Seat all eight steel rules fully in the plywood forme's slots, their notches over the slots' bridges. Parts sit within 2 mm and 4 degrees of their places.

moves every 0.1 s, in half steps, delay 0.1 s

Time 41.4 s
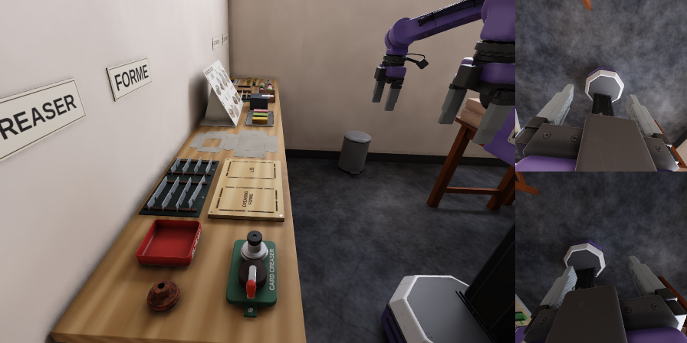C531 R609560475500600500499500600094e682477445 L603544374500600500499500600094e666486318

hold
B503500502
B510500507
B520500514
B530501521
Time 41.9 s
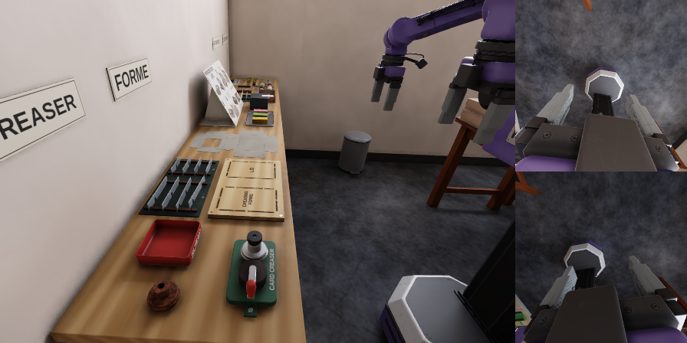C531 R606559474499600500498500600094e680477445 L602544373499600500498500600094e665486318

B539501528
R494502497 L494504497 B547501533
B555502538
L499500498 B561502543
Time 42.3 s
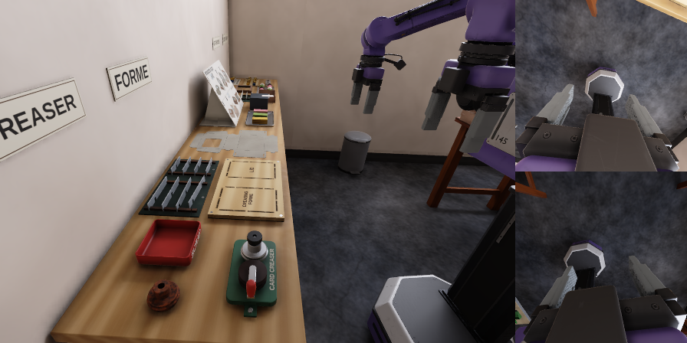C531 R583560463500600500490500599094e662477441 L587544362500600500489500599094e657486313

B566503546
R495502496 B568503548
B570503549
B570503548
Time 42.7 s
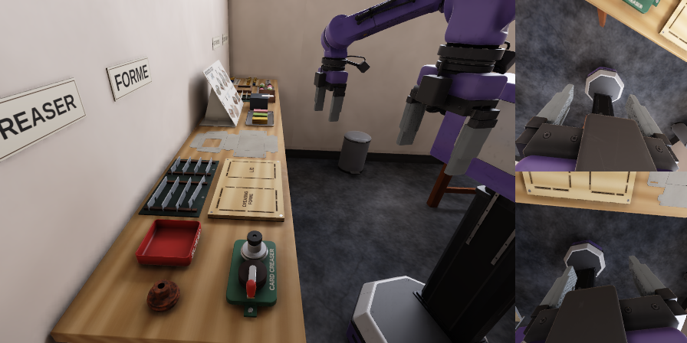C531 R548560441500600500476500597094e631477431 L566544342500600500475500597094e643486304

B570503548
L502500499 B567503547
B562503543
R503498501 B556503539
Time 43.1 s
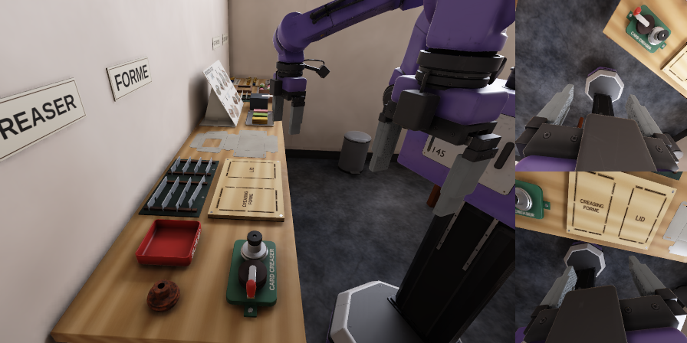C531 R515560414500600500462500593094e598477416 L548544318500600500462500593094e628486291

B549502533
B541502527
B533501521
B523501515
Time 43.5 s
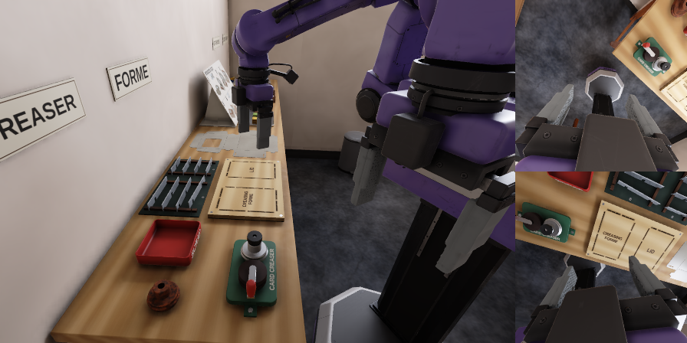C531 R496560393500600500453500588094e577477402 L537544300500600500453500588094e620486281

R505498504 L502498503 B513501508
hold
hold
hold
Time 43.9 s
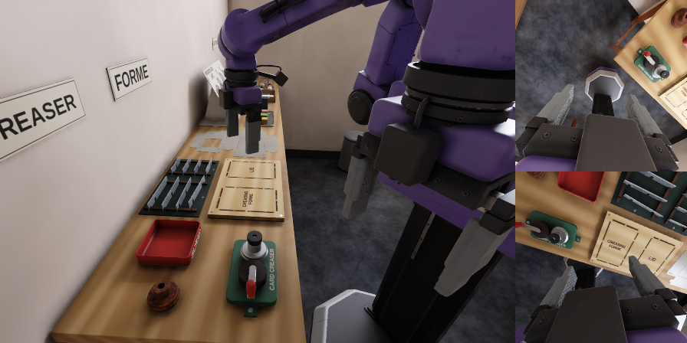C531 R491560388500600500452500588094e570477397 L534544297500600500452500588094e616486278

hold
R496502498
hold
hold
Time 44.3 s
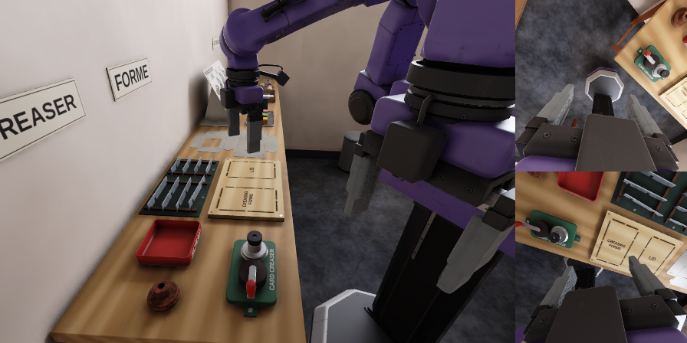C531 R492560388500600500452500588094e571477397 L535544297500600500451500587094e617486278

hold
hold
hold
hold
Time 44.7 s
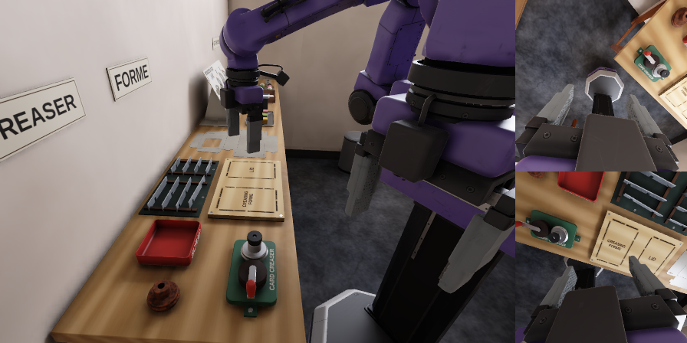C531 R492560388500600500452500588094e570477397 L535544297500600500451500587094e617486278

R500496500 L500496500 B500500500
R500484500e500486500 L500484500e500486500
R500466500e500468500 L500466500e500468500
R500448500e501452502 L500448500e501452502
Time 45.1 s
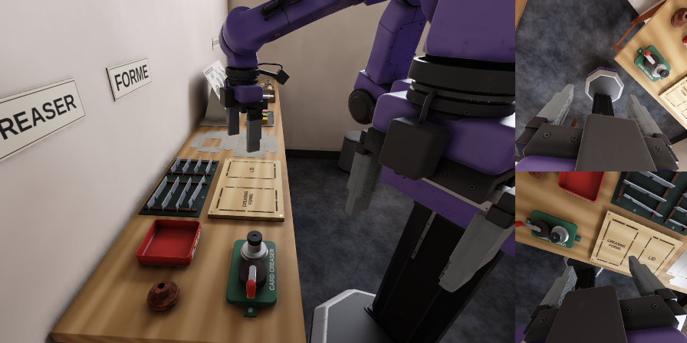C531 R492558388500600500452500588094e571477397 L535543297500600500451500587094e617486278

R501438502e504446502 L501438502e502444503
R501438502e502446503 L501438502e502444503
R501444502e501446502 L500444500e501446502
R500448500e500448500 L500446500e500448500
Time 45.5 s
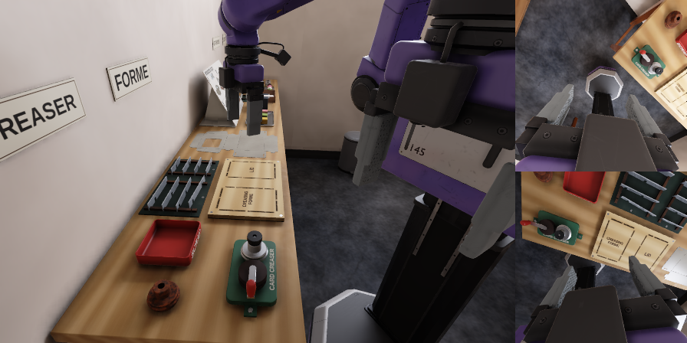C531 R492548388500600500452500588094e571468398 L535533297500600500451500587094e617477279

R499454498e499448498 L499452498e499450498
R500466500e497454495 L500466500e499454494
hold
hold
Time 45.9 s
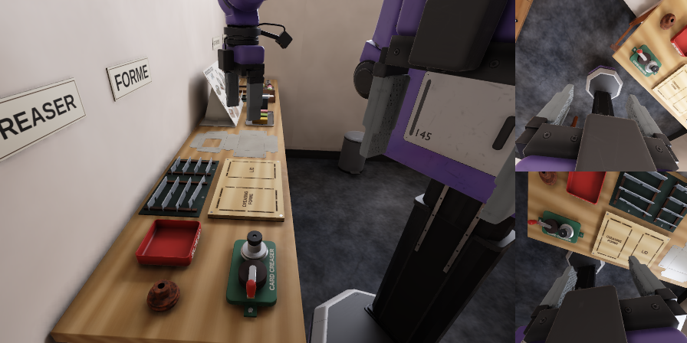C531 R492541388500600500452500588094e571460397 L535525297500600500451500587094e617468278

L500500500
R499498498
hold
hold
R492516507500496500460e483496514
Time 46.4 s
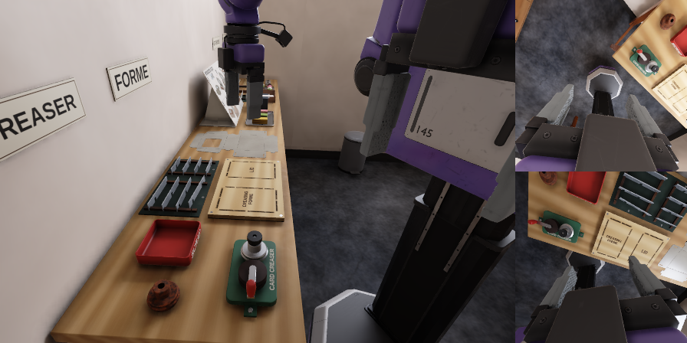C531 R492541388500600500452500588094e570458397 L535525297500600500451500587094e617467278

R480534514500490500460e465496527
R466560525500480500460e441500530
R453578534500470500465
R442598540500460500500
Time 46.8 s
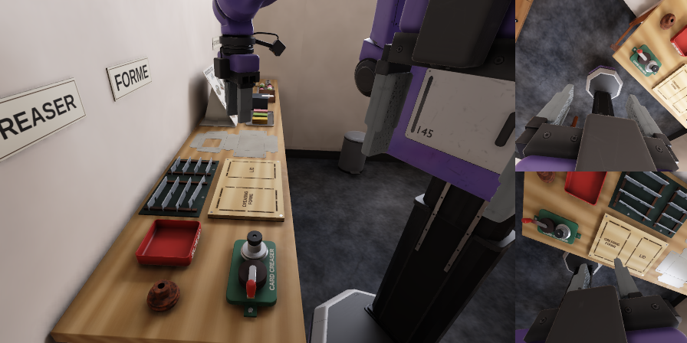C531 R488547391500600500446500584031e565458400 L535525297500600500451500587094e617467278

R437612546500452500500
R433620548501446502500
R430622550499442503500
R431624552499440503500
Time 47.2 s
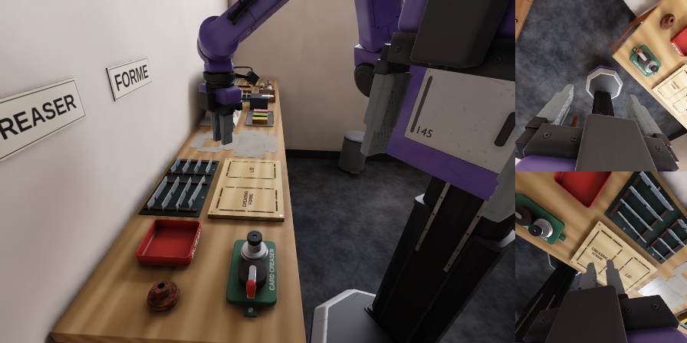C531 R477566398501600500425501566020e548462405 L535525297500600500451500587094e617467278

R431624552499438503500
R431624552501440502500e397580537
R430620550501444502500e403588536
R437610546501452502500e417586532
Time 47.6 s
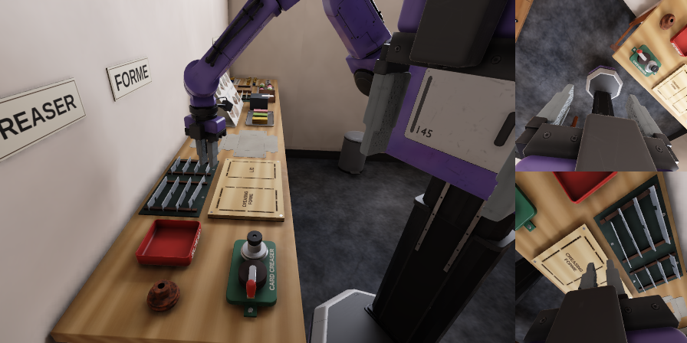C531 R465587406501600500407501536020e529473412 L535525297500600500451500587094e617467278

R445596541499462503500e433580532
R458574531499472503500
R469552523499482503500
R482528513
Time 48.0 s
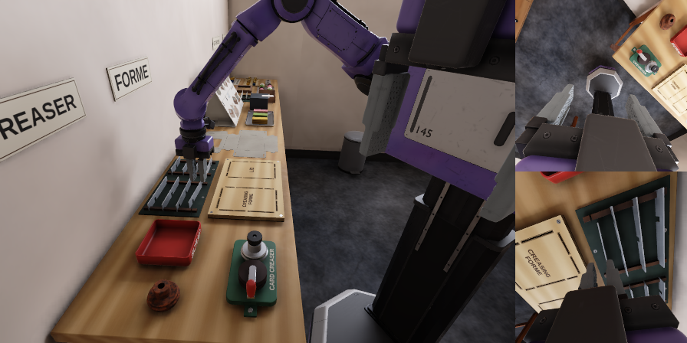C531 R457602413501600500401501515020e516487417 L535525297500600500451500587094e617467278

hold
hold
hold
hold
R500518500
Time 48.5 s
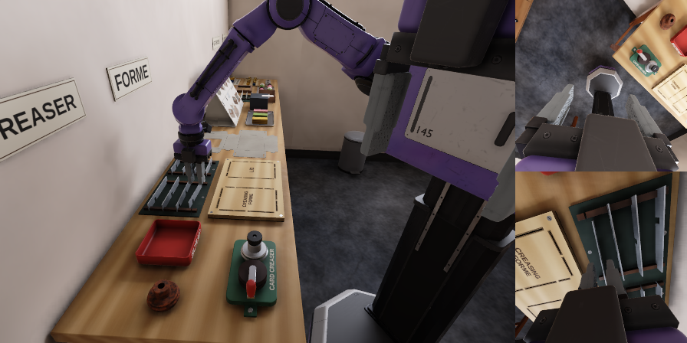C531 R455605414500600500401500512020e514490418 L535525297500600500451500587094e617467278

R500536500
R500542500
R500534500
R500520500500498500500
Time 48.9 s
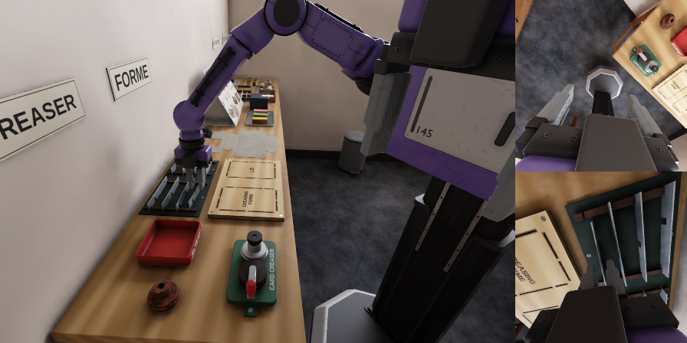C531 R455610414500600500401500512020e512493418 L535525297500600500451500587094e617467278

R500510500500498500480
hold
hold
hold
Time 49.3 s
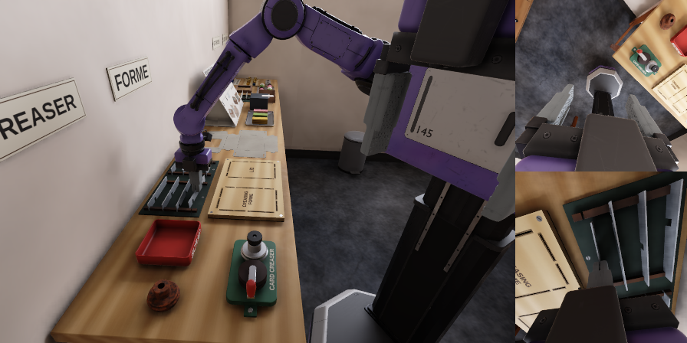C531 R455612414500600500401500511001e512495418 L535525297500600500451500587094e617467278

R500498500
R500486500
R503470501500502500500
R515454503500512500500
R534450506500524500500
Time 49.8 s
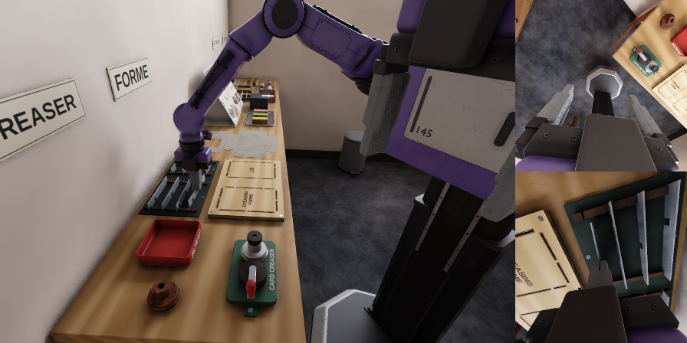C531 R455610414500600500401500512001e512494418 L535525297500600500451500587094e617467278

R555458507500546500500
R569474511500564500500
R576488511502582499500
R579496512502592499500
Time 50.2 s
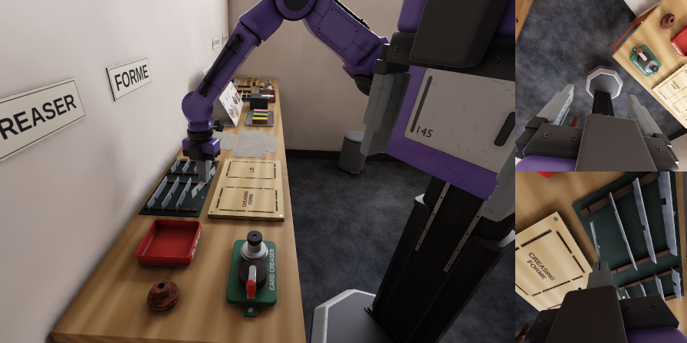C531 R462603415500600499406500533001e518484417 L535525297500600500451500587094e617467278

R579502512502596499500
R580504514500596500500e528474465
R580506514500596500500
R580506514500596500500
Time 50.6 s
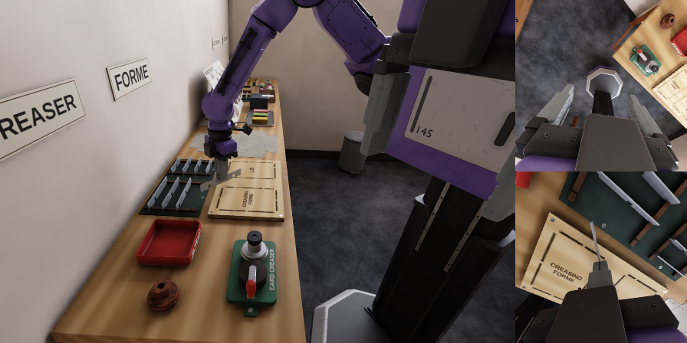C531 R476603417500600500437500578001e523479412 L535525297500600500451500587094e617467278

R577506513499588498500
R573506513499576498500
R559504510499558498500
R548502507502542499500
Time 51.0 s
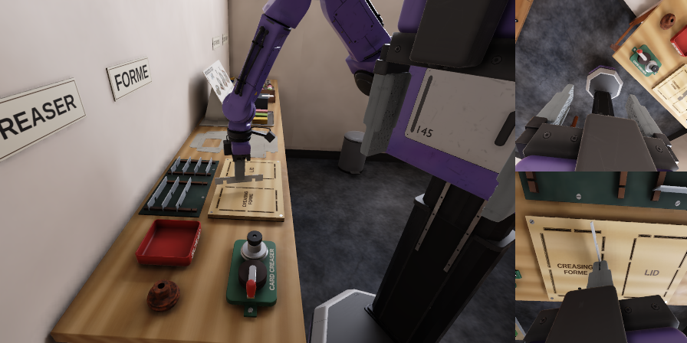C531 R489604420500600500485500599001e527475408 L535525297500600500451500587094e617467278

R528500505
R514500501500510500500
hold
hold
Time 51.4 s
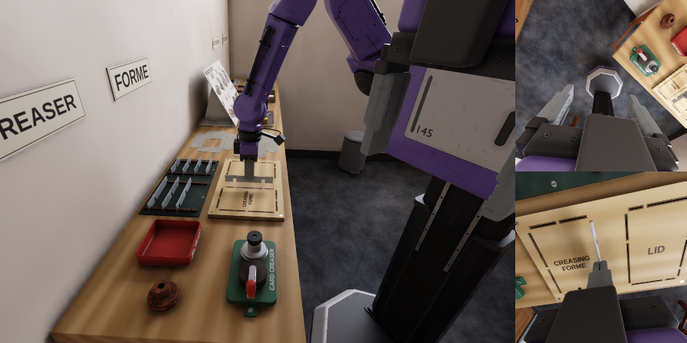C531 R495604421500600500503500600001e529473408 L535525297500600500451500587094e617467278

hold
R501512497
R501522495
R503526494
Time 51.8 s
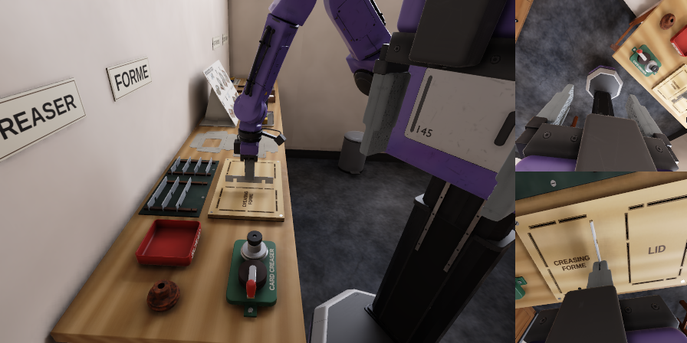C531 R495605421500600500504500600001e528474408 L535525297500600500451500587094e617467278

R500522496
R500518500
R500518500
R500520500
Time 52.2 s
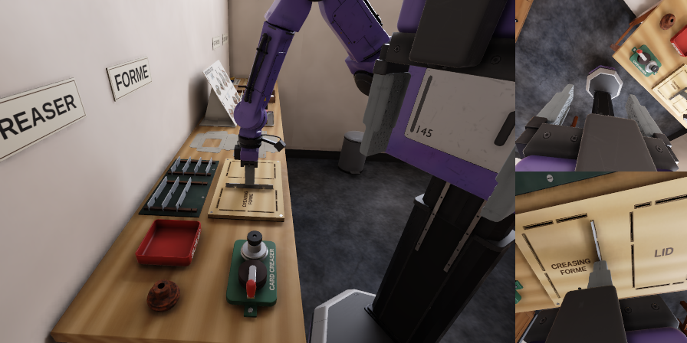C531 R495609420500600500504500600000e526476409 L535525297500600500451500587094e617467278

R500518500
R500500500
hold
hold
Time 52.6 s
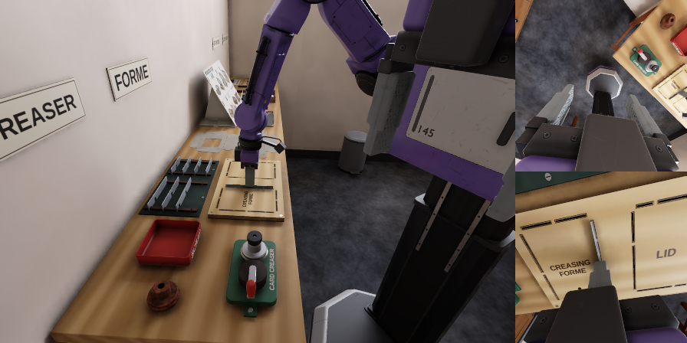C531 R495610420499600500504500600000e524477409 L536525297500600500451500587094e617467278

hold
hold
R499496503
R499494505
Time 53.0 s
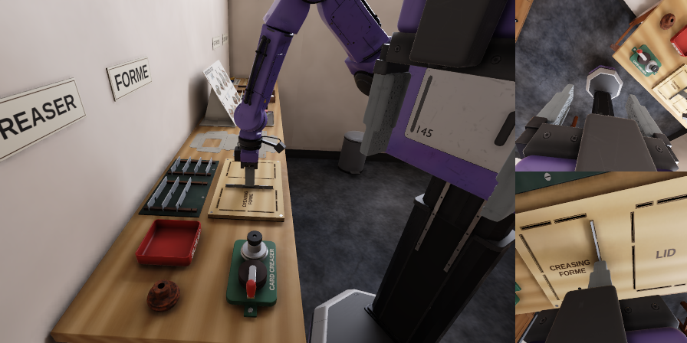C531 R495610420500600500504500600000e525477409 L535525297500600500451500587094e617467278

R499494505
hold
R501500502
R500504500
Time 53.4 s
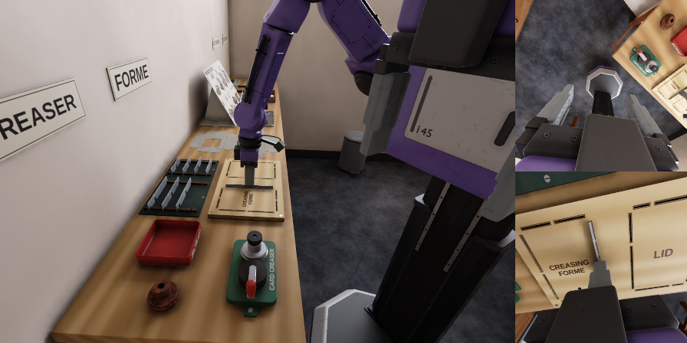C531 R495609421500600500504500600000e525477410 L535525297500600500451500587094e617467278

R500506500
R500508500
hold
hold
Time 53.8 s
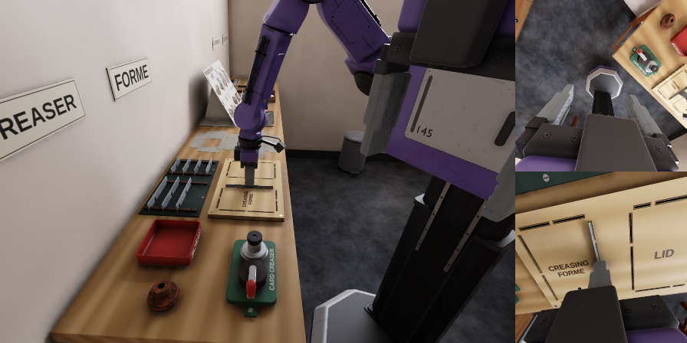C531 R495610421500600500504500600000e525477410 L535525297500600500451500587094e617467278

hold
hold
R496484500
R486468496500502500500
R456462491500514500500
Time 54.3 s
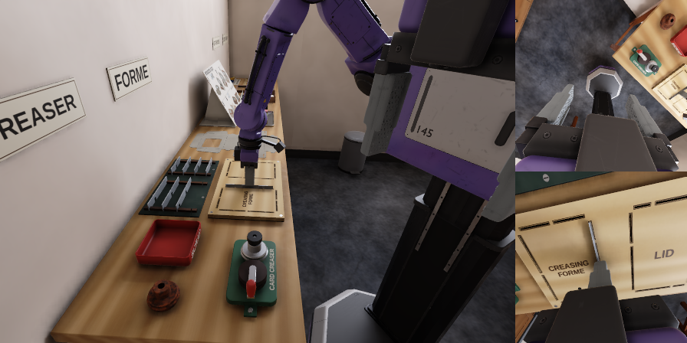C531 R495610421500600500503500600000e525477410 L535525297500600500451500587094e617467278

R428470484500528500520
R408484481502554499500
R402494478502576499500
R406500481500592500500
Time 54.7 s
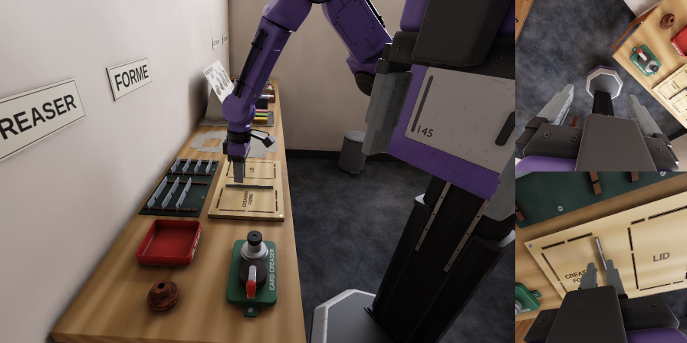C531 R485604418500600500518500598020e526478404 L535525297500600500451500587094e617467278

R410502480500598500500
R416502482501600502500
R418502483501600502500
R417502481499600503500e477560476
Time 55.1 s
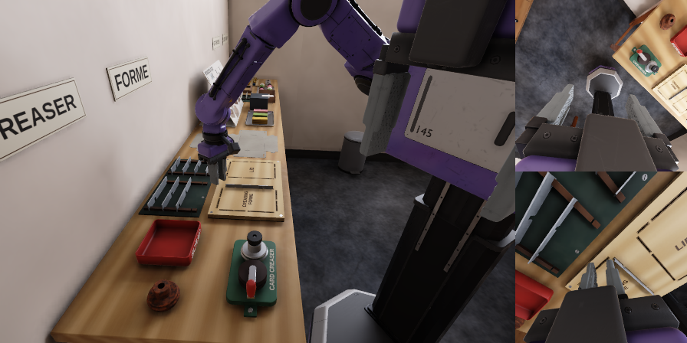C531 R470604415501600501567499574020e522487396 L535525297500600500451500587094e617467278

R416502482499598503500
R418502483498588501500
R424502484500578500500
R437500488500560500500
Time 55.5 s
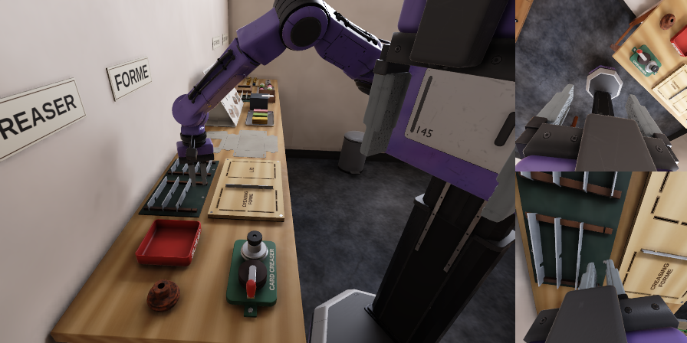C531 R455605412500600500596500527020e518497393 L535525297500600500451500587094e617467278

R451500491501544502500
R471500494501526502500
hold
hold
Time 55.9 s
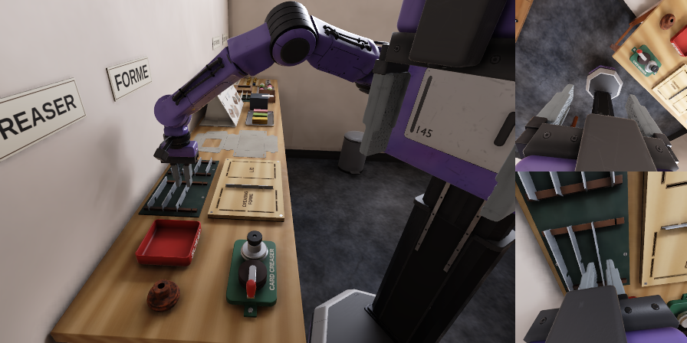C531 R446605410501600501600499498020e515504394 L535525297500600500451500587094e617467278

hold
hold
R500518500498498501500
R500534500
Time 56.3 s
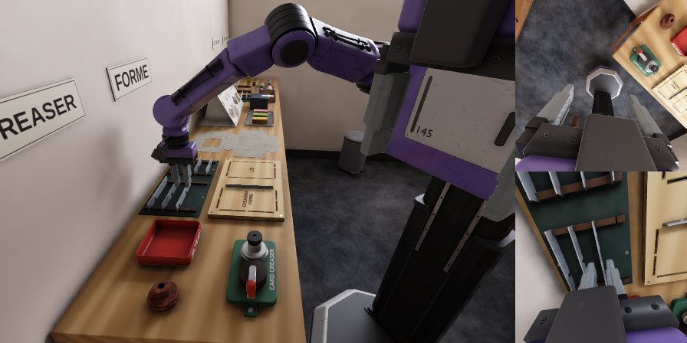C531 R446605410500600501600500496020e515505394 L535525297500600500451500587094e617467278

R500542500
R500534500
R498520501
R500510500500500500480
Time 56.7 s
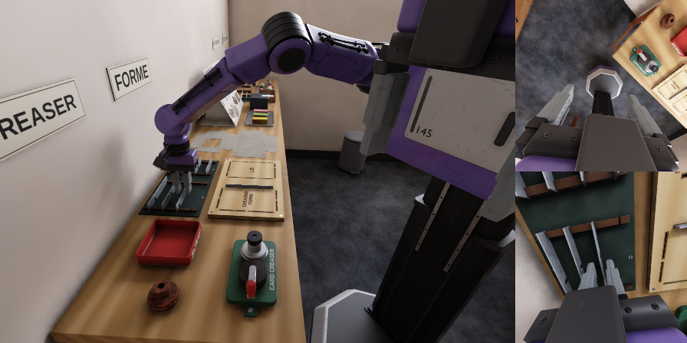C531 R446611410500600500600500497020e513508395 L535525297500600500451500587094e617467278

hold
hold
hold
R500498500
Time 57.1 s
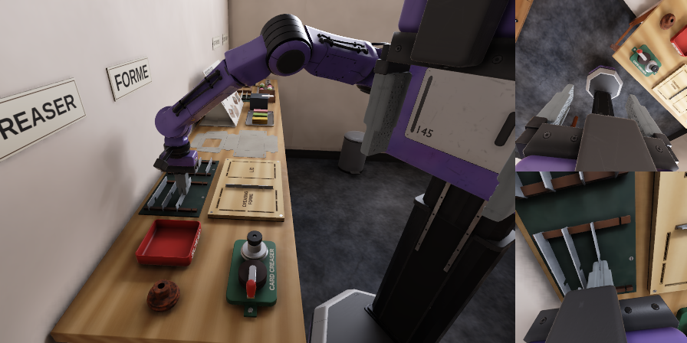C531 R446612410500600500600500497001e513509395 L535525297500600500451500587094e617467278

R500484500
R502470503
R512454514501494502500e514462492
R528450528501484502500e518450494
R550458550500466500500e521438504
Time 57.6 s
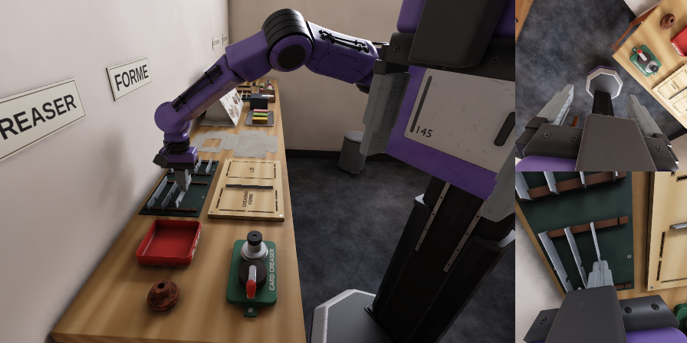C531 R446608411500600500600500497001e514506395 L535525297500600500451500587094e617467278

R569472571500448500500e517436518
R584488590499430498500e516434532
R592498599500418500500
R597502599500410500500
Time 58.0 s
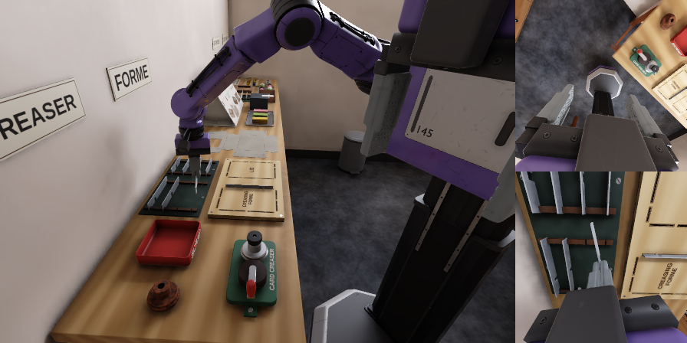C531 R456603421499600500597501523001e517495397 L535525297500600500451500587094e617467278

R596504597500406500500
R595504595502404499500
R593506596502404499500
R595506600502404499500e514460596
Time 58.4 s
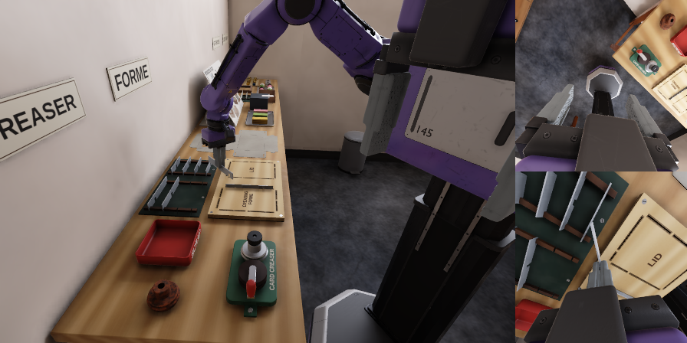C531 R472603438499600499572501569001e519484409 L535525297500600500451500587094e617467278

R595506600501408497500
R591504593501420497500
R579504581502434499500
R561502562500452500500
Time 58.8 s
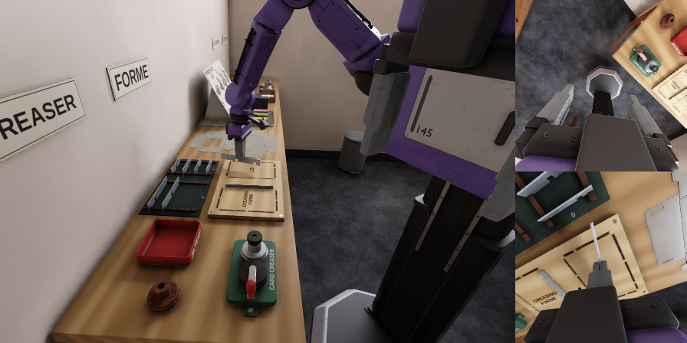C531 R488604455500600499527501596001e522478426 L535525297500600500451500587094e617467278

R544502544500468500500
R524500525
R511500512502492499500
hold
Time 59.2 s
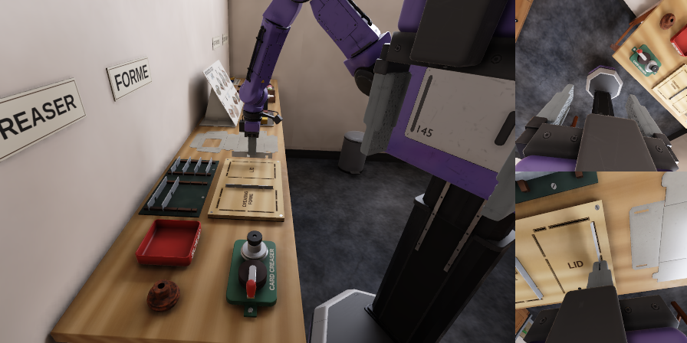C531 R496605463500600499504501600001e525475437 L535525297500600500451500587094e617467278

hold
hold
hold
R501510497
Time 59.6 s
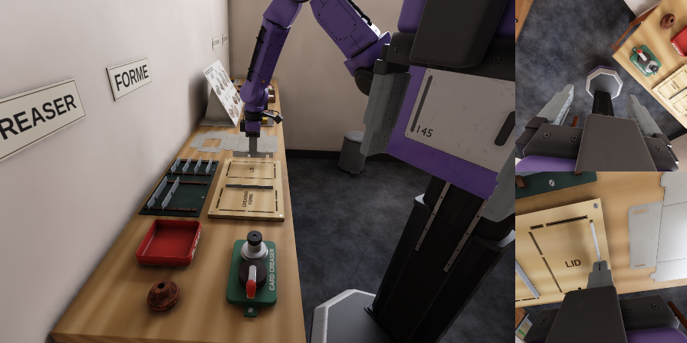C531 R497605464500600500503500600001e525475437 L535525297500600500451500587094e617467278

R499522494500502500500
R499526494
R498522497
R500518500
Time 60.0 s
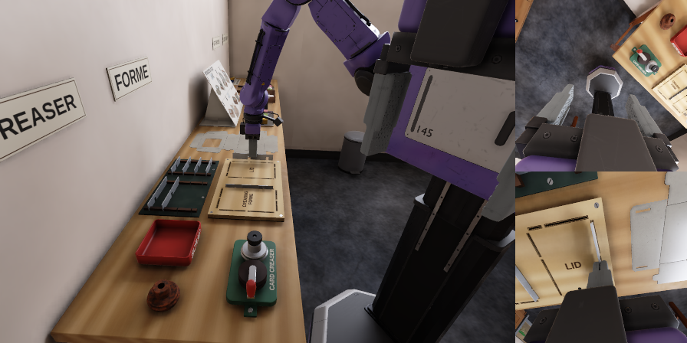C531 R497607463500600500504500600001e524477437 L535525297500600500451500587094e617467278

R500518500
R502520499
R502522499
hold
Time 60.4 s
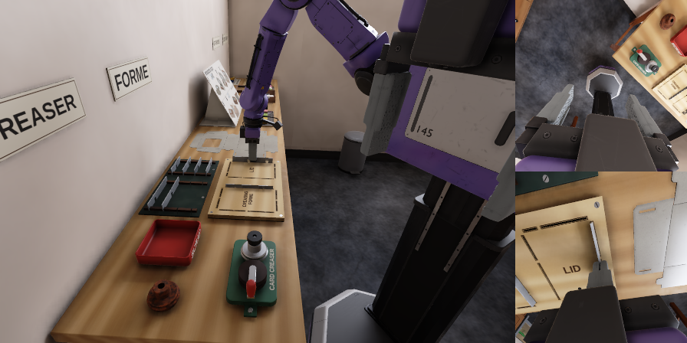C531 R497610463500600500504500600001e522479439 L535525297500600500451500587094e617467278

R498508501
hold
hold
hold
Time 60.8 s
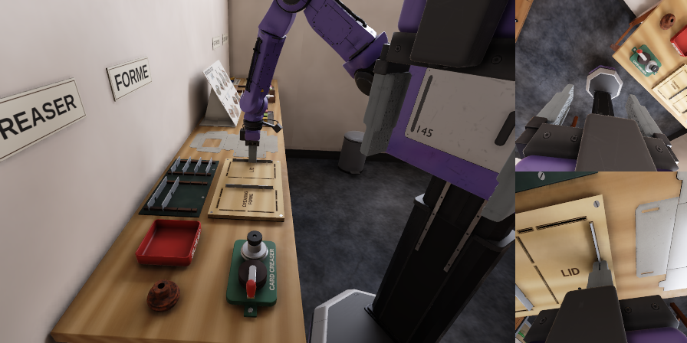C531 R497612463500600500504500600001e521481440 L535525297500600500451500587094e617467278

R500502500
R500502500500500500519
hold
hold
hold
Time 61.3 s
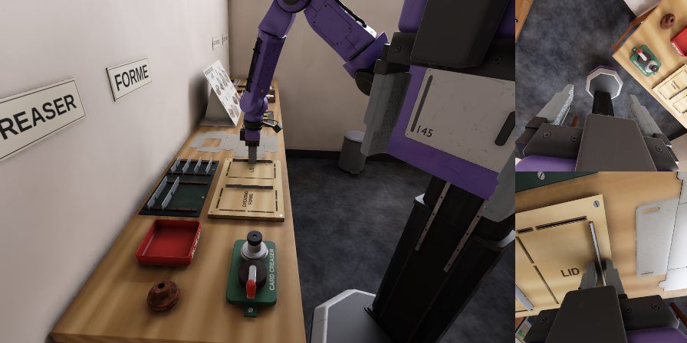C531 R497613463500600500504500600020e521481440 L535525297500600500451500587094e617467278

R500490500
R499472498
R486458487500494500500
R463452468500482500500
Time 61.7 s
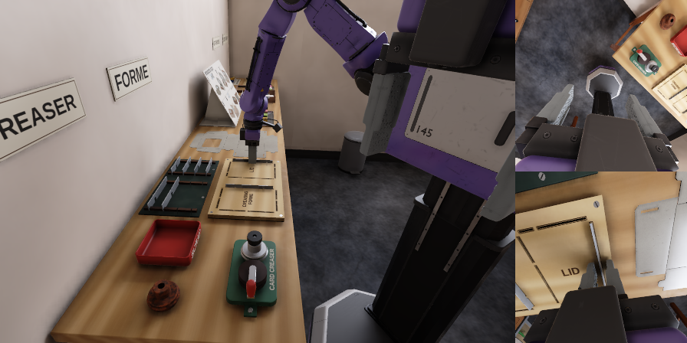C531 R496611463500600500504500600020e522480439 L535525297500600500451500587094e617467278

R438462446500464500500
R413476426500446500500e488506440
R399490413500430500500
R393498407500420500500
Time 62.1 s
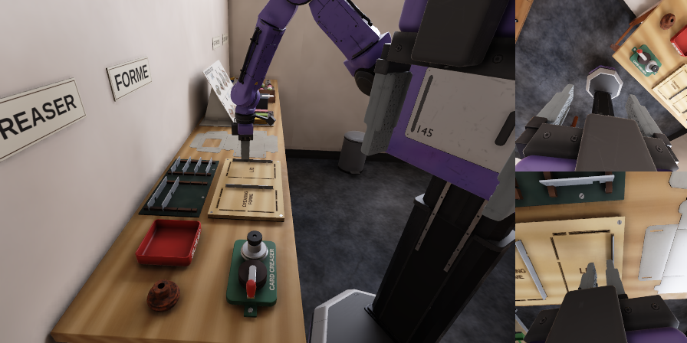C531 R488604456500600500487500599020e523477431 L535525297500600500451500587094e617467278

R393502407500414500500
R394502409500410500500
R395502411498408501500
R394502409498408501500
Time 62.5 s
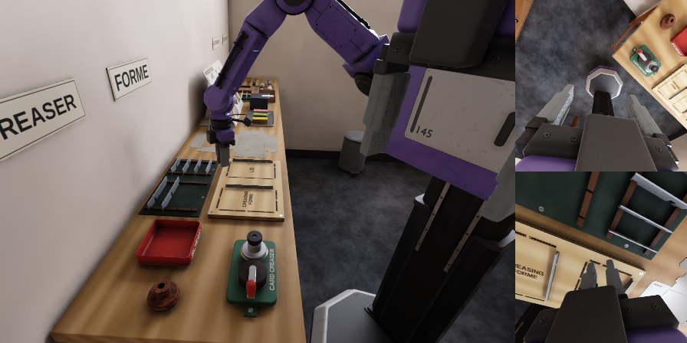C531 R470604440501600500441500581020e518483424 L535525297500600500451500587094e617467278

R394502409498410501500
R391502408499414503500e465566476
R397500414499424503500
R408500421499436503500
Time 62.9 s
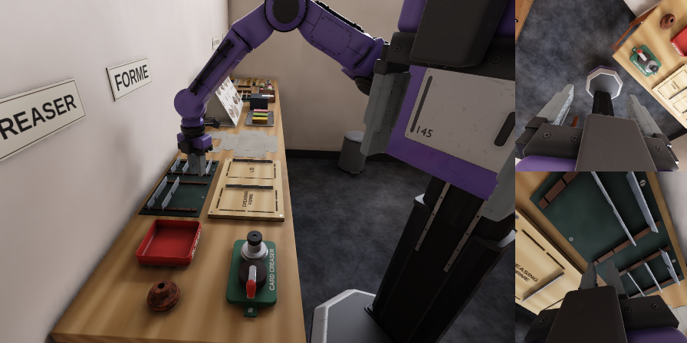C531 R452605425501600500408501540020e513492421 L535525297500600500451500587094e617467278

R426500436498452501500
R445500453498466501500
R464500470500480500500
hold
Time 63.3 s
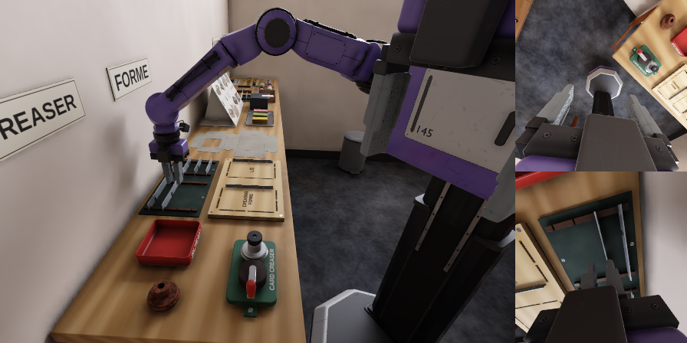C531 R438605413501600500400501508020e508504418 L535525297500600500451500587094e617467278

hold
hold
hold
hold
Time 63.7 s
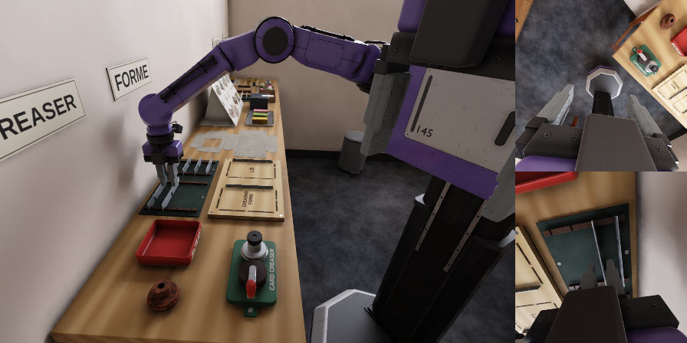C531 R436605411501600500400501504020e507507417 L535525297500600500451500587094e617467278

R501520502498500501500
R501536502
R501544502
R500534500
R500520500
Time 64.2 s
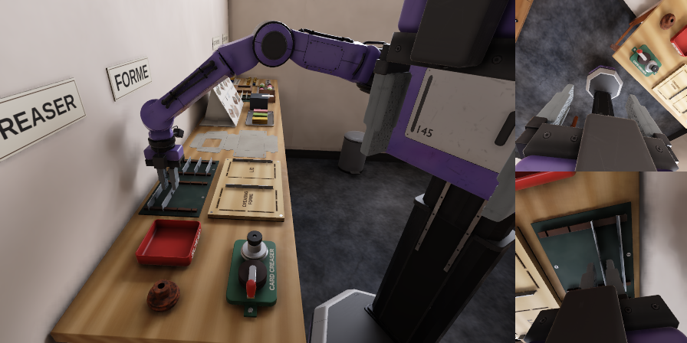C531 R436609411500600500400500504020e507510417 L535525297500600500451500587094e617467278

R502510499501500502480
hold
hold
hold
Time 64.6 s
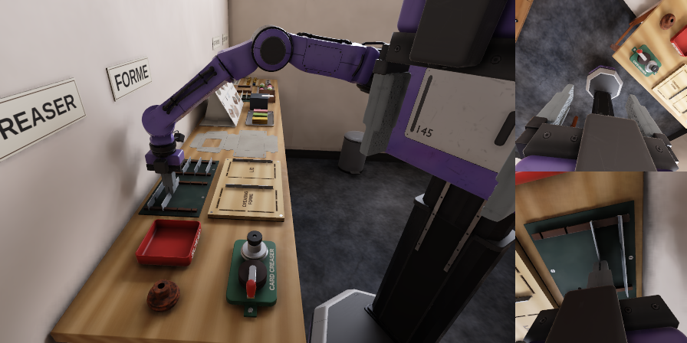C531 R436612411500600500400500504001e506512417 L535525297500600500451500587094e617467278

R500498500
R500486500
R502472499
R513456495500506500500
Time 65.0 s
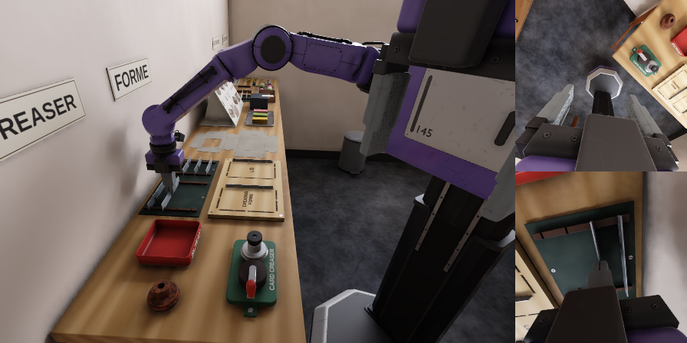C531 R436611411500600500400500504001e506511417 L535525297500600500451500587094e617467278

R531450489500516500500
R561458481500536500500
R583470472500556500500
R600486470499572498500
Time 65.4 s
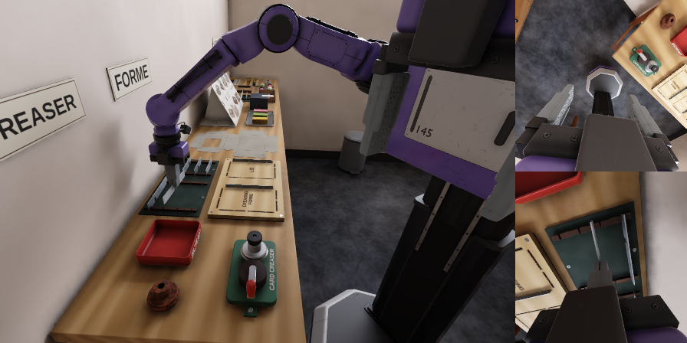C531 R442604409499600500401499516001e509501416 L535525297500600500451500587094e617467278

R604494468499582498500e546432443
R605502469501588497500e547444438
R602504469502590499500
R600504470502590499500
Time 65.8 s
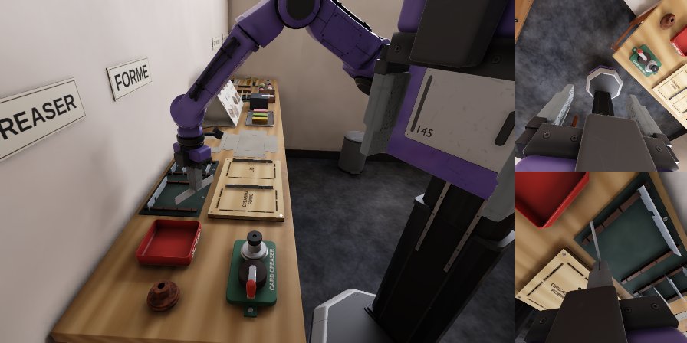C531 R459603403499600500420500560001e517489407 L535525297500600500451500587094e617467278

R599504468500588500500
R602506469499588498500
R604506468499586498500
R602506469499580498500
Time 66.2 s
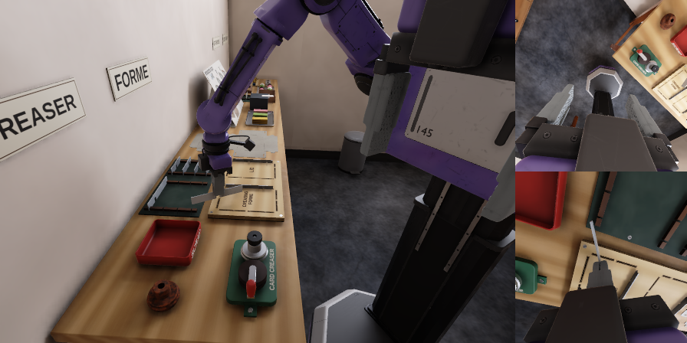C531 R476604398499600500461500592001e525482398 L535525297500600500451500587094e617467278

R592502472500568500500
R575502477500550500500
R554500482499534498500
R532500491499520498500
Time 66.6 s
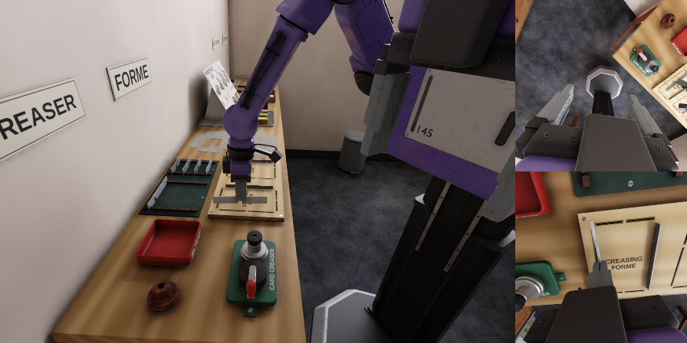C531 R491604393499600500498500600001e534477391 L535525297500600500451500587094e617467278

R516500495
hold
hold
R500500500
hold
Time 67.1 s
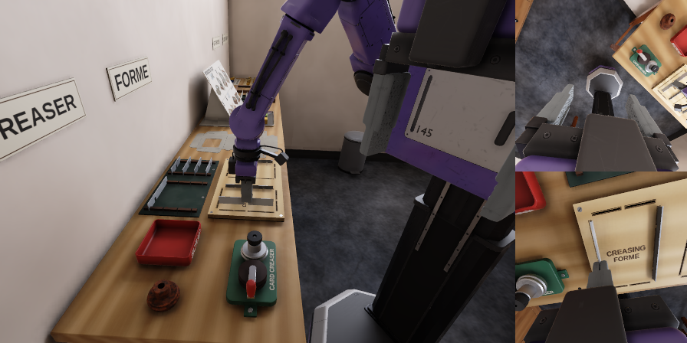C531 R494604392500600500504500600001e536476390 L535525297500600500451500587094e617467278

R501506497
R503518494e495514487
R502526492e491520484
R501524495e490518490
R500520496e489514497
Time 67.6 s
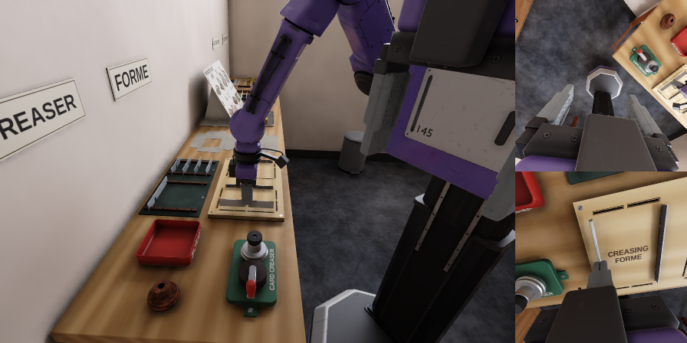C531 R494607391500600500504500600001e535478388 L535525297500600500451500587094e617467278

R502516499e488512500
R502518499e487512501
R500520500e485514502
R500520500e487514501
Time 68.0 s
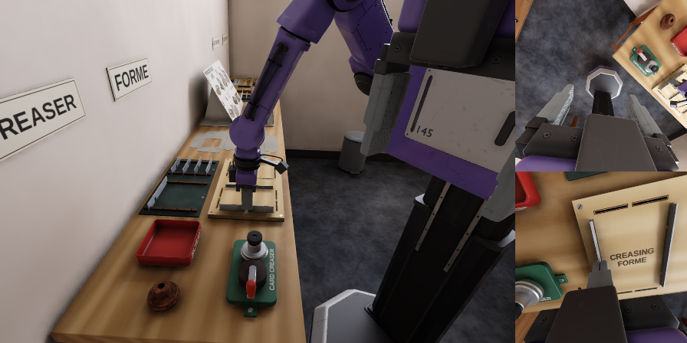C531 R494610391500600500504500600001e533480388 L535525297500600500451500587094e617467278

Re491510501
hold
hold
hold
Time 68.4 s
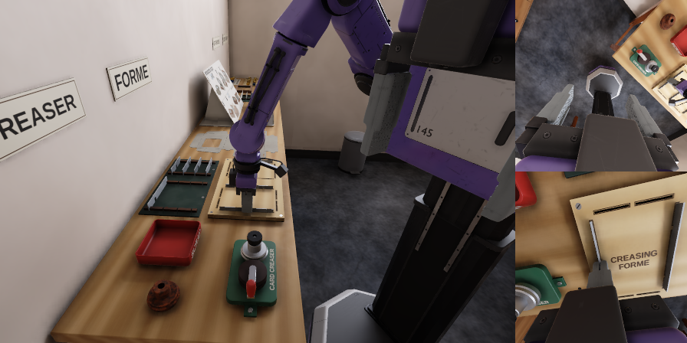C531 R494612391500600500504500600001e531482388 L535525297500600500451500587094e617467278

hold
R500504500500500500519
hold
hold
hold
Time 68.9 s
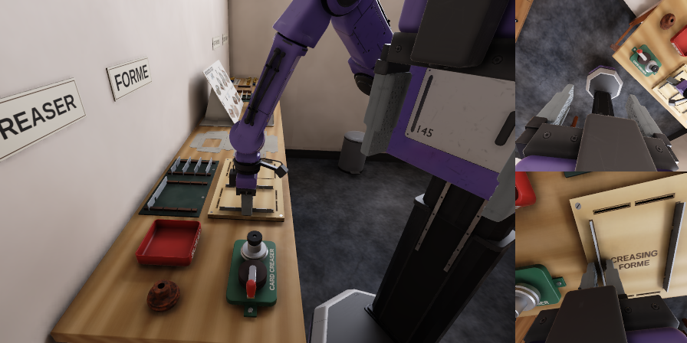C531 R494613391500600500504500600020e531482388 L535525297500600500451500587094e617467278

R498488501
R497468502
R477454509501490502500
R447452517502474503500
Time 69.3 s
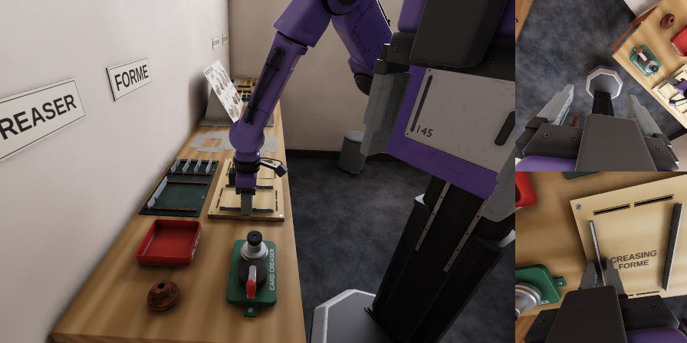C531 R494611391500600500504500600020e532481388 L535525297500600500451500587094e617467278

R411464526502452508500
R379480535503430510500
R366494540504414511500
R365500541507404512500
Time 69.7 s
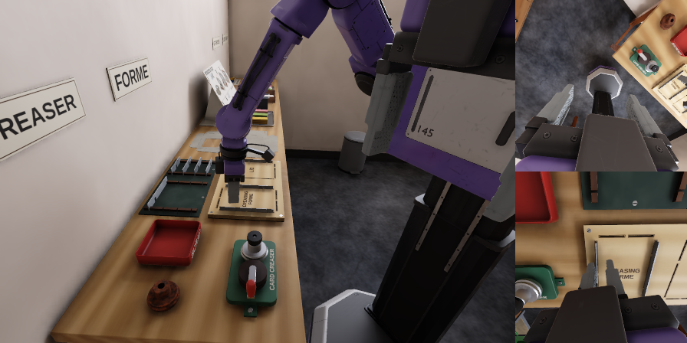C531 R482604394496600500481499598020e530480392 L535525297500600500451500587094e617467278

R369502541508402514500
R372502539510400513500
R372502539510400510500
R368502539511400507500
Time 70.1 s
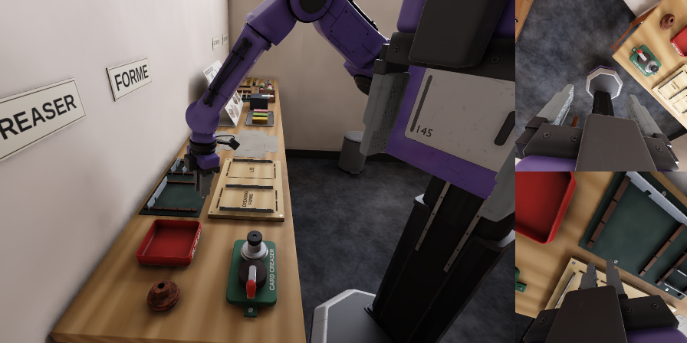C531 R459604401490599500431493572020e520486402 L535525297500600500451500587094e617467278

R370502538512408505500
R378502536511420503500
R398502531509438504500
R423500524506456503500
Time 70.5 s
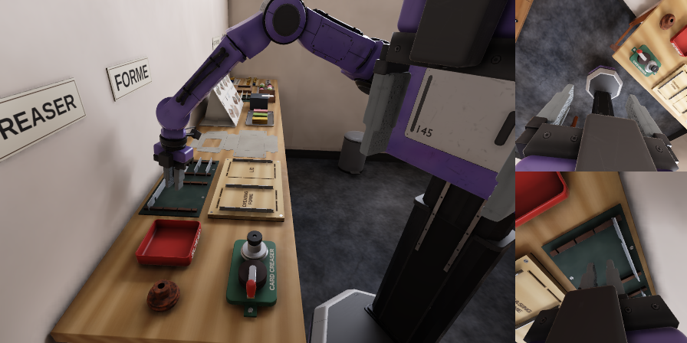C531 R438605408487599500404487525020e511498413 L535525297500600500451500587094e617467278

R451500515504472502500
hold
hold
hold
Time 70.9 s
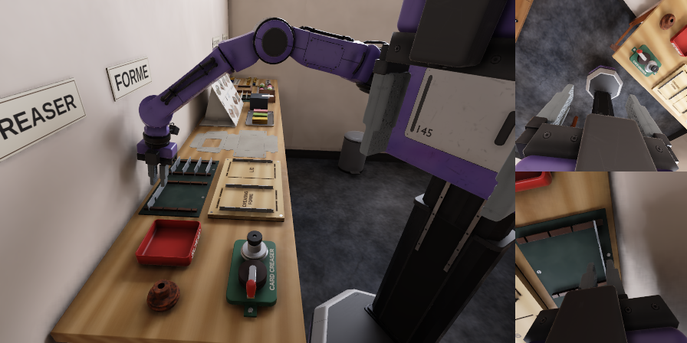C531 R427605411486599501401486504020e507508417 L535525297500600500451500587094e617467278

hold
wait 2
R497518499
R496536500
R494542501
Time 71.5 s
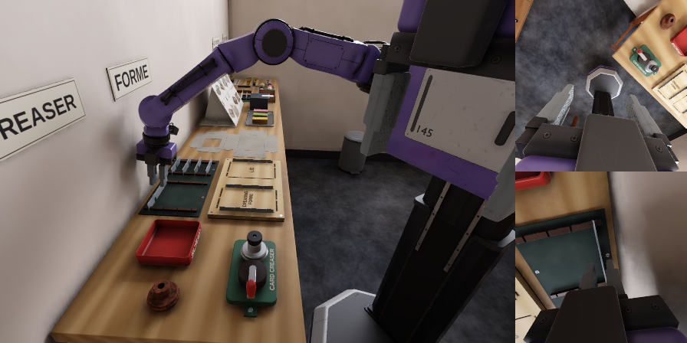C531 R427605411486599501401486504020e507509417 L535525297500600500451500587094e617467278

R494534501
R496520500
R500510500500498500480
hold
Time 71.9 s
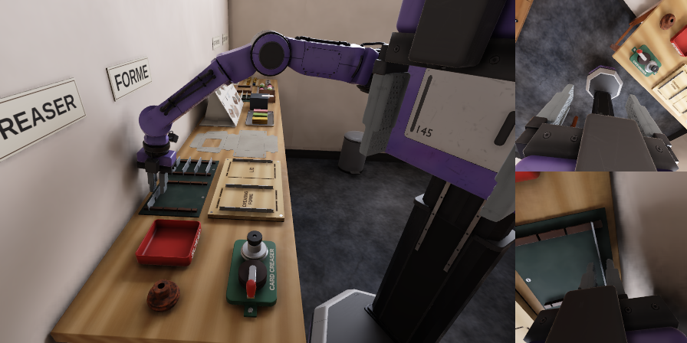C531 R426612411486599501401486504020e506515417 L535525297500600500451500587094e617467278

hold
hold
R500498500
R500486500
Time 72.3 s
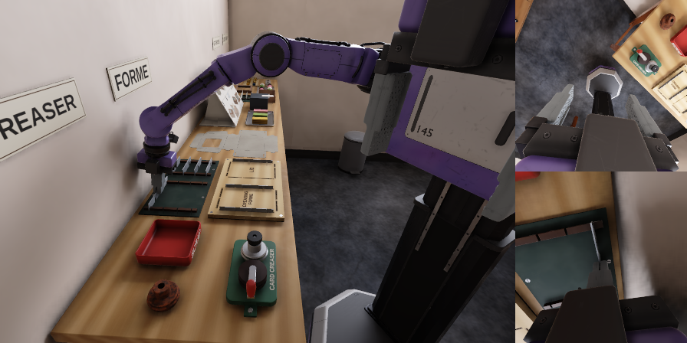C531 R426612411486599500401486503001e506515417 L535525297500600500451500587094e617467278

R505470501500502500500
R519454505498506501500e513440495
R541448511498516501500e519418496
R570456522496532500500e528402496
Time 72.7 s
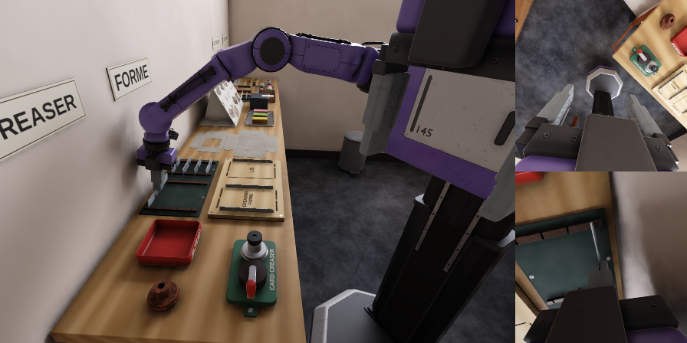C531 R427608411486599500401486505001e507511417 L535525297500600500451500587094e617467278

R595472533494552497500
R616486541492570493500
R627496547491582492500
R629502548491590489500
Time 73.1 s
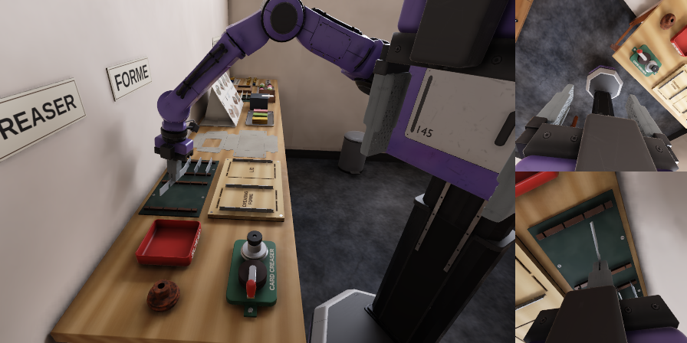C531 R441603416487599500405487530001e512494417 L535525297500600500451500587094e617467278

R627506547491592489500
R626506545493594488500
R626506545494594490500
R628506546496594489500
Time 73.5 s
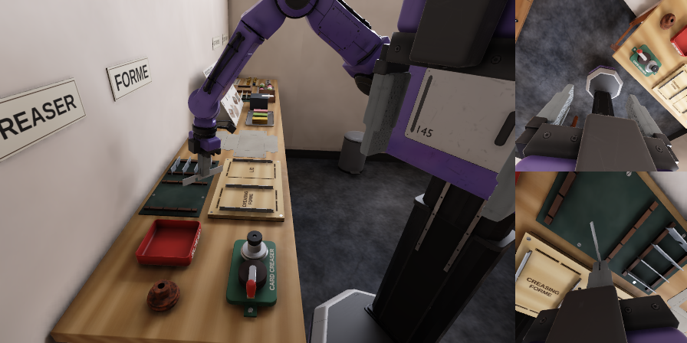C531 R462603424492600500433495574001e519483416 L535525297500600500451500587094e617467278

R630506545496592489500
R622506543497582490500e526470501
R608504539499566494500
R583502531500548496500
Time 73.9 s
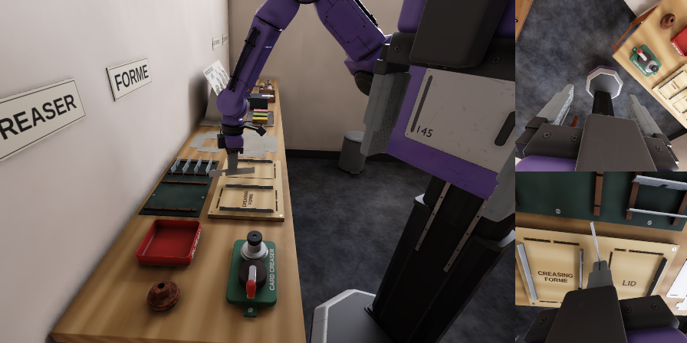C531 R483604431498600500480500598001e524476417 L535525297500600500451500587094e617467278

R560500520501532497500
R535500512
hold
hold
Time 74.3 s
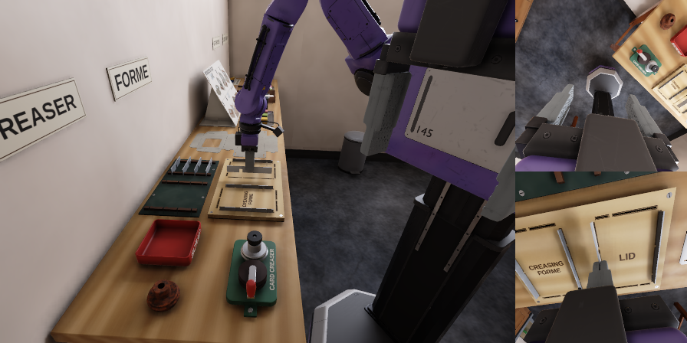C531 R495604436499600500503500600001e527473419 L535525297500600500451500587094e617467278

hold
R500512496
R500524493
R500528493
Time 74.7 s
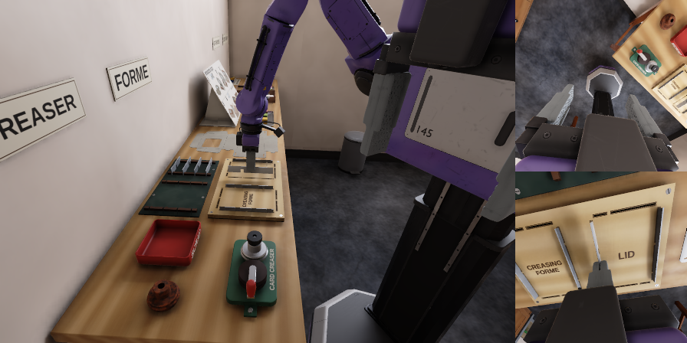C531 R495605435500600500503500600001e526473419 L535525297500600500451500587094e617467278

R500524496
R501518497500502500500
R502516499
R500518500
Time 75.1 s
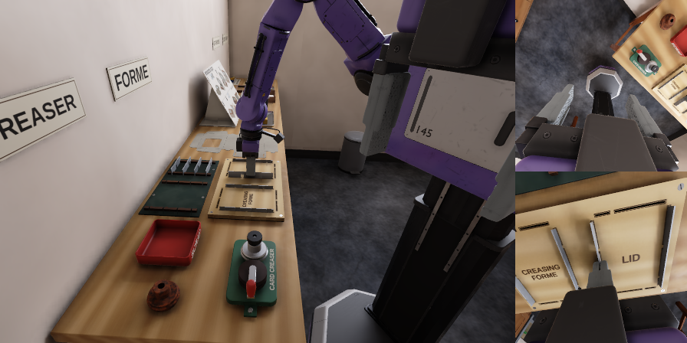C531 R496610435500600500504500600001e524476420 L535525297500600500451500587094e617467278

R500520500
R500516500
hold
hold
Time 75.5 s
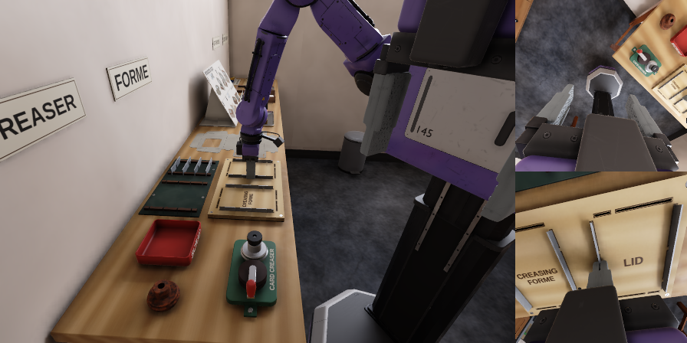C531 R496612435500600500504500600001e521479421 L535525297500600500451500587094e617467278

hold
R500504500500500500519
hold
hold
hold
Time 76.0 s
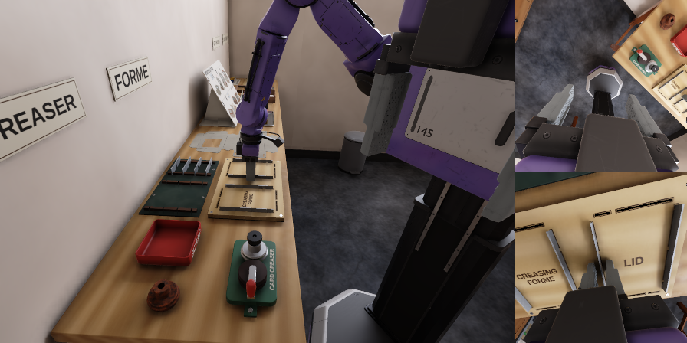C531 R496613435500600500504500600020e521479421 L535525297500600500451500587094e617467278

R499488503
R498470501
R486456508500490500500
R465454516500470500500
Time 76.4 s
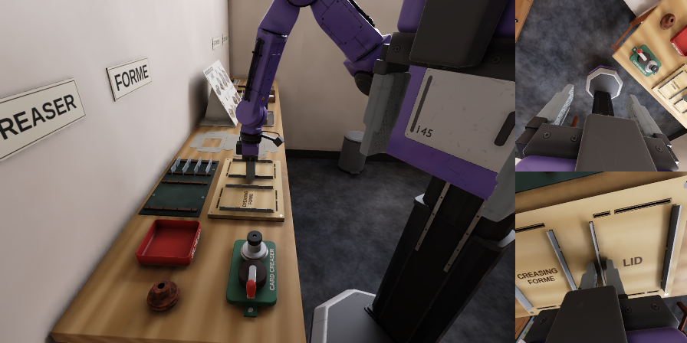C531 R495611435500600500504500600020e522478420 L535525297500600500451500587094e617467278

R443464526500446500500
R428478532500426500500
R426490536500414500500
R426498536500408500500
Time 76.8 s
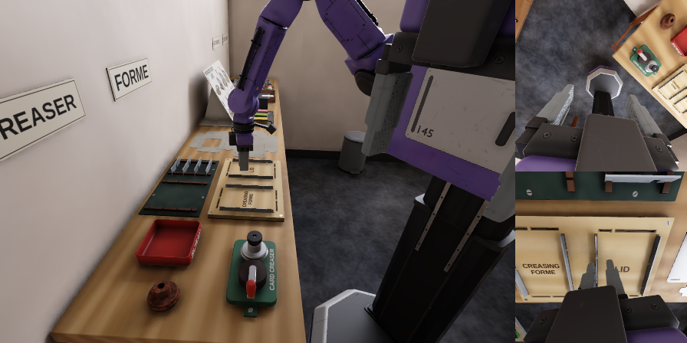C531 R488604438500600500478500598020e524476422 L535525297500600500451500587094e617467278

R429500534500406500500
R433502532500406500500e480528546
R433502532501406502500
R430502531501406502500
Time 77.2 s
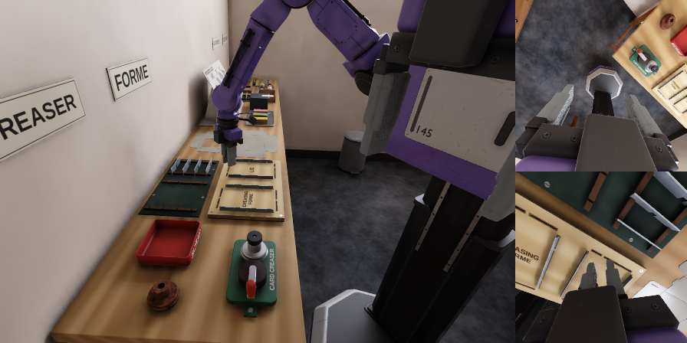C531 R475604444500600500431500572020e521480430 L535525297500600500451500587094e617467278

R431502533501410502500
R435502531500420500500
R443502529500436500500
R453500523500452500500
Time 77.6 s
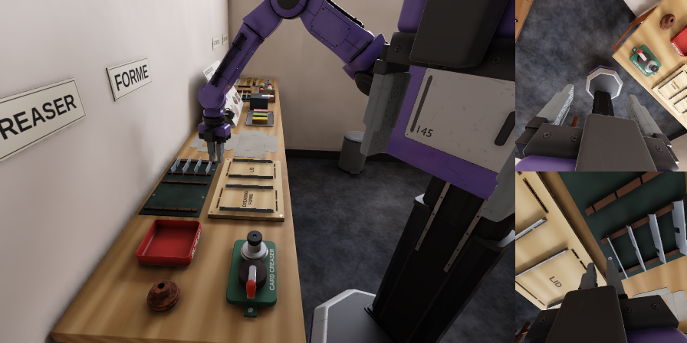C531 R464605449500600500404500527020e518486439 L535525297500600500451500587094e617467278

R467500515499468503500
hold
hold
hold
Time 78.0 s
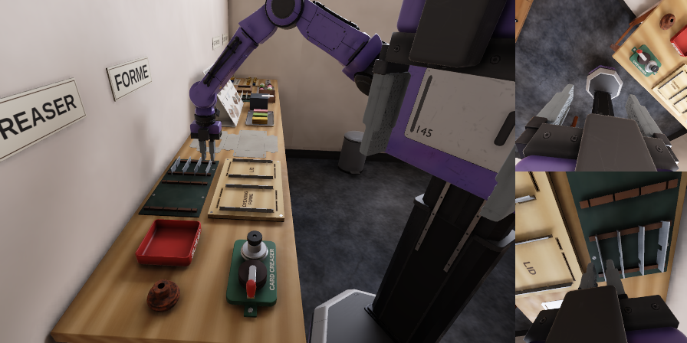C531 R457605452500600500400500504020e516490443 L535525297500600500451500587094e617467278

R500498500
hold
R500502500
R500518500
R501536502
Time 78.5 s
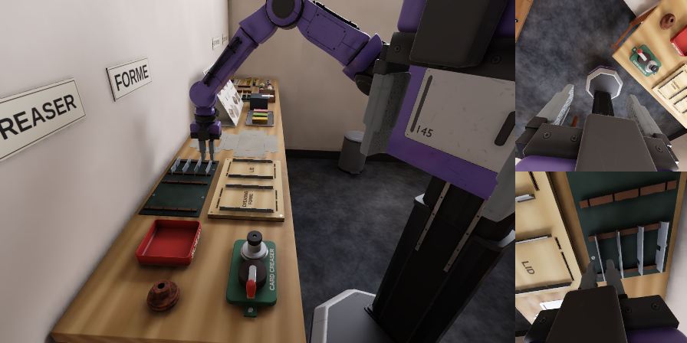C531 R457605453499600500400499504020e516490444 L535525297500600500451500587094e617467278

R499540503
R499534503
R500520500
R502510499500500500480
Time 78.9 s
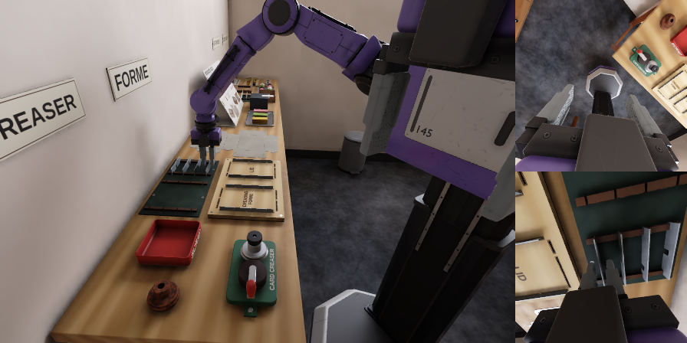C531 R457611453500600500400500504020e514494444 L535525297500600500451500587094e617467278

hold
hold
hold
R498498501
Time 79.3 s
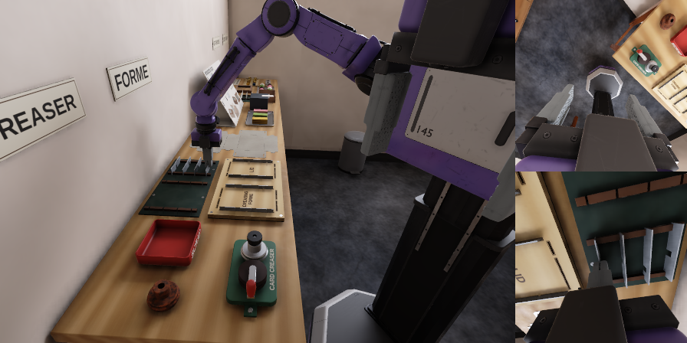C531 R457612453500600500400500504001e514495444 L535525297500600500451500587094e617467278

R498486501
R500472500500502500500
R506460499500510500500
R512458497500524500500
R517468497500544500500
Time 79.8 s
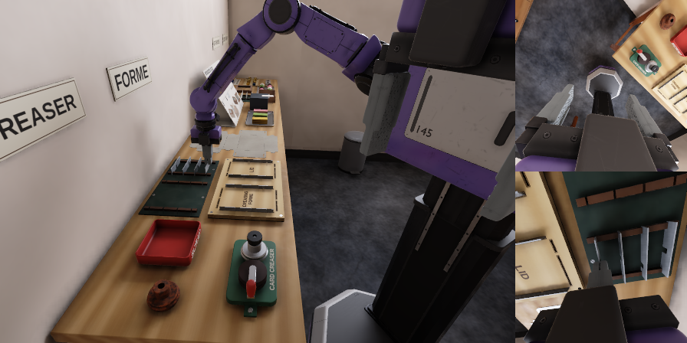C531 R457608453500600500400500505001e515493444 L535525297500600500451500587094e617467278

R517476497500562500500
R517486497500580500500
R519490496502588499500
R520492498502594499500e498486453
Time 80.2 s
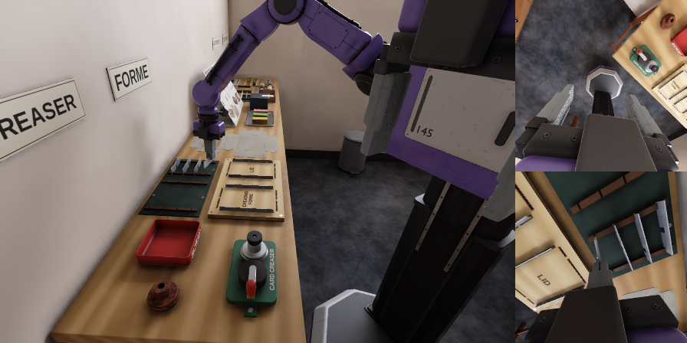C531 R460604452499600500407500536001e517488440 L535525297500600500451500587094e617467278

R520494498500594500500e498488453
R521496497500594500500e498492457
R519496496500594500500e500494461
R519498496499596498500e499498462
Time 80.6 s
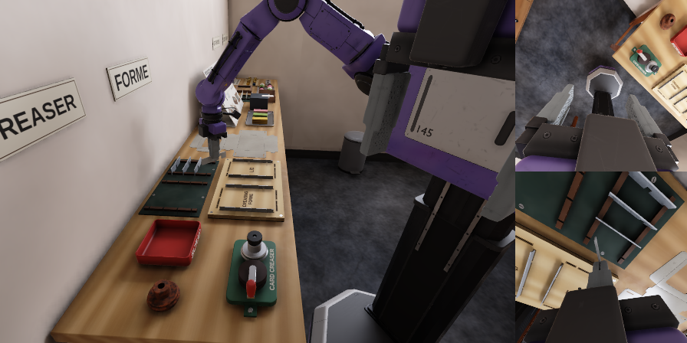C531 R463603452499600500440499580001e517485433 L535525297500600500451500587094e617467278

R517498497499596498500
R520500498499596498500
R519500496500594500500
R519500496500594500500
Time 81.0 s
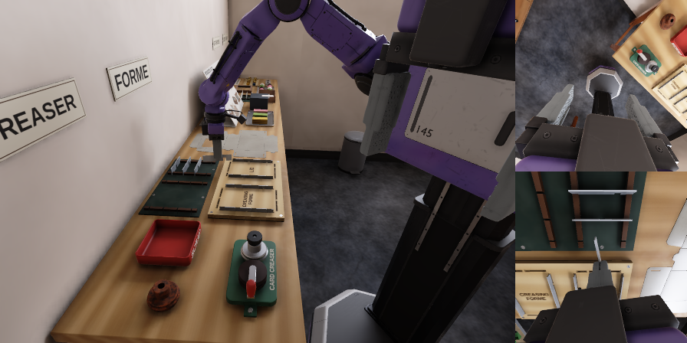C531 R466603451500600500492500600001e517485426 L535525297500600500451500587094e617467278

R517502497500594500500
R517502497500596500500
R517504497500596500500
R518504494500596500500
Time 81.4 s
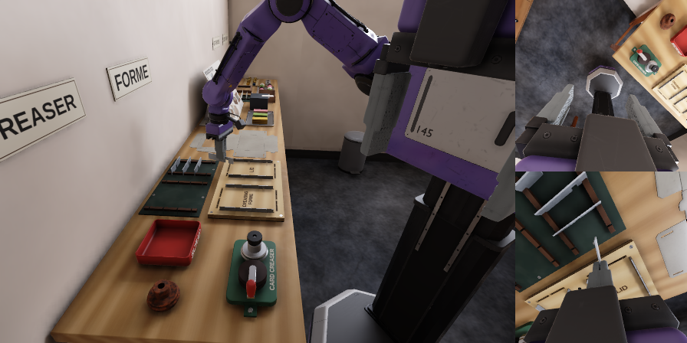C531 R470603451500600500546500589001e517485421 L535525297500600500451500587094e617467278

R519506496502594499500
R520506498500594500500e500510463
R519504496500594500500e499510466
R520504495500586500500
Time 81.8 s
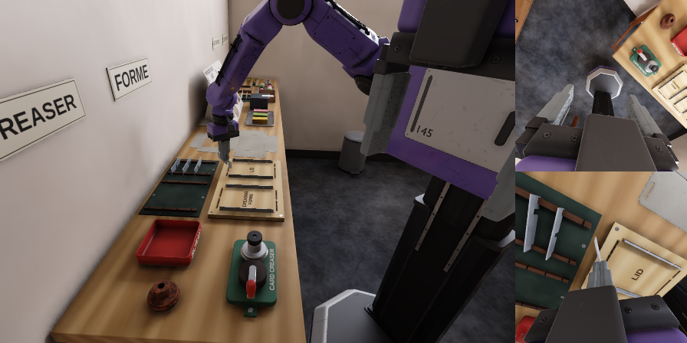C531 R472604450500600500586500551001e517486415 L535525297500600500451500587094e617467278

R519502496500574500500
R517502497500556500500
R511500498500540500500
R506500499500524500500
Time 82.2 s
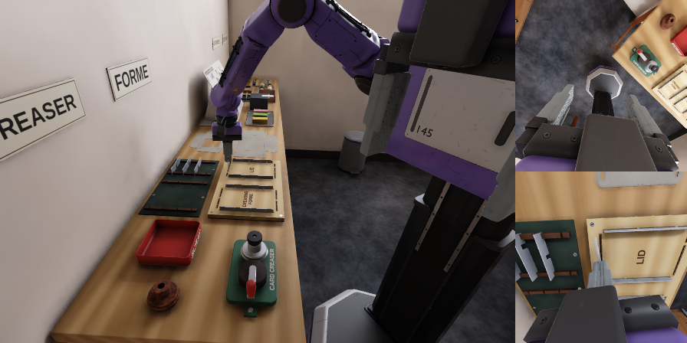C531 R476604450500600500600500507001e517487411 L535525297500600500451500587094e617467278

hold
hold
hold
R497512499
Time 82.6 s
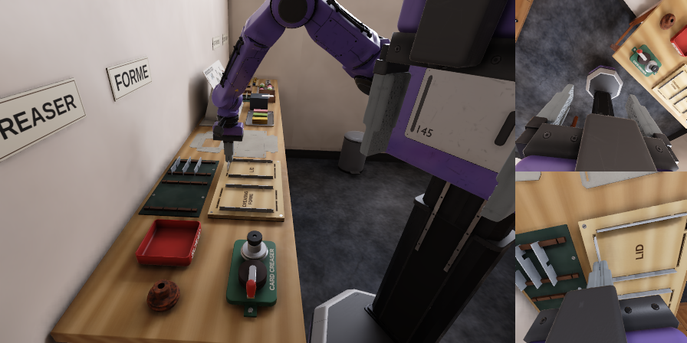C531 R476604449500600500600500496001e517487411 L535525297500600500451500587094e617467278

R494522497
R494528497
R496524498
R497518499
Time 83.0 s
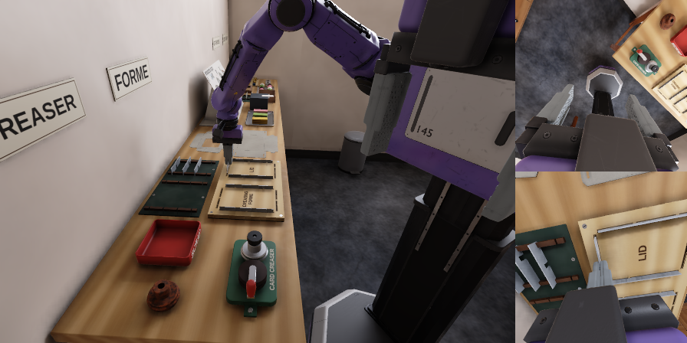C531 R476607449500600500600500496001e516489411 L535525297500600500451500587094e617467278

R500516500
R501518502
R500520500
R500516500
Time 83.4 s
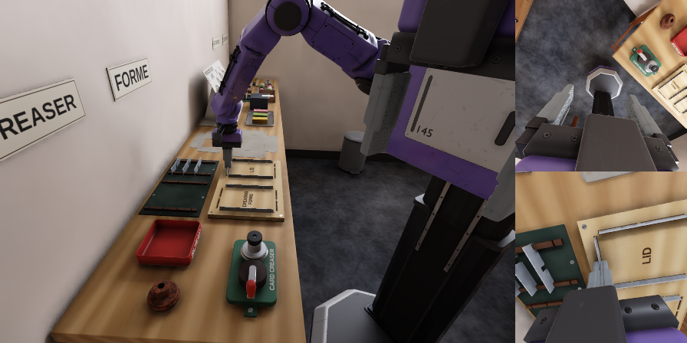C531 R475611449500600500600500497001e514491412 L535525297500600500451500587094e617467278

R500510500
hold
hold
hold
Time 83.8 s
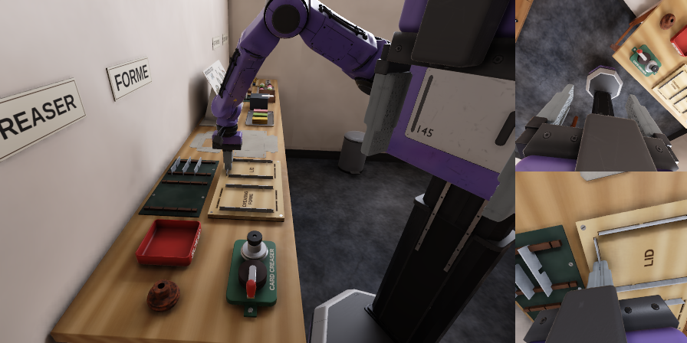C531 R475612449500600500600500497001e514492413 L535525297500600500451500587094e617467278

R500504500500500500519
hold
hold
hold
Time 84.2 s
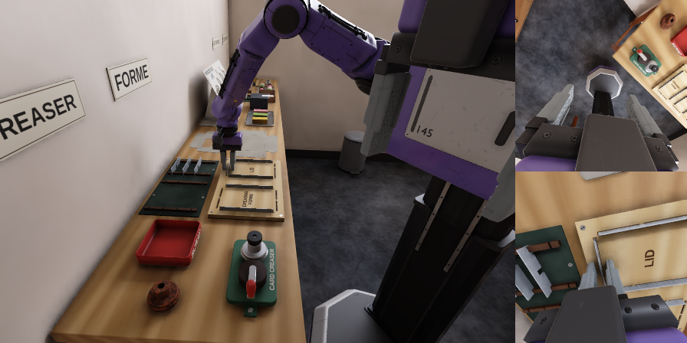C531 R475613449500600500600500496020e514492413 L535525297500600500451500587094e617467278

R500496500
R500482500
R496466500
R474456503
R447454508e500504488
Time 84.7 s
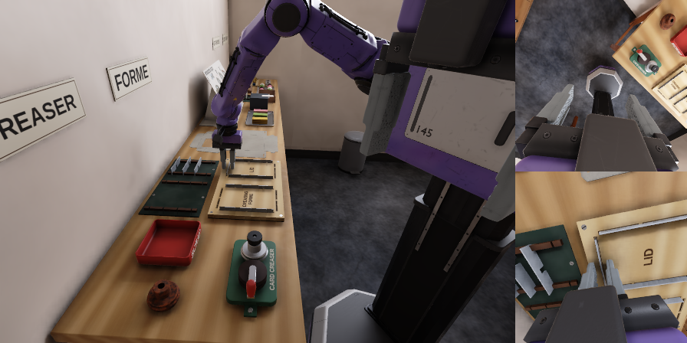C531 R475610449500600500600500497020e514491412 L535525297500600500451500587094e617467278

R414468511
R394484513
R392498514
R402504515
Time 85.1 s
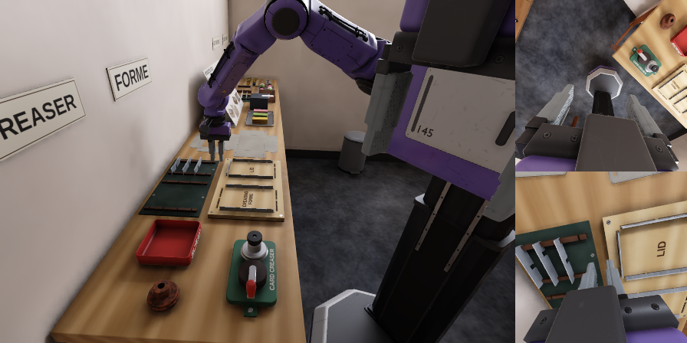C531 R463604450500600500600500497020e513494412 L535525297500600500451500587094e617467278

R425504511
R447502508
R470500504
hold
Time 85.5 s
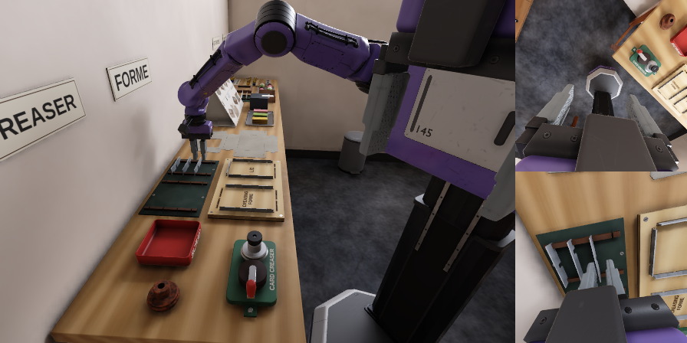C531 R449605452500600500600500497020e509503417 L535525297500600500451500587094e617467278

R496498500500500500500
hold
hold
hold
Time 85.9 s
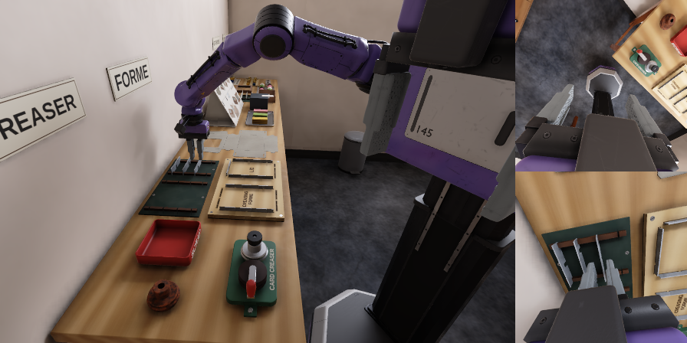C531 R447605453500600500600500496020e508504417 L535525297500600500451500587094e617467278

R502520499
R502536499
R502542499
R500534500
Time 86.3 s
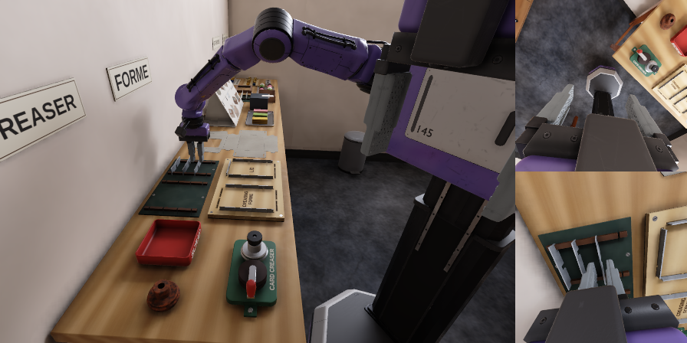C531 R448608452501600500600499497020e508506418 L535525297500600500451500587094e617467278

R500520500
R502510499500500500480
hold
hold
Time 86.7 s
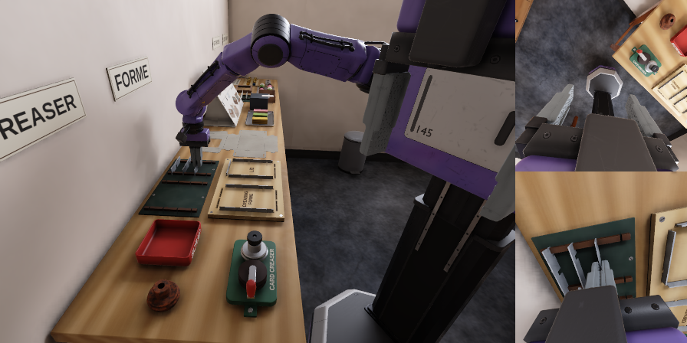C531 R447612452501600500600499496001e507508418 L535525297500600500451500587094e617467278

hold
R500498500
R500486500
R501470497
R509454483
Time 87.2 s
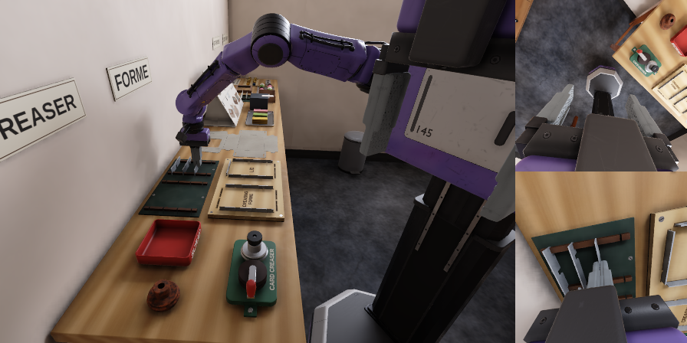C531 R447611452501600500600499496001e507508418 L535525297500600500451500587094e617467278

R521448465e519452461
R537458437
R552474410
R563490389
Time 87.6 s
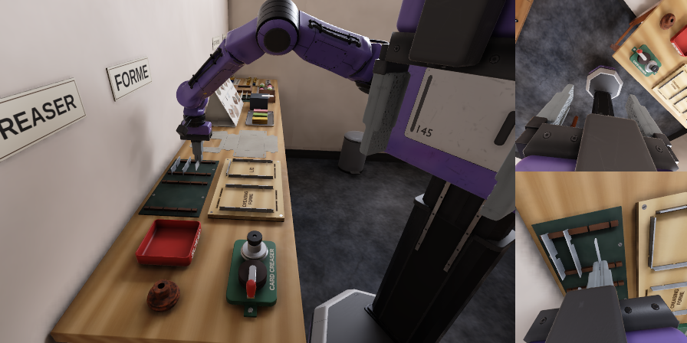C531 R451603446500600500600500496001e510501413 L535525297500600500451500587094e617467278

R570500378
R575506374e553464412
R575510374e556472412
R569508384e554478422
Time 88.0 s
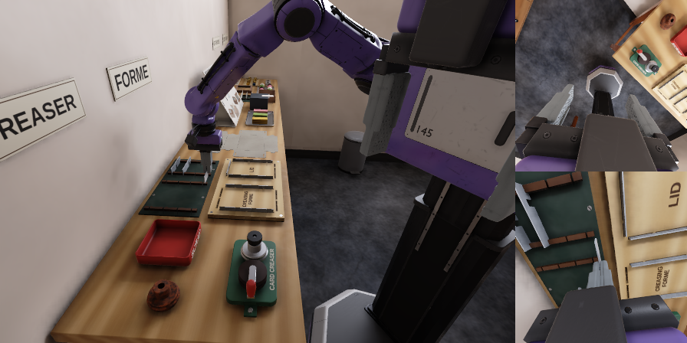C531 R463603425500600500600500496001e517493399 L535525297500600500451500587094e617467278

R560506400
R545504423
R532502444
R519500468
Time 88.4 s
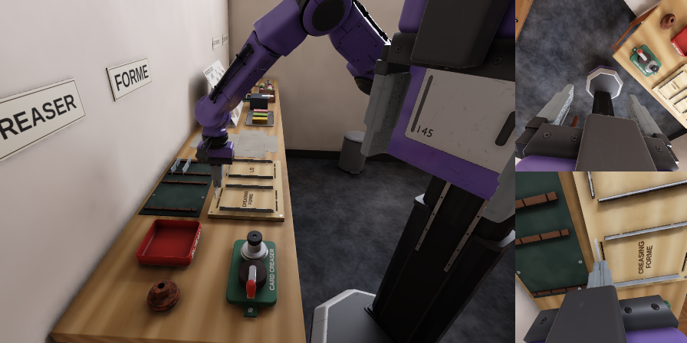C531 R473604409500600501600500497001e526489387 L535525297500600500451500587094e617467278

hold
hold
R500500500
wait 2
R496512500
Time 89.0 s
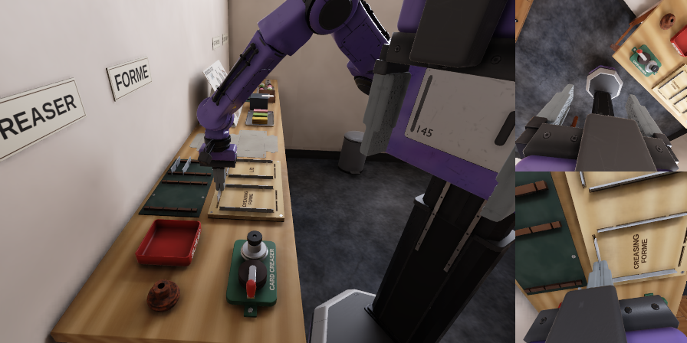C531 R474604406501600500600499496001e528489385 L535525297500600500451500587094e617467278

R494522501
R494528501
R496524500
R498518501
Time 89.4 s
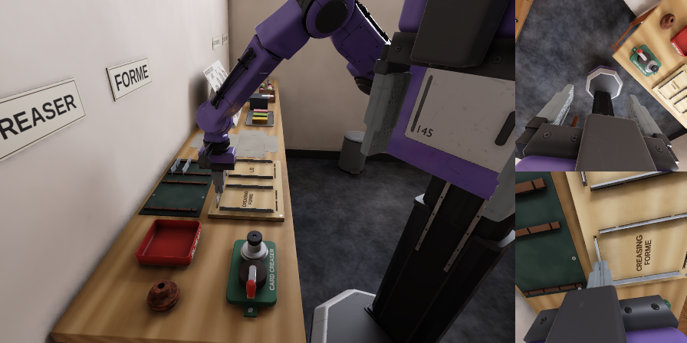C531 R473607406501600500600499496001e526491386 L535525297500600500451500587094e617467278

R500516500
R500518500
R500522500
hold
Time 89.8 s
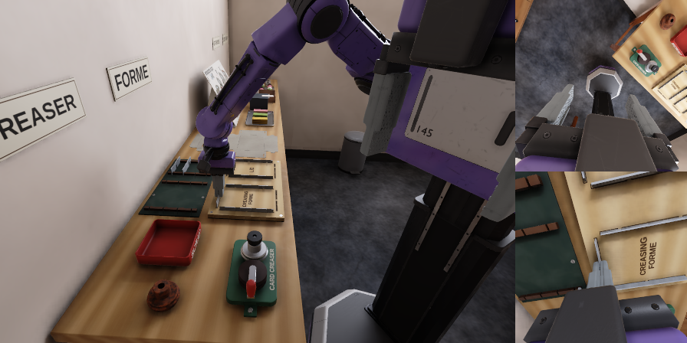C531 R473611406501600500600499496001e525493386 L535525297500600500451500587094e617467278

hold
hold
hold
hold
R500504500500500500519
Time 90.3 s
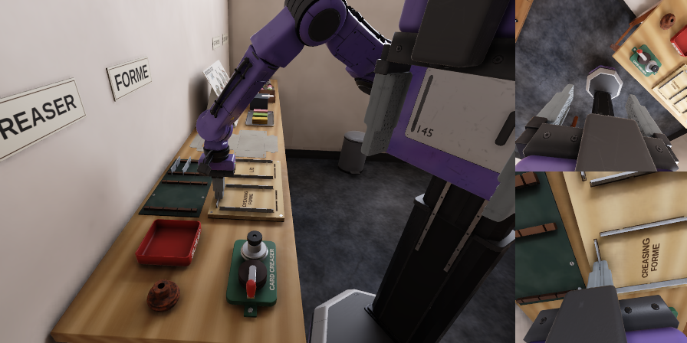C531 R473612406500600500600500496001e524494386 L535525297500600500451500587094e617467278

hold
hold
hold
R501488502
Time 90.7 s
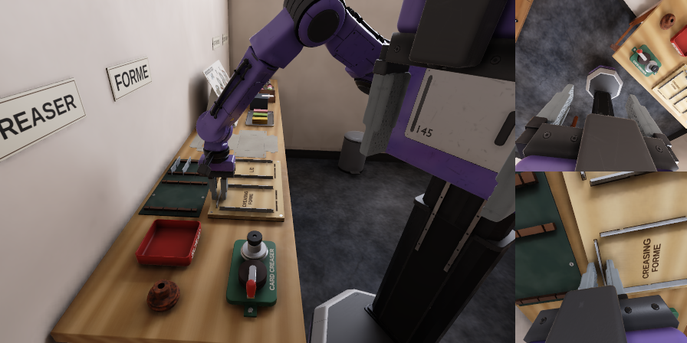C531 R473613406500600500600500496020e524494386 L535525297500600500451500587094e617467278

R499470503
R488456516
R470452540e497486515
R448462570
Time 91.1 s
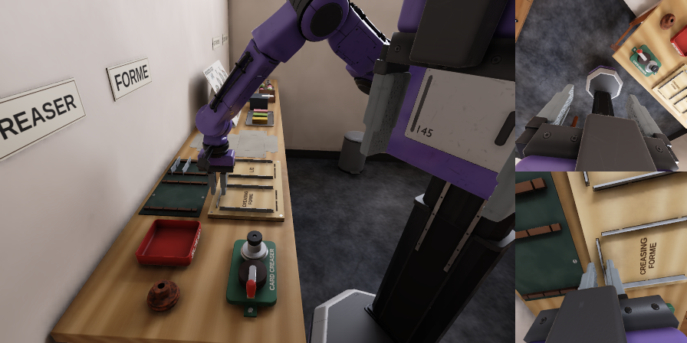C531 R472608407500600500600500496020e525492387 L535525297500600500451500587094e617467278

R428480595
R416494611
R410502619
R410502619
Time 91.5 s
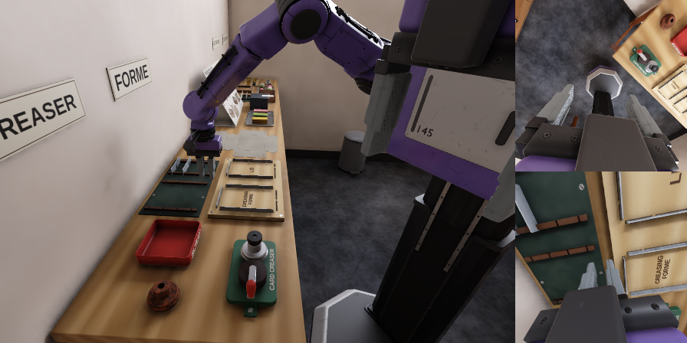C531 R460604423501600500600499496020e519493395 L535525297500600500451500587094e617467278

R411502618e449562587
R416502611e455568586
R425502601
R437502583
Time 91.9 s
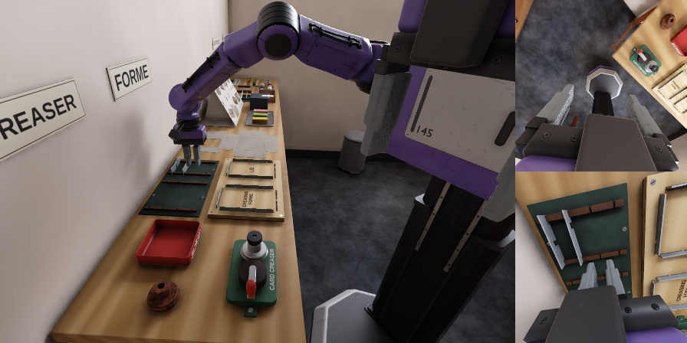C531 R445605442501600500600499496020e510503410 L535525297500600500451500587094e617467278

R453500562
R469500539
R485498518
hold
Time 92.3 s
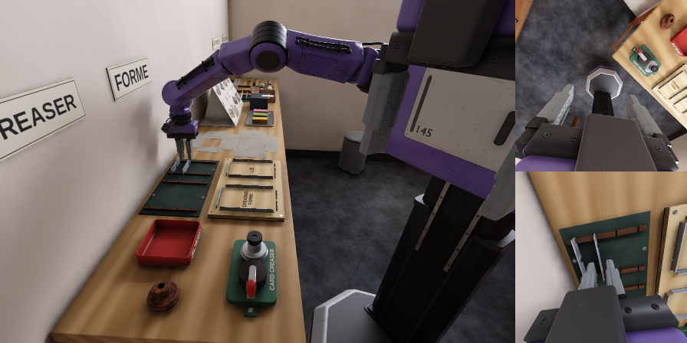C531 R438605453501600500600499496020e506512421 L535525297500600500451500587094e617467278

hold
hold
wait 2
R499520498
R501536497
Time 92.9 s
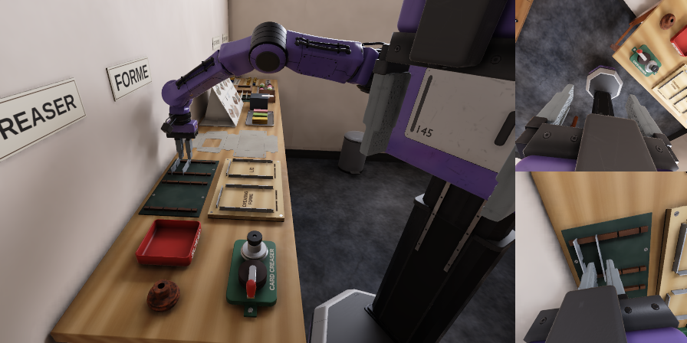C531 R437605453500600500600500496020e506512422 L535525297500600500451500587094e617467278

R502544499
R502536499
R500520500
R500510500500500500480
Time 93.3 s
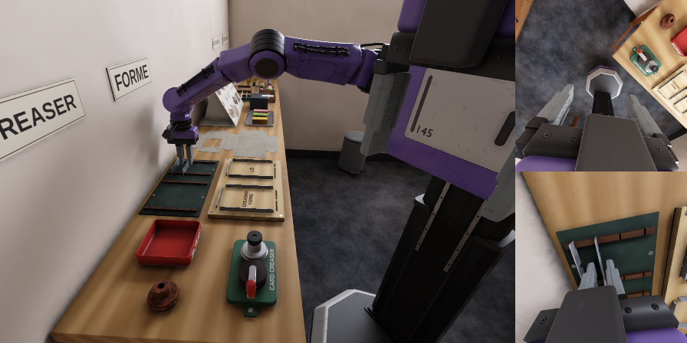C531 R437611453501600500600499496020e505517423 L535525297500600500451500587094e617467278

hold
hold
hold
R500498500
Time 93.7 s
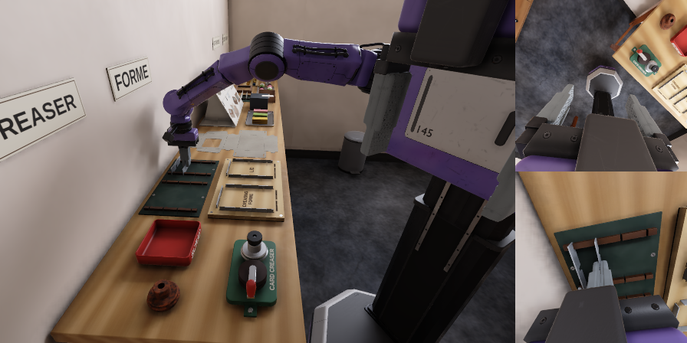C531 R437612453501600500600499496001e505518423 L535525297500600500451500587094e617467278

R500484500
R504470500
R520454498
R542448497
R575456494e524414454
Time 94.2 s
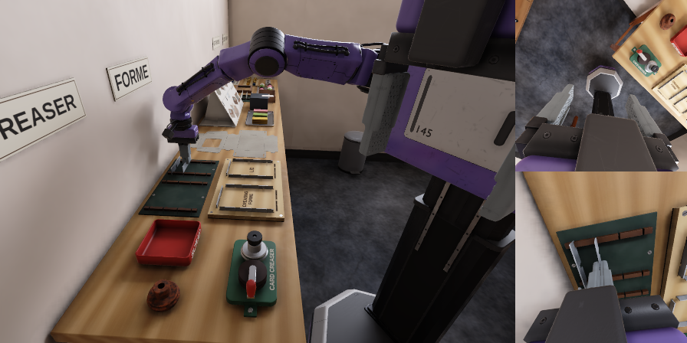C531 R438608453501600500600499496001e506514422 L535525297500600500451500587094e617467278

R604472493500500500500
R629488492
R644498493
R653502492
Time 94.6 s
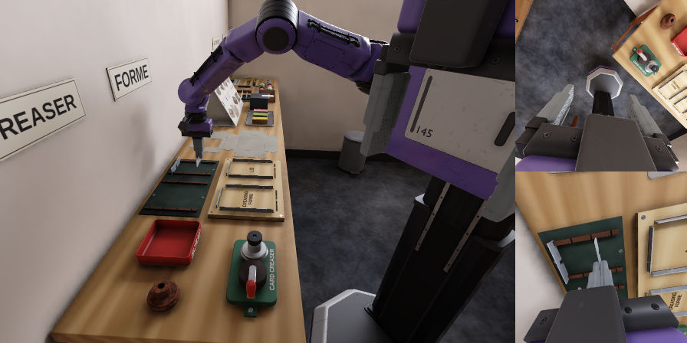C531 R453603452500600500600500496001e510499415 L535525297500600500451500587094e617467278

R656506490e544428477
R656506490
R656506490
R656506490
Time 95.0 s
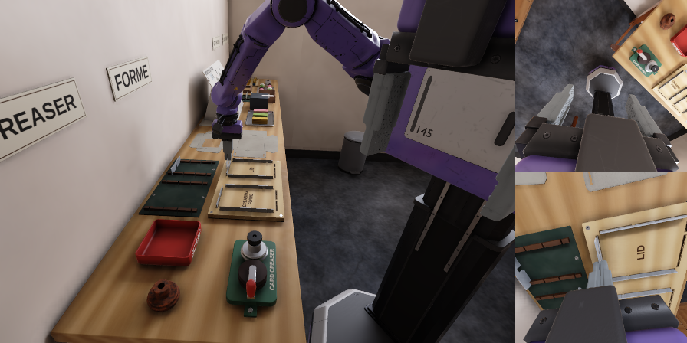C531 R479603450499600500600501496001e518485411 L535525297500600500451500587094e617467278

R653506490
R640506491
R622504492e533458545
R593502493
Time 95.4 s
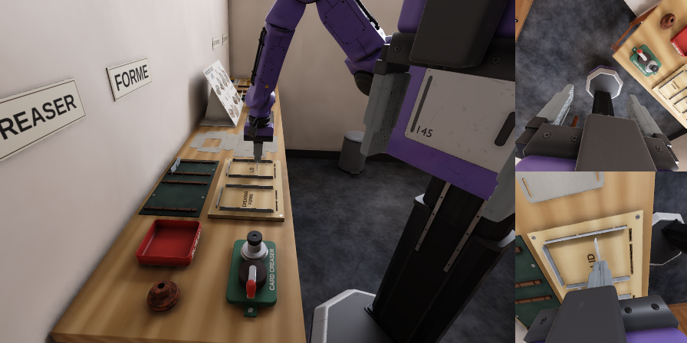C531 R504604449499600500600501496001e525475416 L535525297500600500451500587094e617467278

R566500494
R537500497
hold
hold
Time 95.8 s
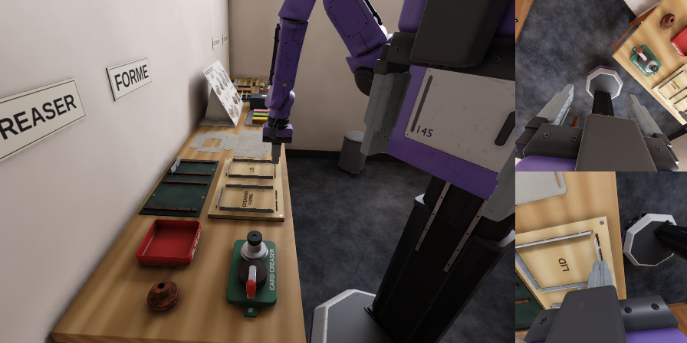C531 R517604448500600500600500496001e530470423 L535525297500600500451500587094e617467278

hold
hold
R496512500
R493524500
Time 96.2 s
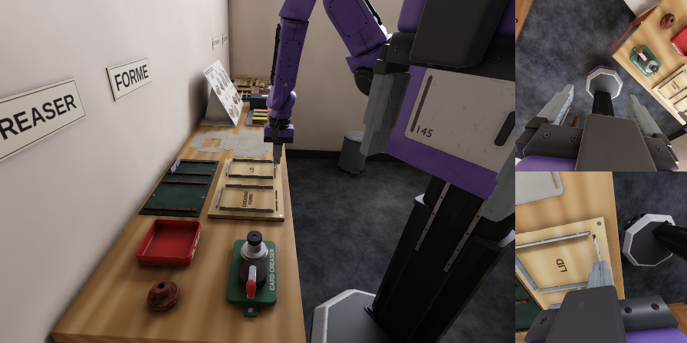C531 R518604448500600500600500496001e530470423 L535525297500600500451500587094e617467278

R493528500
R496524500
R498518501
R502516499
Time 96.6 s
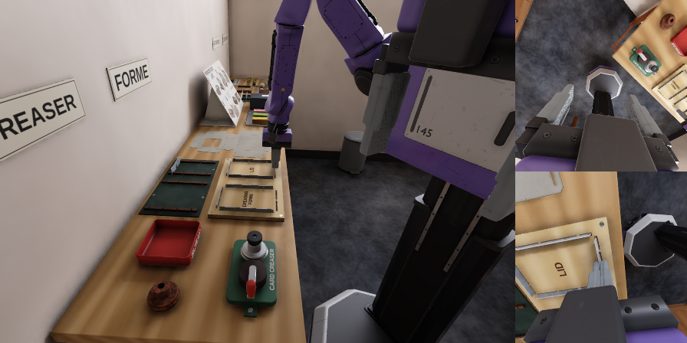C531 R516609448500600500600499496001e527473427 L535525297500600500451500587094e617467278

R502518499
R500520500
R500516500
hold
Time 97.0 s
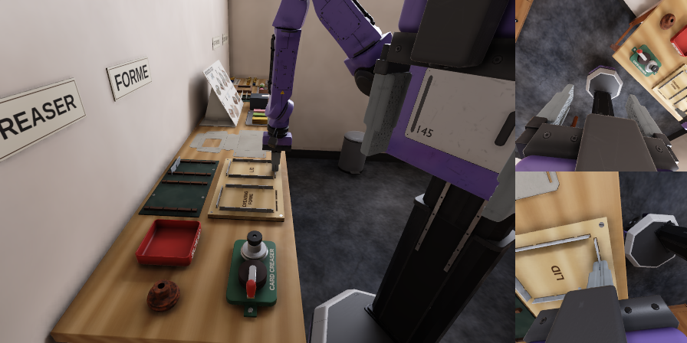C531 R517612448500600500600500496001e525475432 L535525297500600500451500587094e617467278

hold
hold
hold
R500502500500500500519
hold
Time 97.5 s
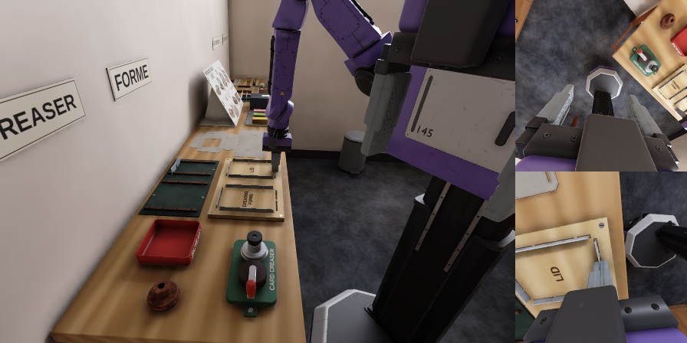C531 R517612448500600500600500496001e525475433 L535525297500600500451500587094e617467278

hold
R500500500
R500496500
R497480499
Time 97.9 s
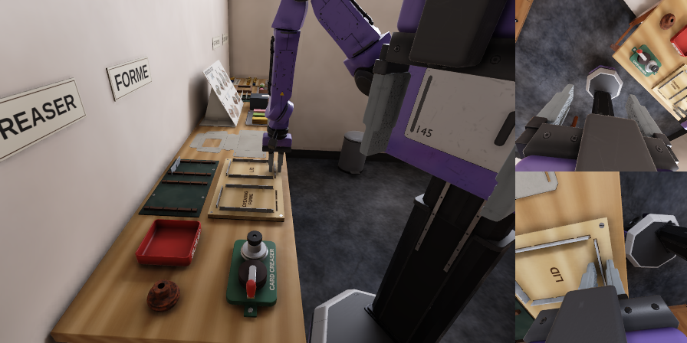C531 R517613448500600500600500496020e525475434 L535525297500600500451500587094e617467278

R491462501
R462454501501500502500
R429456504500500504500
R390470506501500506500
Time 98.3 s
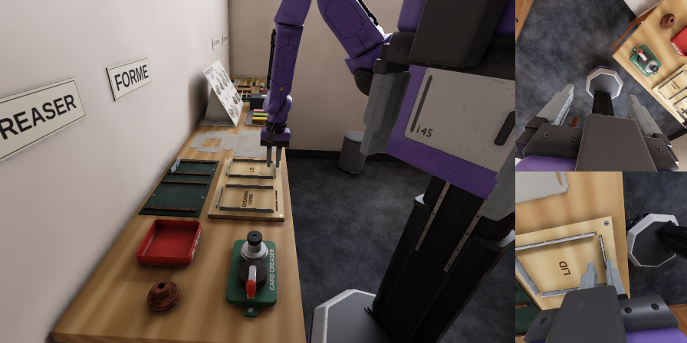C531 R513607448499600500600501496020e527473426 L535525297500600500451500587094e617467278

R364486509500500507500
R349498511501500509500e462548462
R344502510500500512500e459554477
R344502510501500513500e459556489
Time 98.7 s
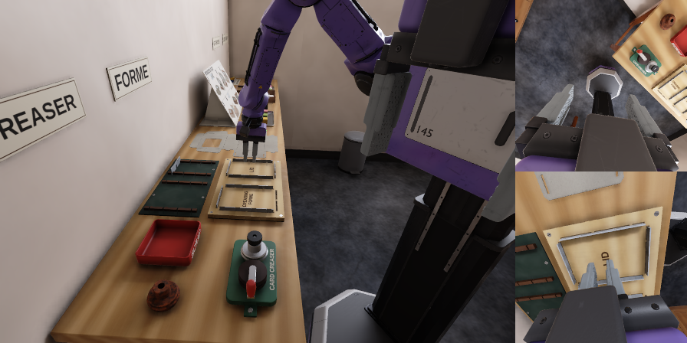C531 R491604450495600501600505496020e523478415 L535525297500600500451500587094e617467278

R344502510501500513500e460560498
R344502510500500512500e458566503
R344502510499500510500
R345502511
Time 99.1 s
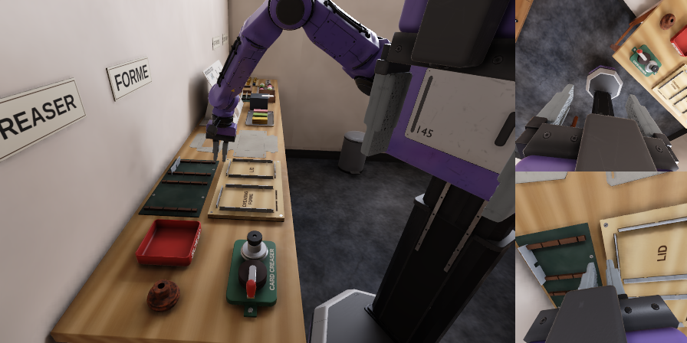C531 R464605451489599501599511496020e516488413 L535525297500600500451500587094e617467278

R349502511
R363502510500500504500
R380500509
R407500507
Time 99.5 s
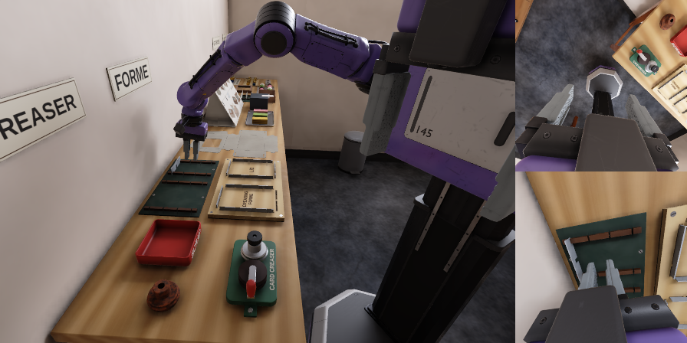C531 R440605452488599501599512496020e509503417 L535525297500600500451500587094e617467278

R434498506
R462498506
hold
hold
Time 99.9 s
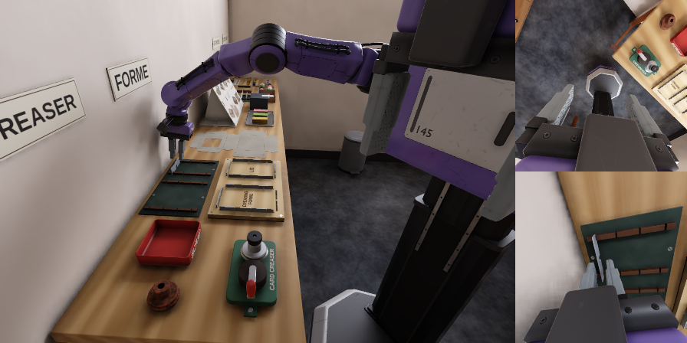C531 R429605453487599501599513496020e506513422 L535525297500600500451500587094e617467278

hold
hold
R497518499
R495536499
R495542499
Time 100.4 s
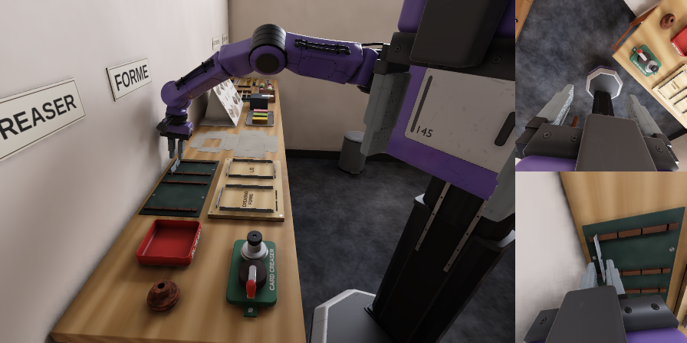C531 R429605453486599501599514496020e506514423 L535525297500600500451500587094e617467278

R496534500
R497520499
R499510498
hold
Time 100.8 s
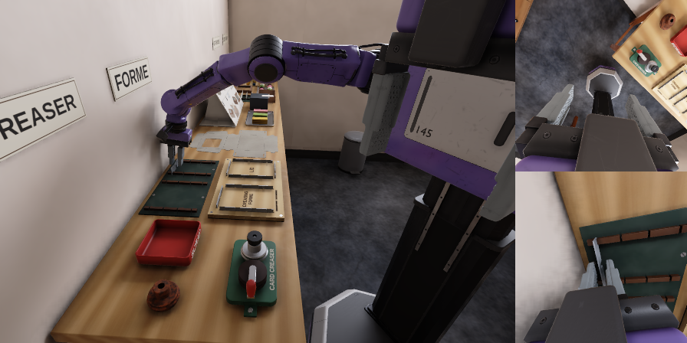C531 R428612453486599501599514496020e505519424 L535525297500600500451500587094e617467278

R500500500
hold
R501500502500500500480
hold
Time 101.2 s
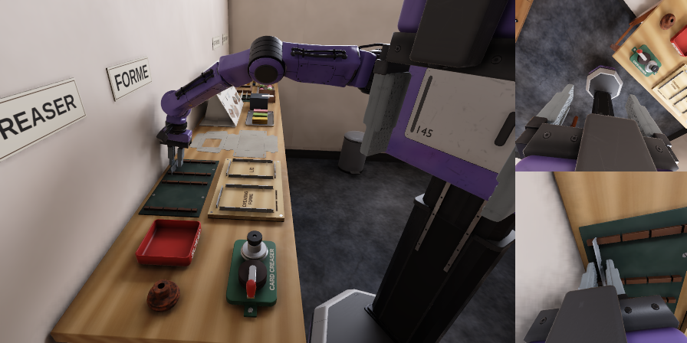C531 R428612453486599501599514496020e505520424 L535525297500600500451500587094e617467278

hold
hold
R502492499
R504478500
R513462495
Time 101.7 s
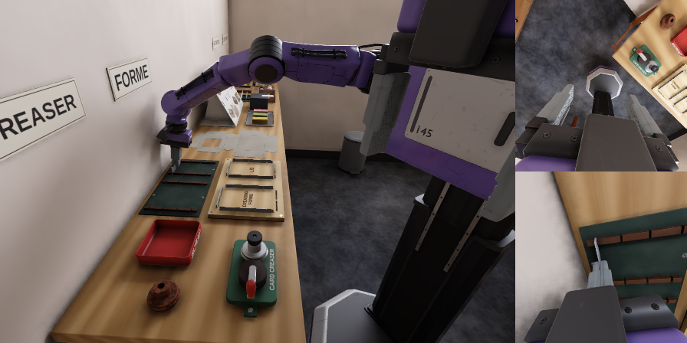C531 R428612453486599501599514496001e505519424 L535525297500600500451500587094e617467278

R528450488e508442465
R549452474e515424450
R574462460501500497500
R596478447
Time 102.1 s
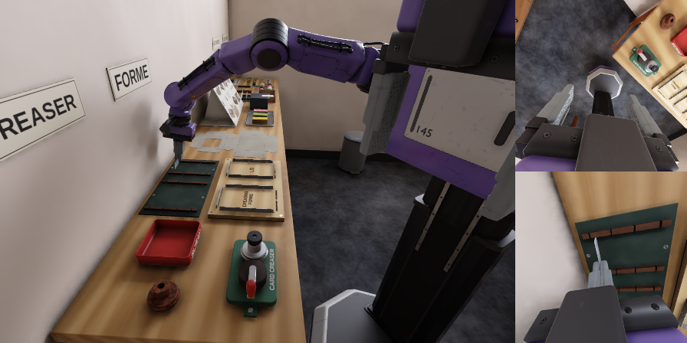C531 R433604450486599500599514496001e506511420 L535525297500600500451500587094e617467278

R615490438501500495500
R625498432500500493500
R628502430500500493500e550432434
R630504429499500491500e552440438
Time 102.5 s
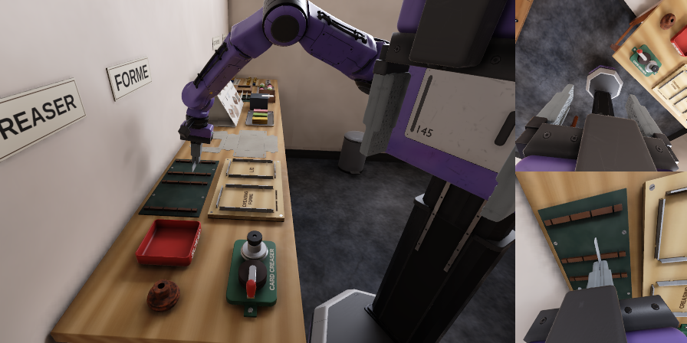C531 R452602440488599501599512496001e513496408 L535525297500600500451500587094e617467278

R630506429499500491500e554448441
R630506429498500489500
R631506427498500489500
R631504427498500489500
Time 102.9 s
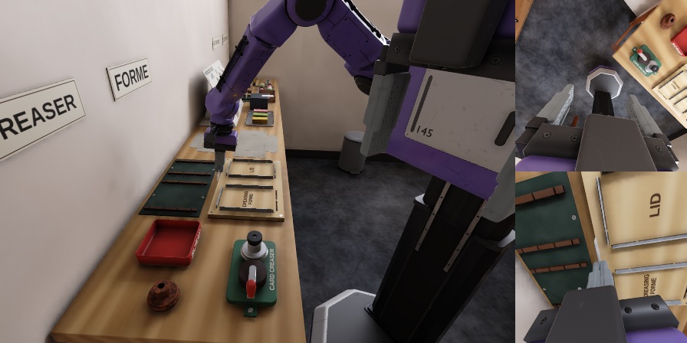C531 R473603428492600501600508496001e522486399 L535525297500600500451500587094e617467278

R631504427499500491500
R630504429499500491500
R630506429499500491500
R621504434500500493500e553464483
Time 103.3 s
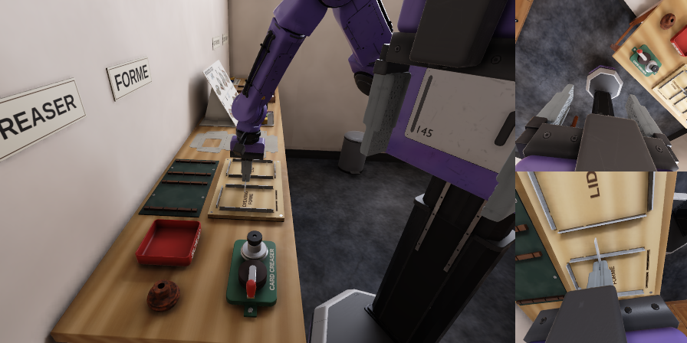C531 R495604416497600500600503496001e532478393 L535525297500600500451500587094e617467278

R608504440e547468494
R588502449
R566502462
R543500475
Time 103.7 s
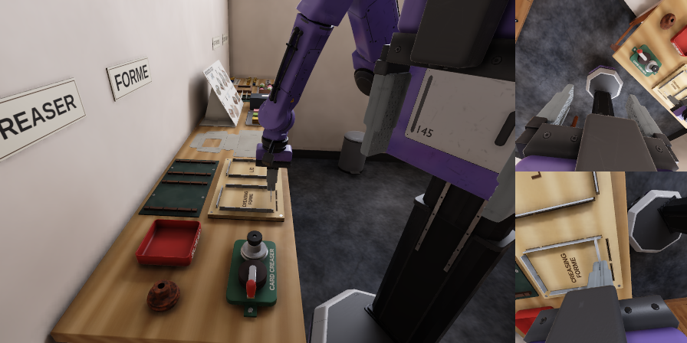C531 R513604407499600501600501496001e541472390 L535525297500600500451500587094e617467278

R521500488499500498500
hold
R502500499499500498500
hold
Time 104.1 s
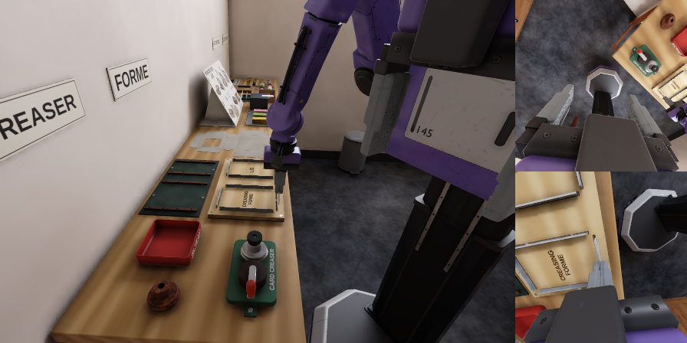C531 R517604404500600501600500496001e543471390 L535525297500600500451500587094e617467278

hold
R497512499
R493524500
R493528500
R496524500
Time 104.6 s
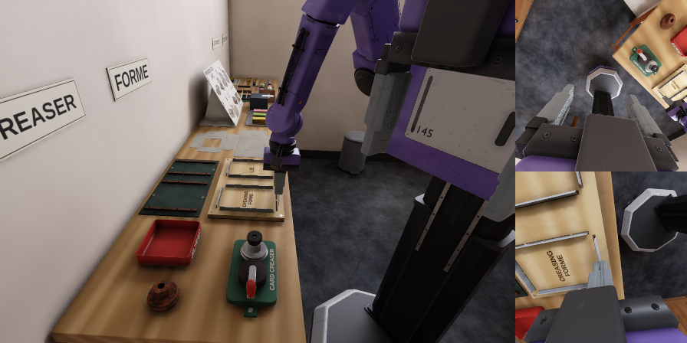C531 R516606404500600500600500496001e541472391 L535525297500600500451500587094e617467278

R497518499
R500516500
R502518499
R503520501
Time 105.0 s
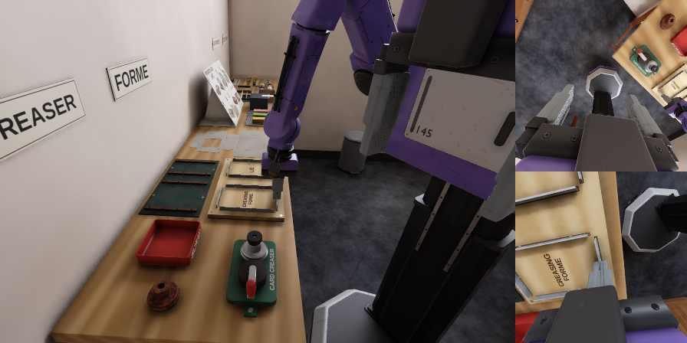C531 R516610404500600500600500496001e536474393 L535525297500600500451500587094e617467278

R500516500
hold
hold
hold
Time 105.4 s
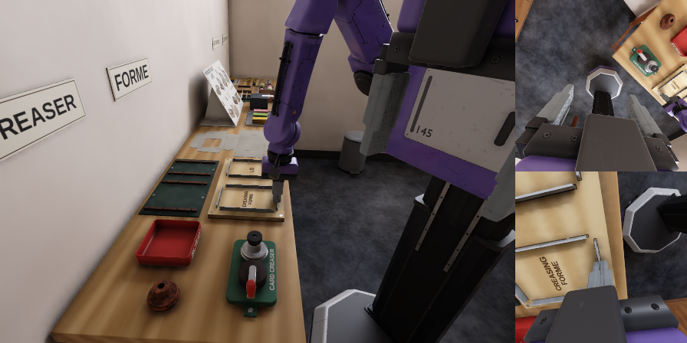C531 R516612404500600500600500496001e532475396 L535525297500600500451500587094e617467278

hold
hold
R500502500500500500519
hold
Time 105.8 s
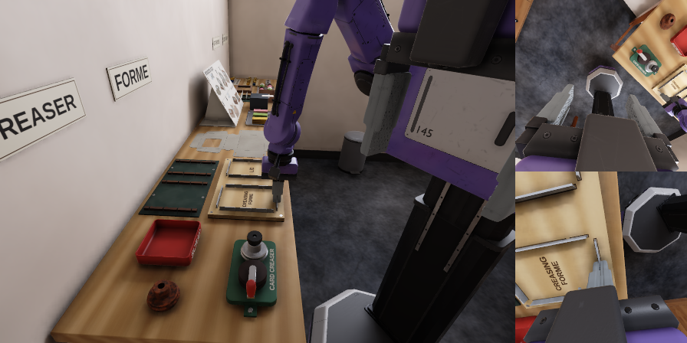C531 R516612404500600500600500496006e532476396 L535525297500600500451500587094e617467278

hold
hold
R500490500
R500474500
R499448498500500500527
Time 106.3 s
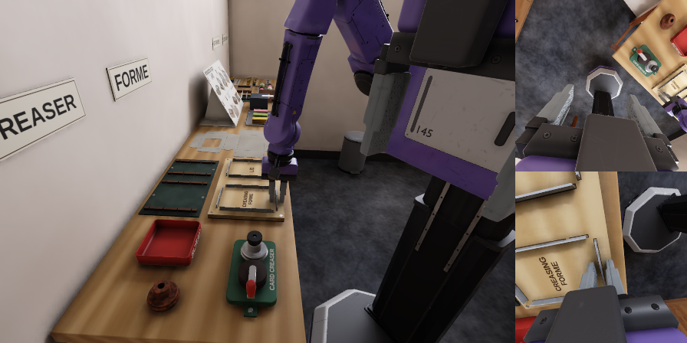C531 R516612404500600500600500496020e532476396 L535525297500600500451500587094e617467278

R497426499
R482410501e592456475
R457408502e569460499
R439420506e541468518
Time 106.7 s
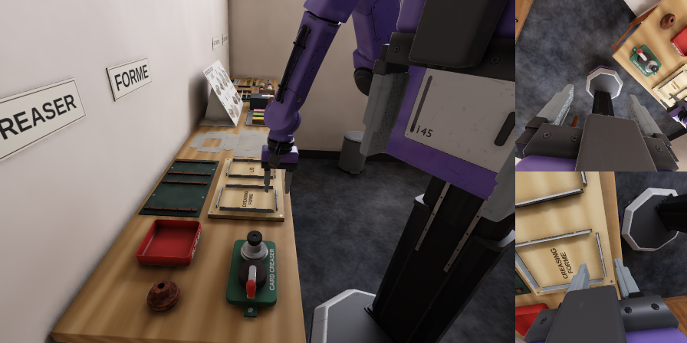C531 R515602404500600500600500496047e545470390 L535525297500600500451500587094e617467278

R432438507e515480521
R447460505e502490520
R469478502
hold
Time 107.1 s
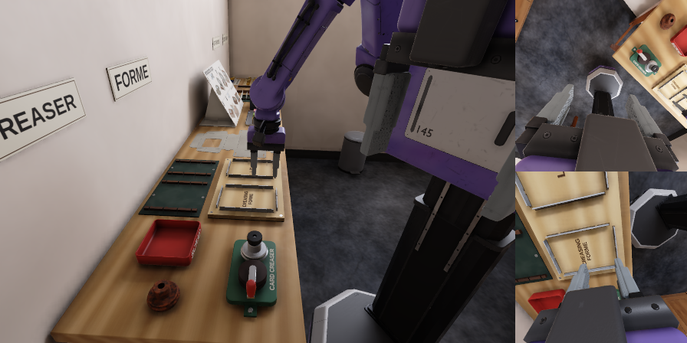C531 R505590405500600500600500496047e550465393 L535525297500600500451500587094e617467278

hold
hold
hold
hold
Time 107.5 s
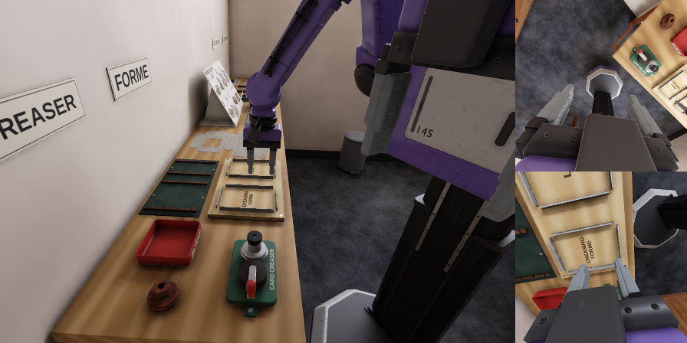C531 R503589405500600500600500496047e550465393 L535525297500600500451500587094e617467278

hold
hold
hold
hold
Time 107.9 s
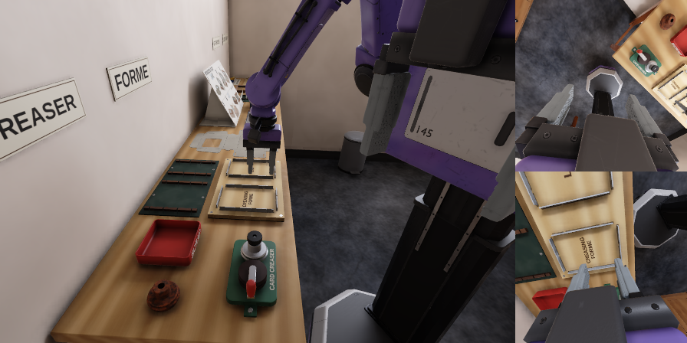C531 R503589405500600500600500496047e550465393 L535525297500600500451500587094e617467278

hold
hold
hold
hold
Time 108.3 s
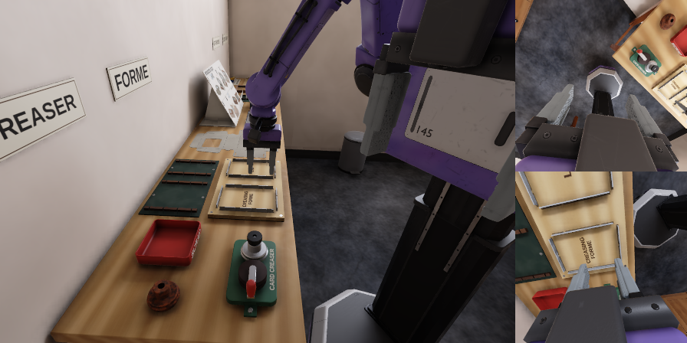C531 R503589405500600500600500496047e550465393 L535525297500600500451500587094e617467278

done
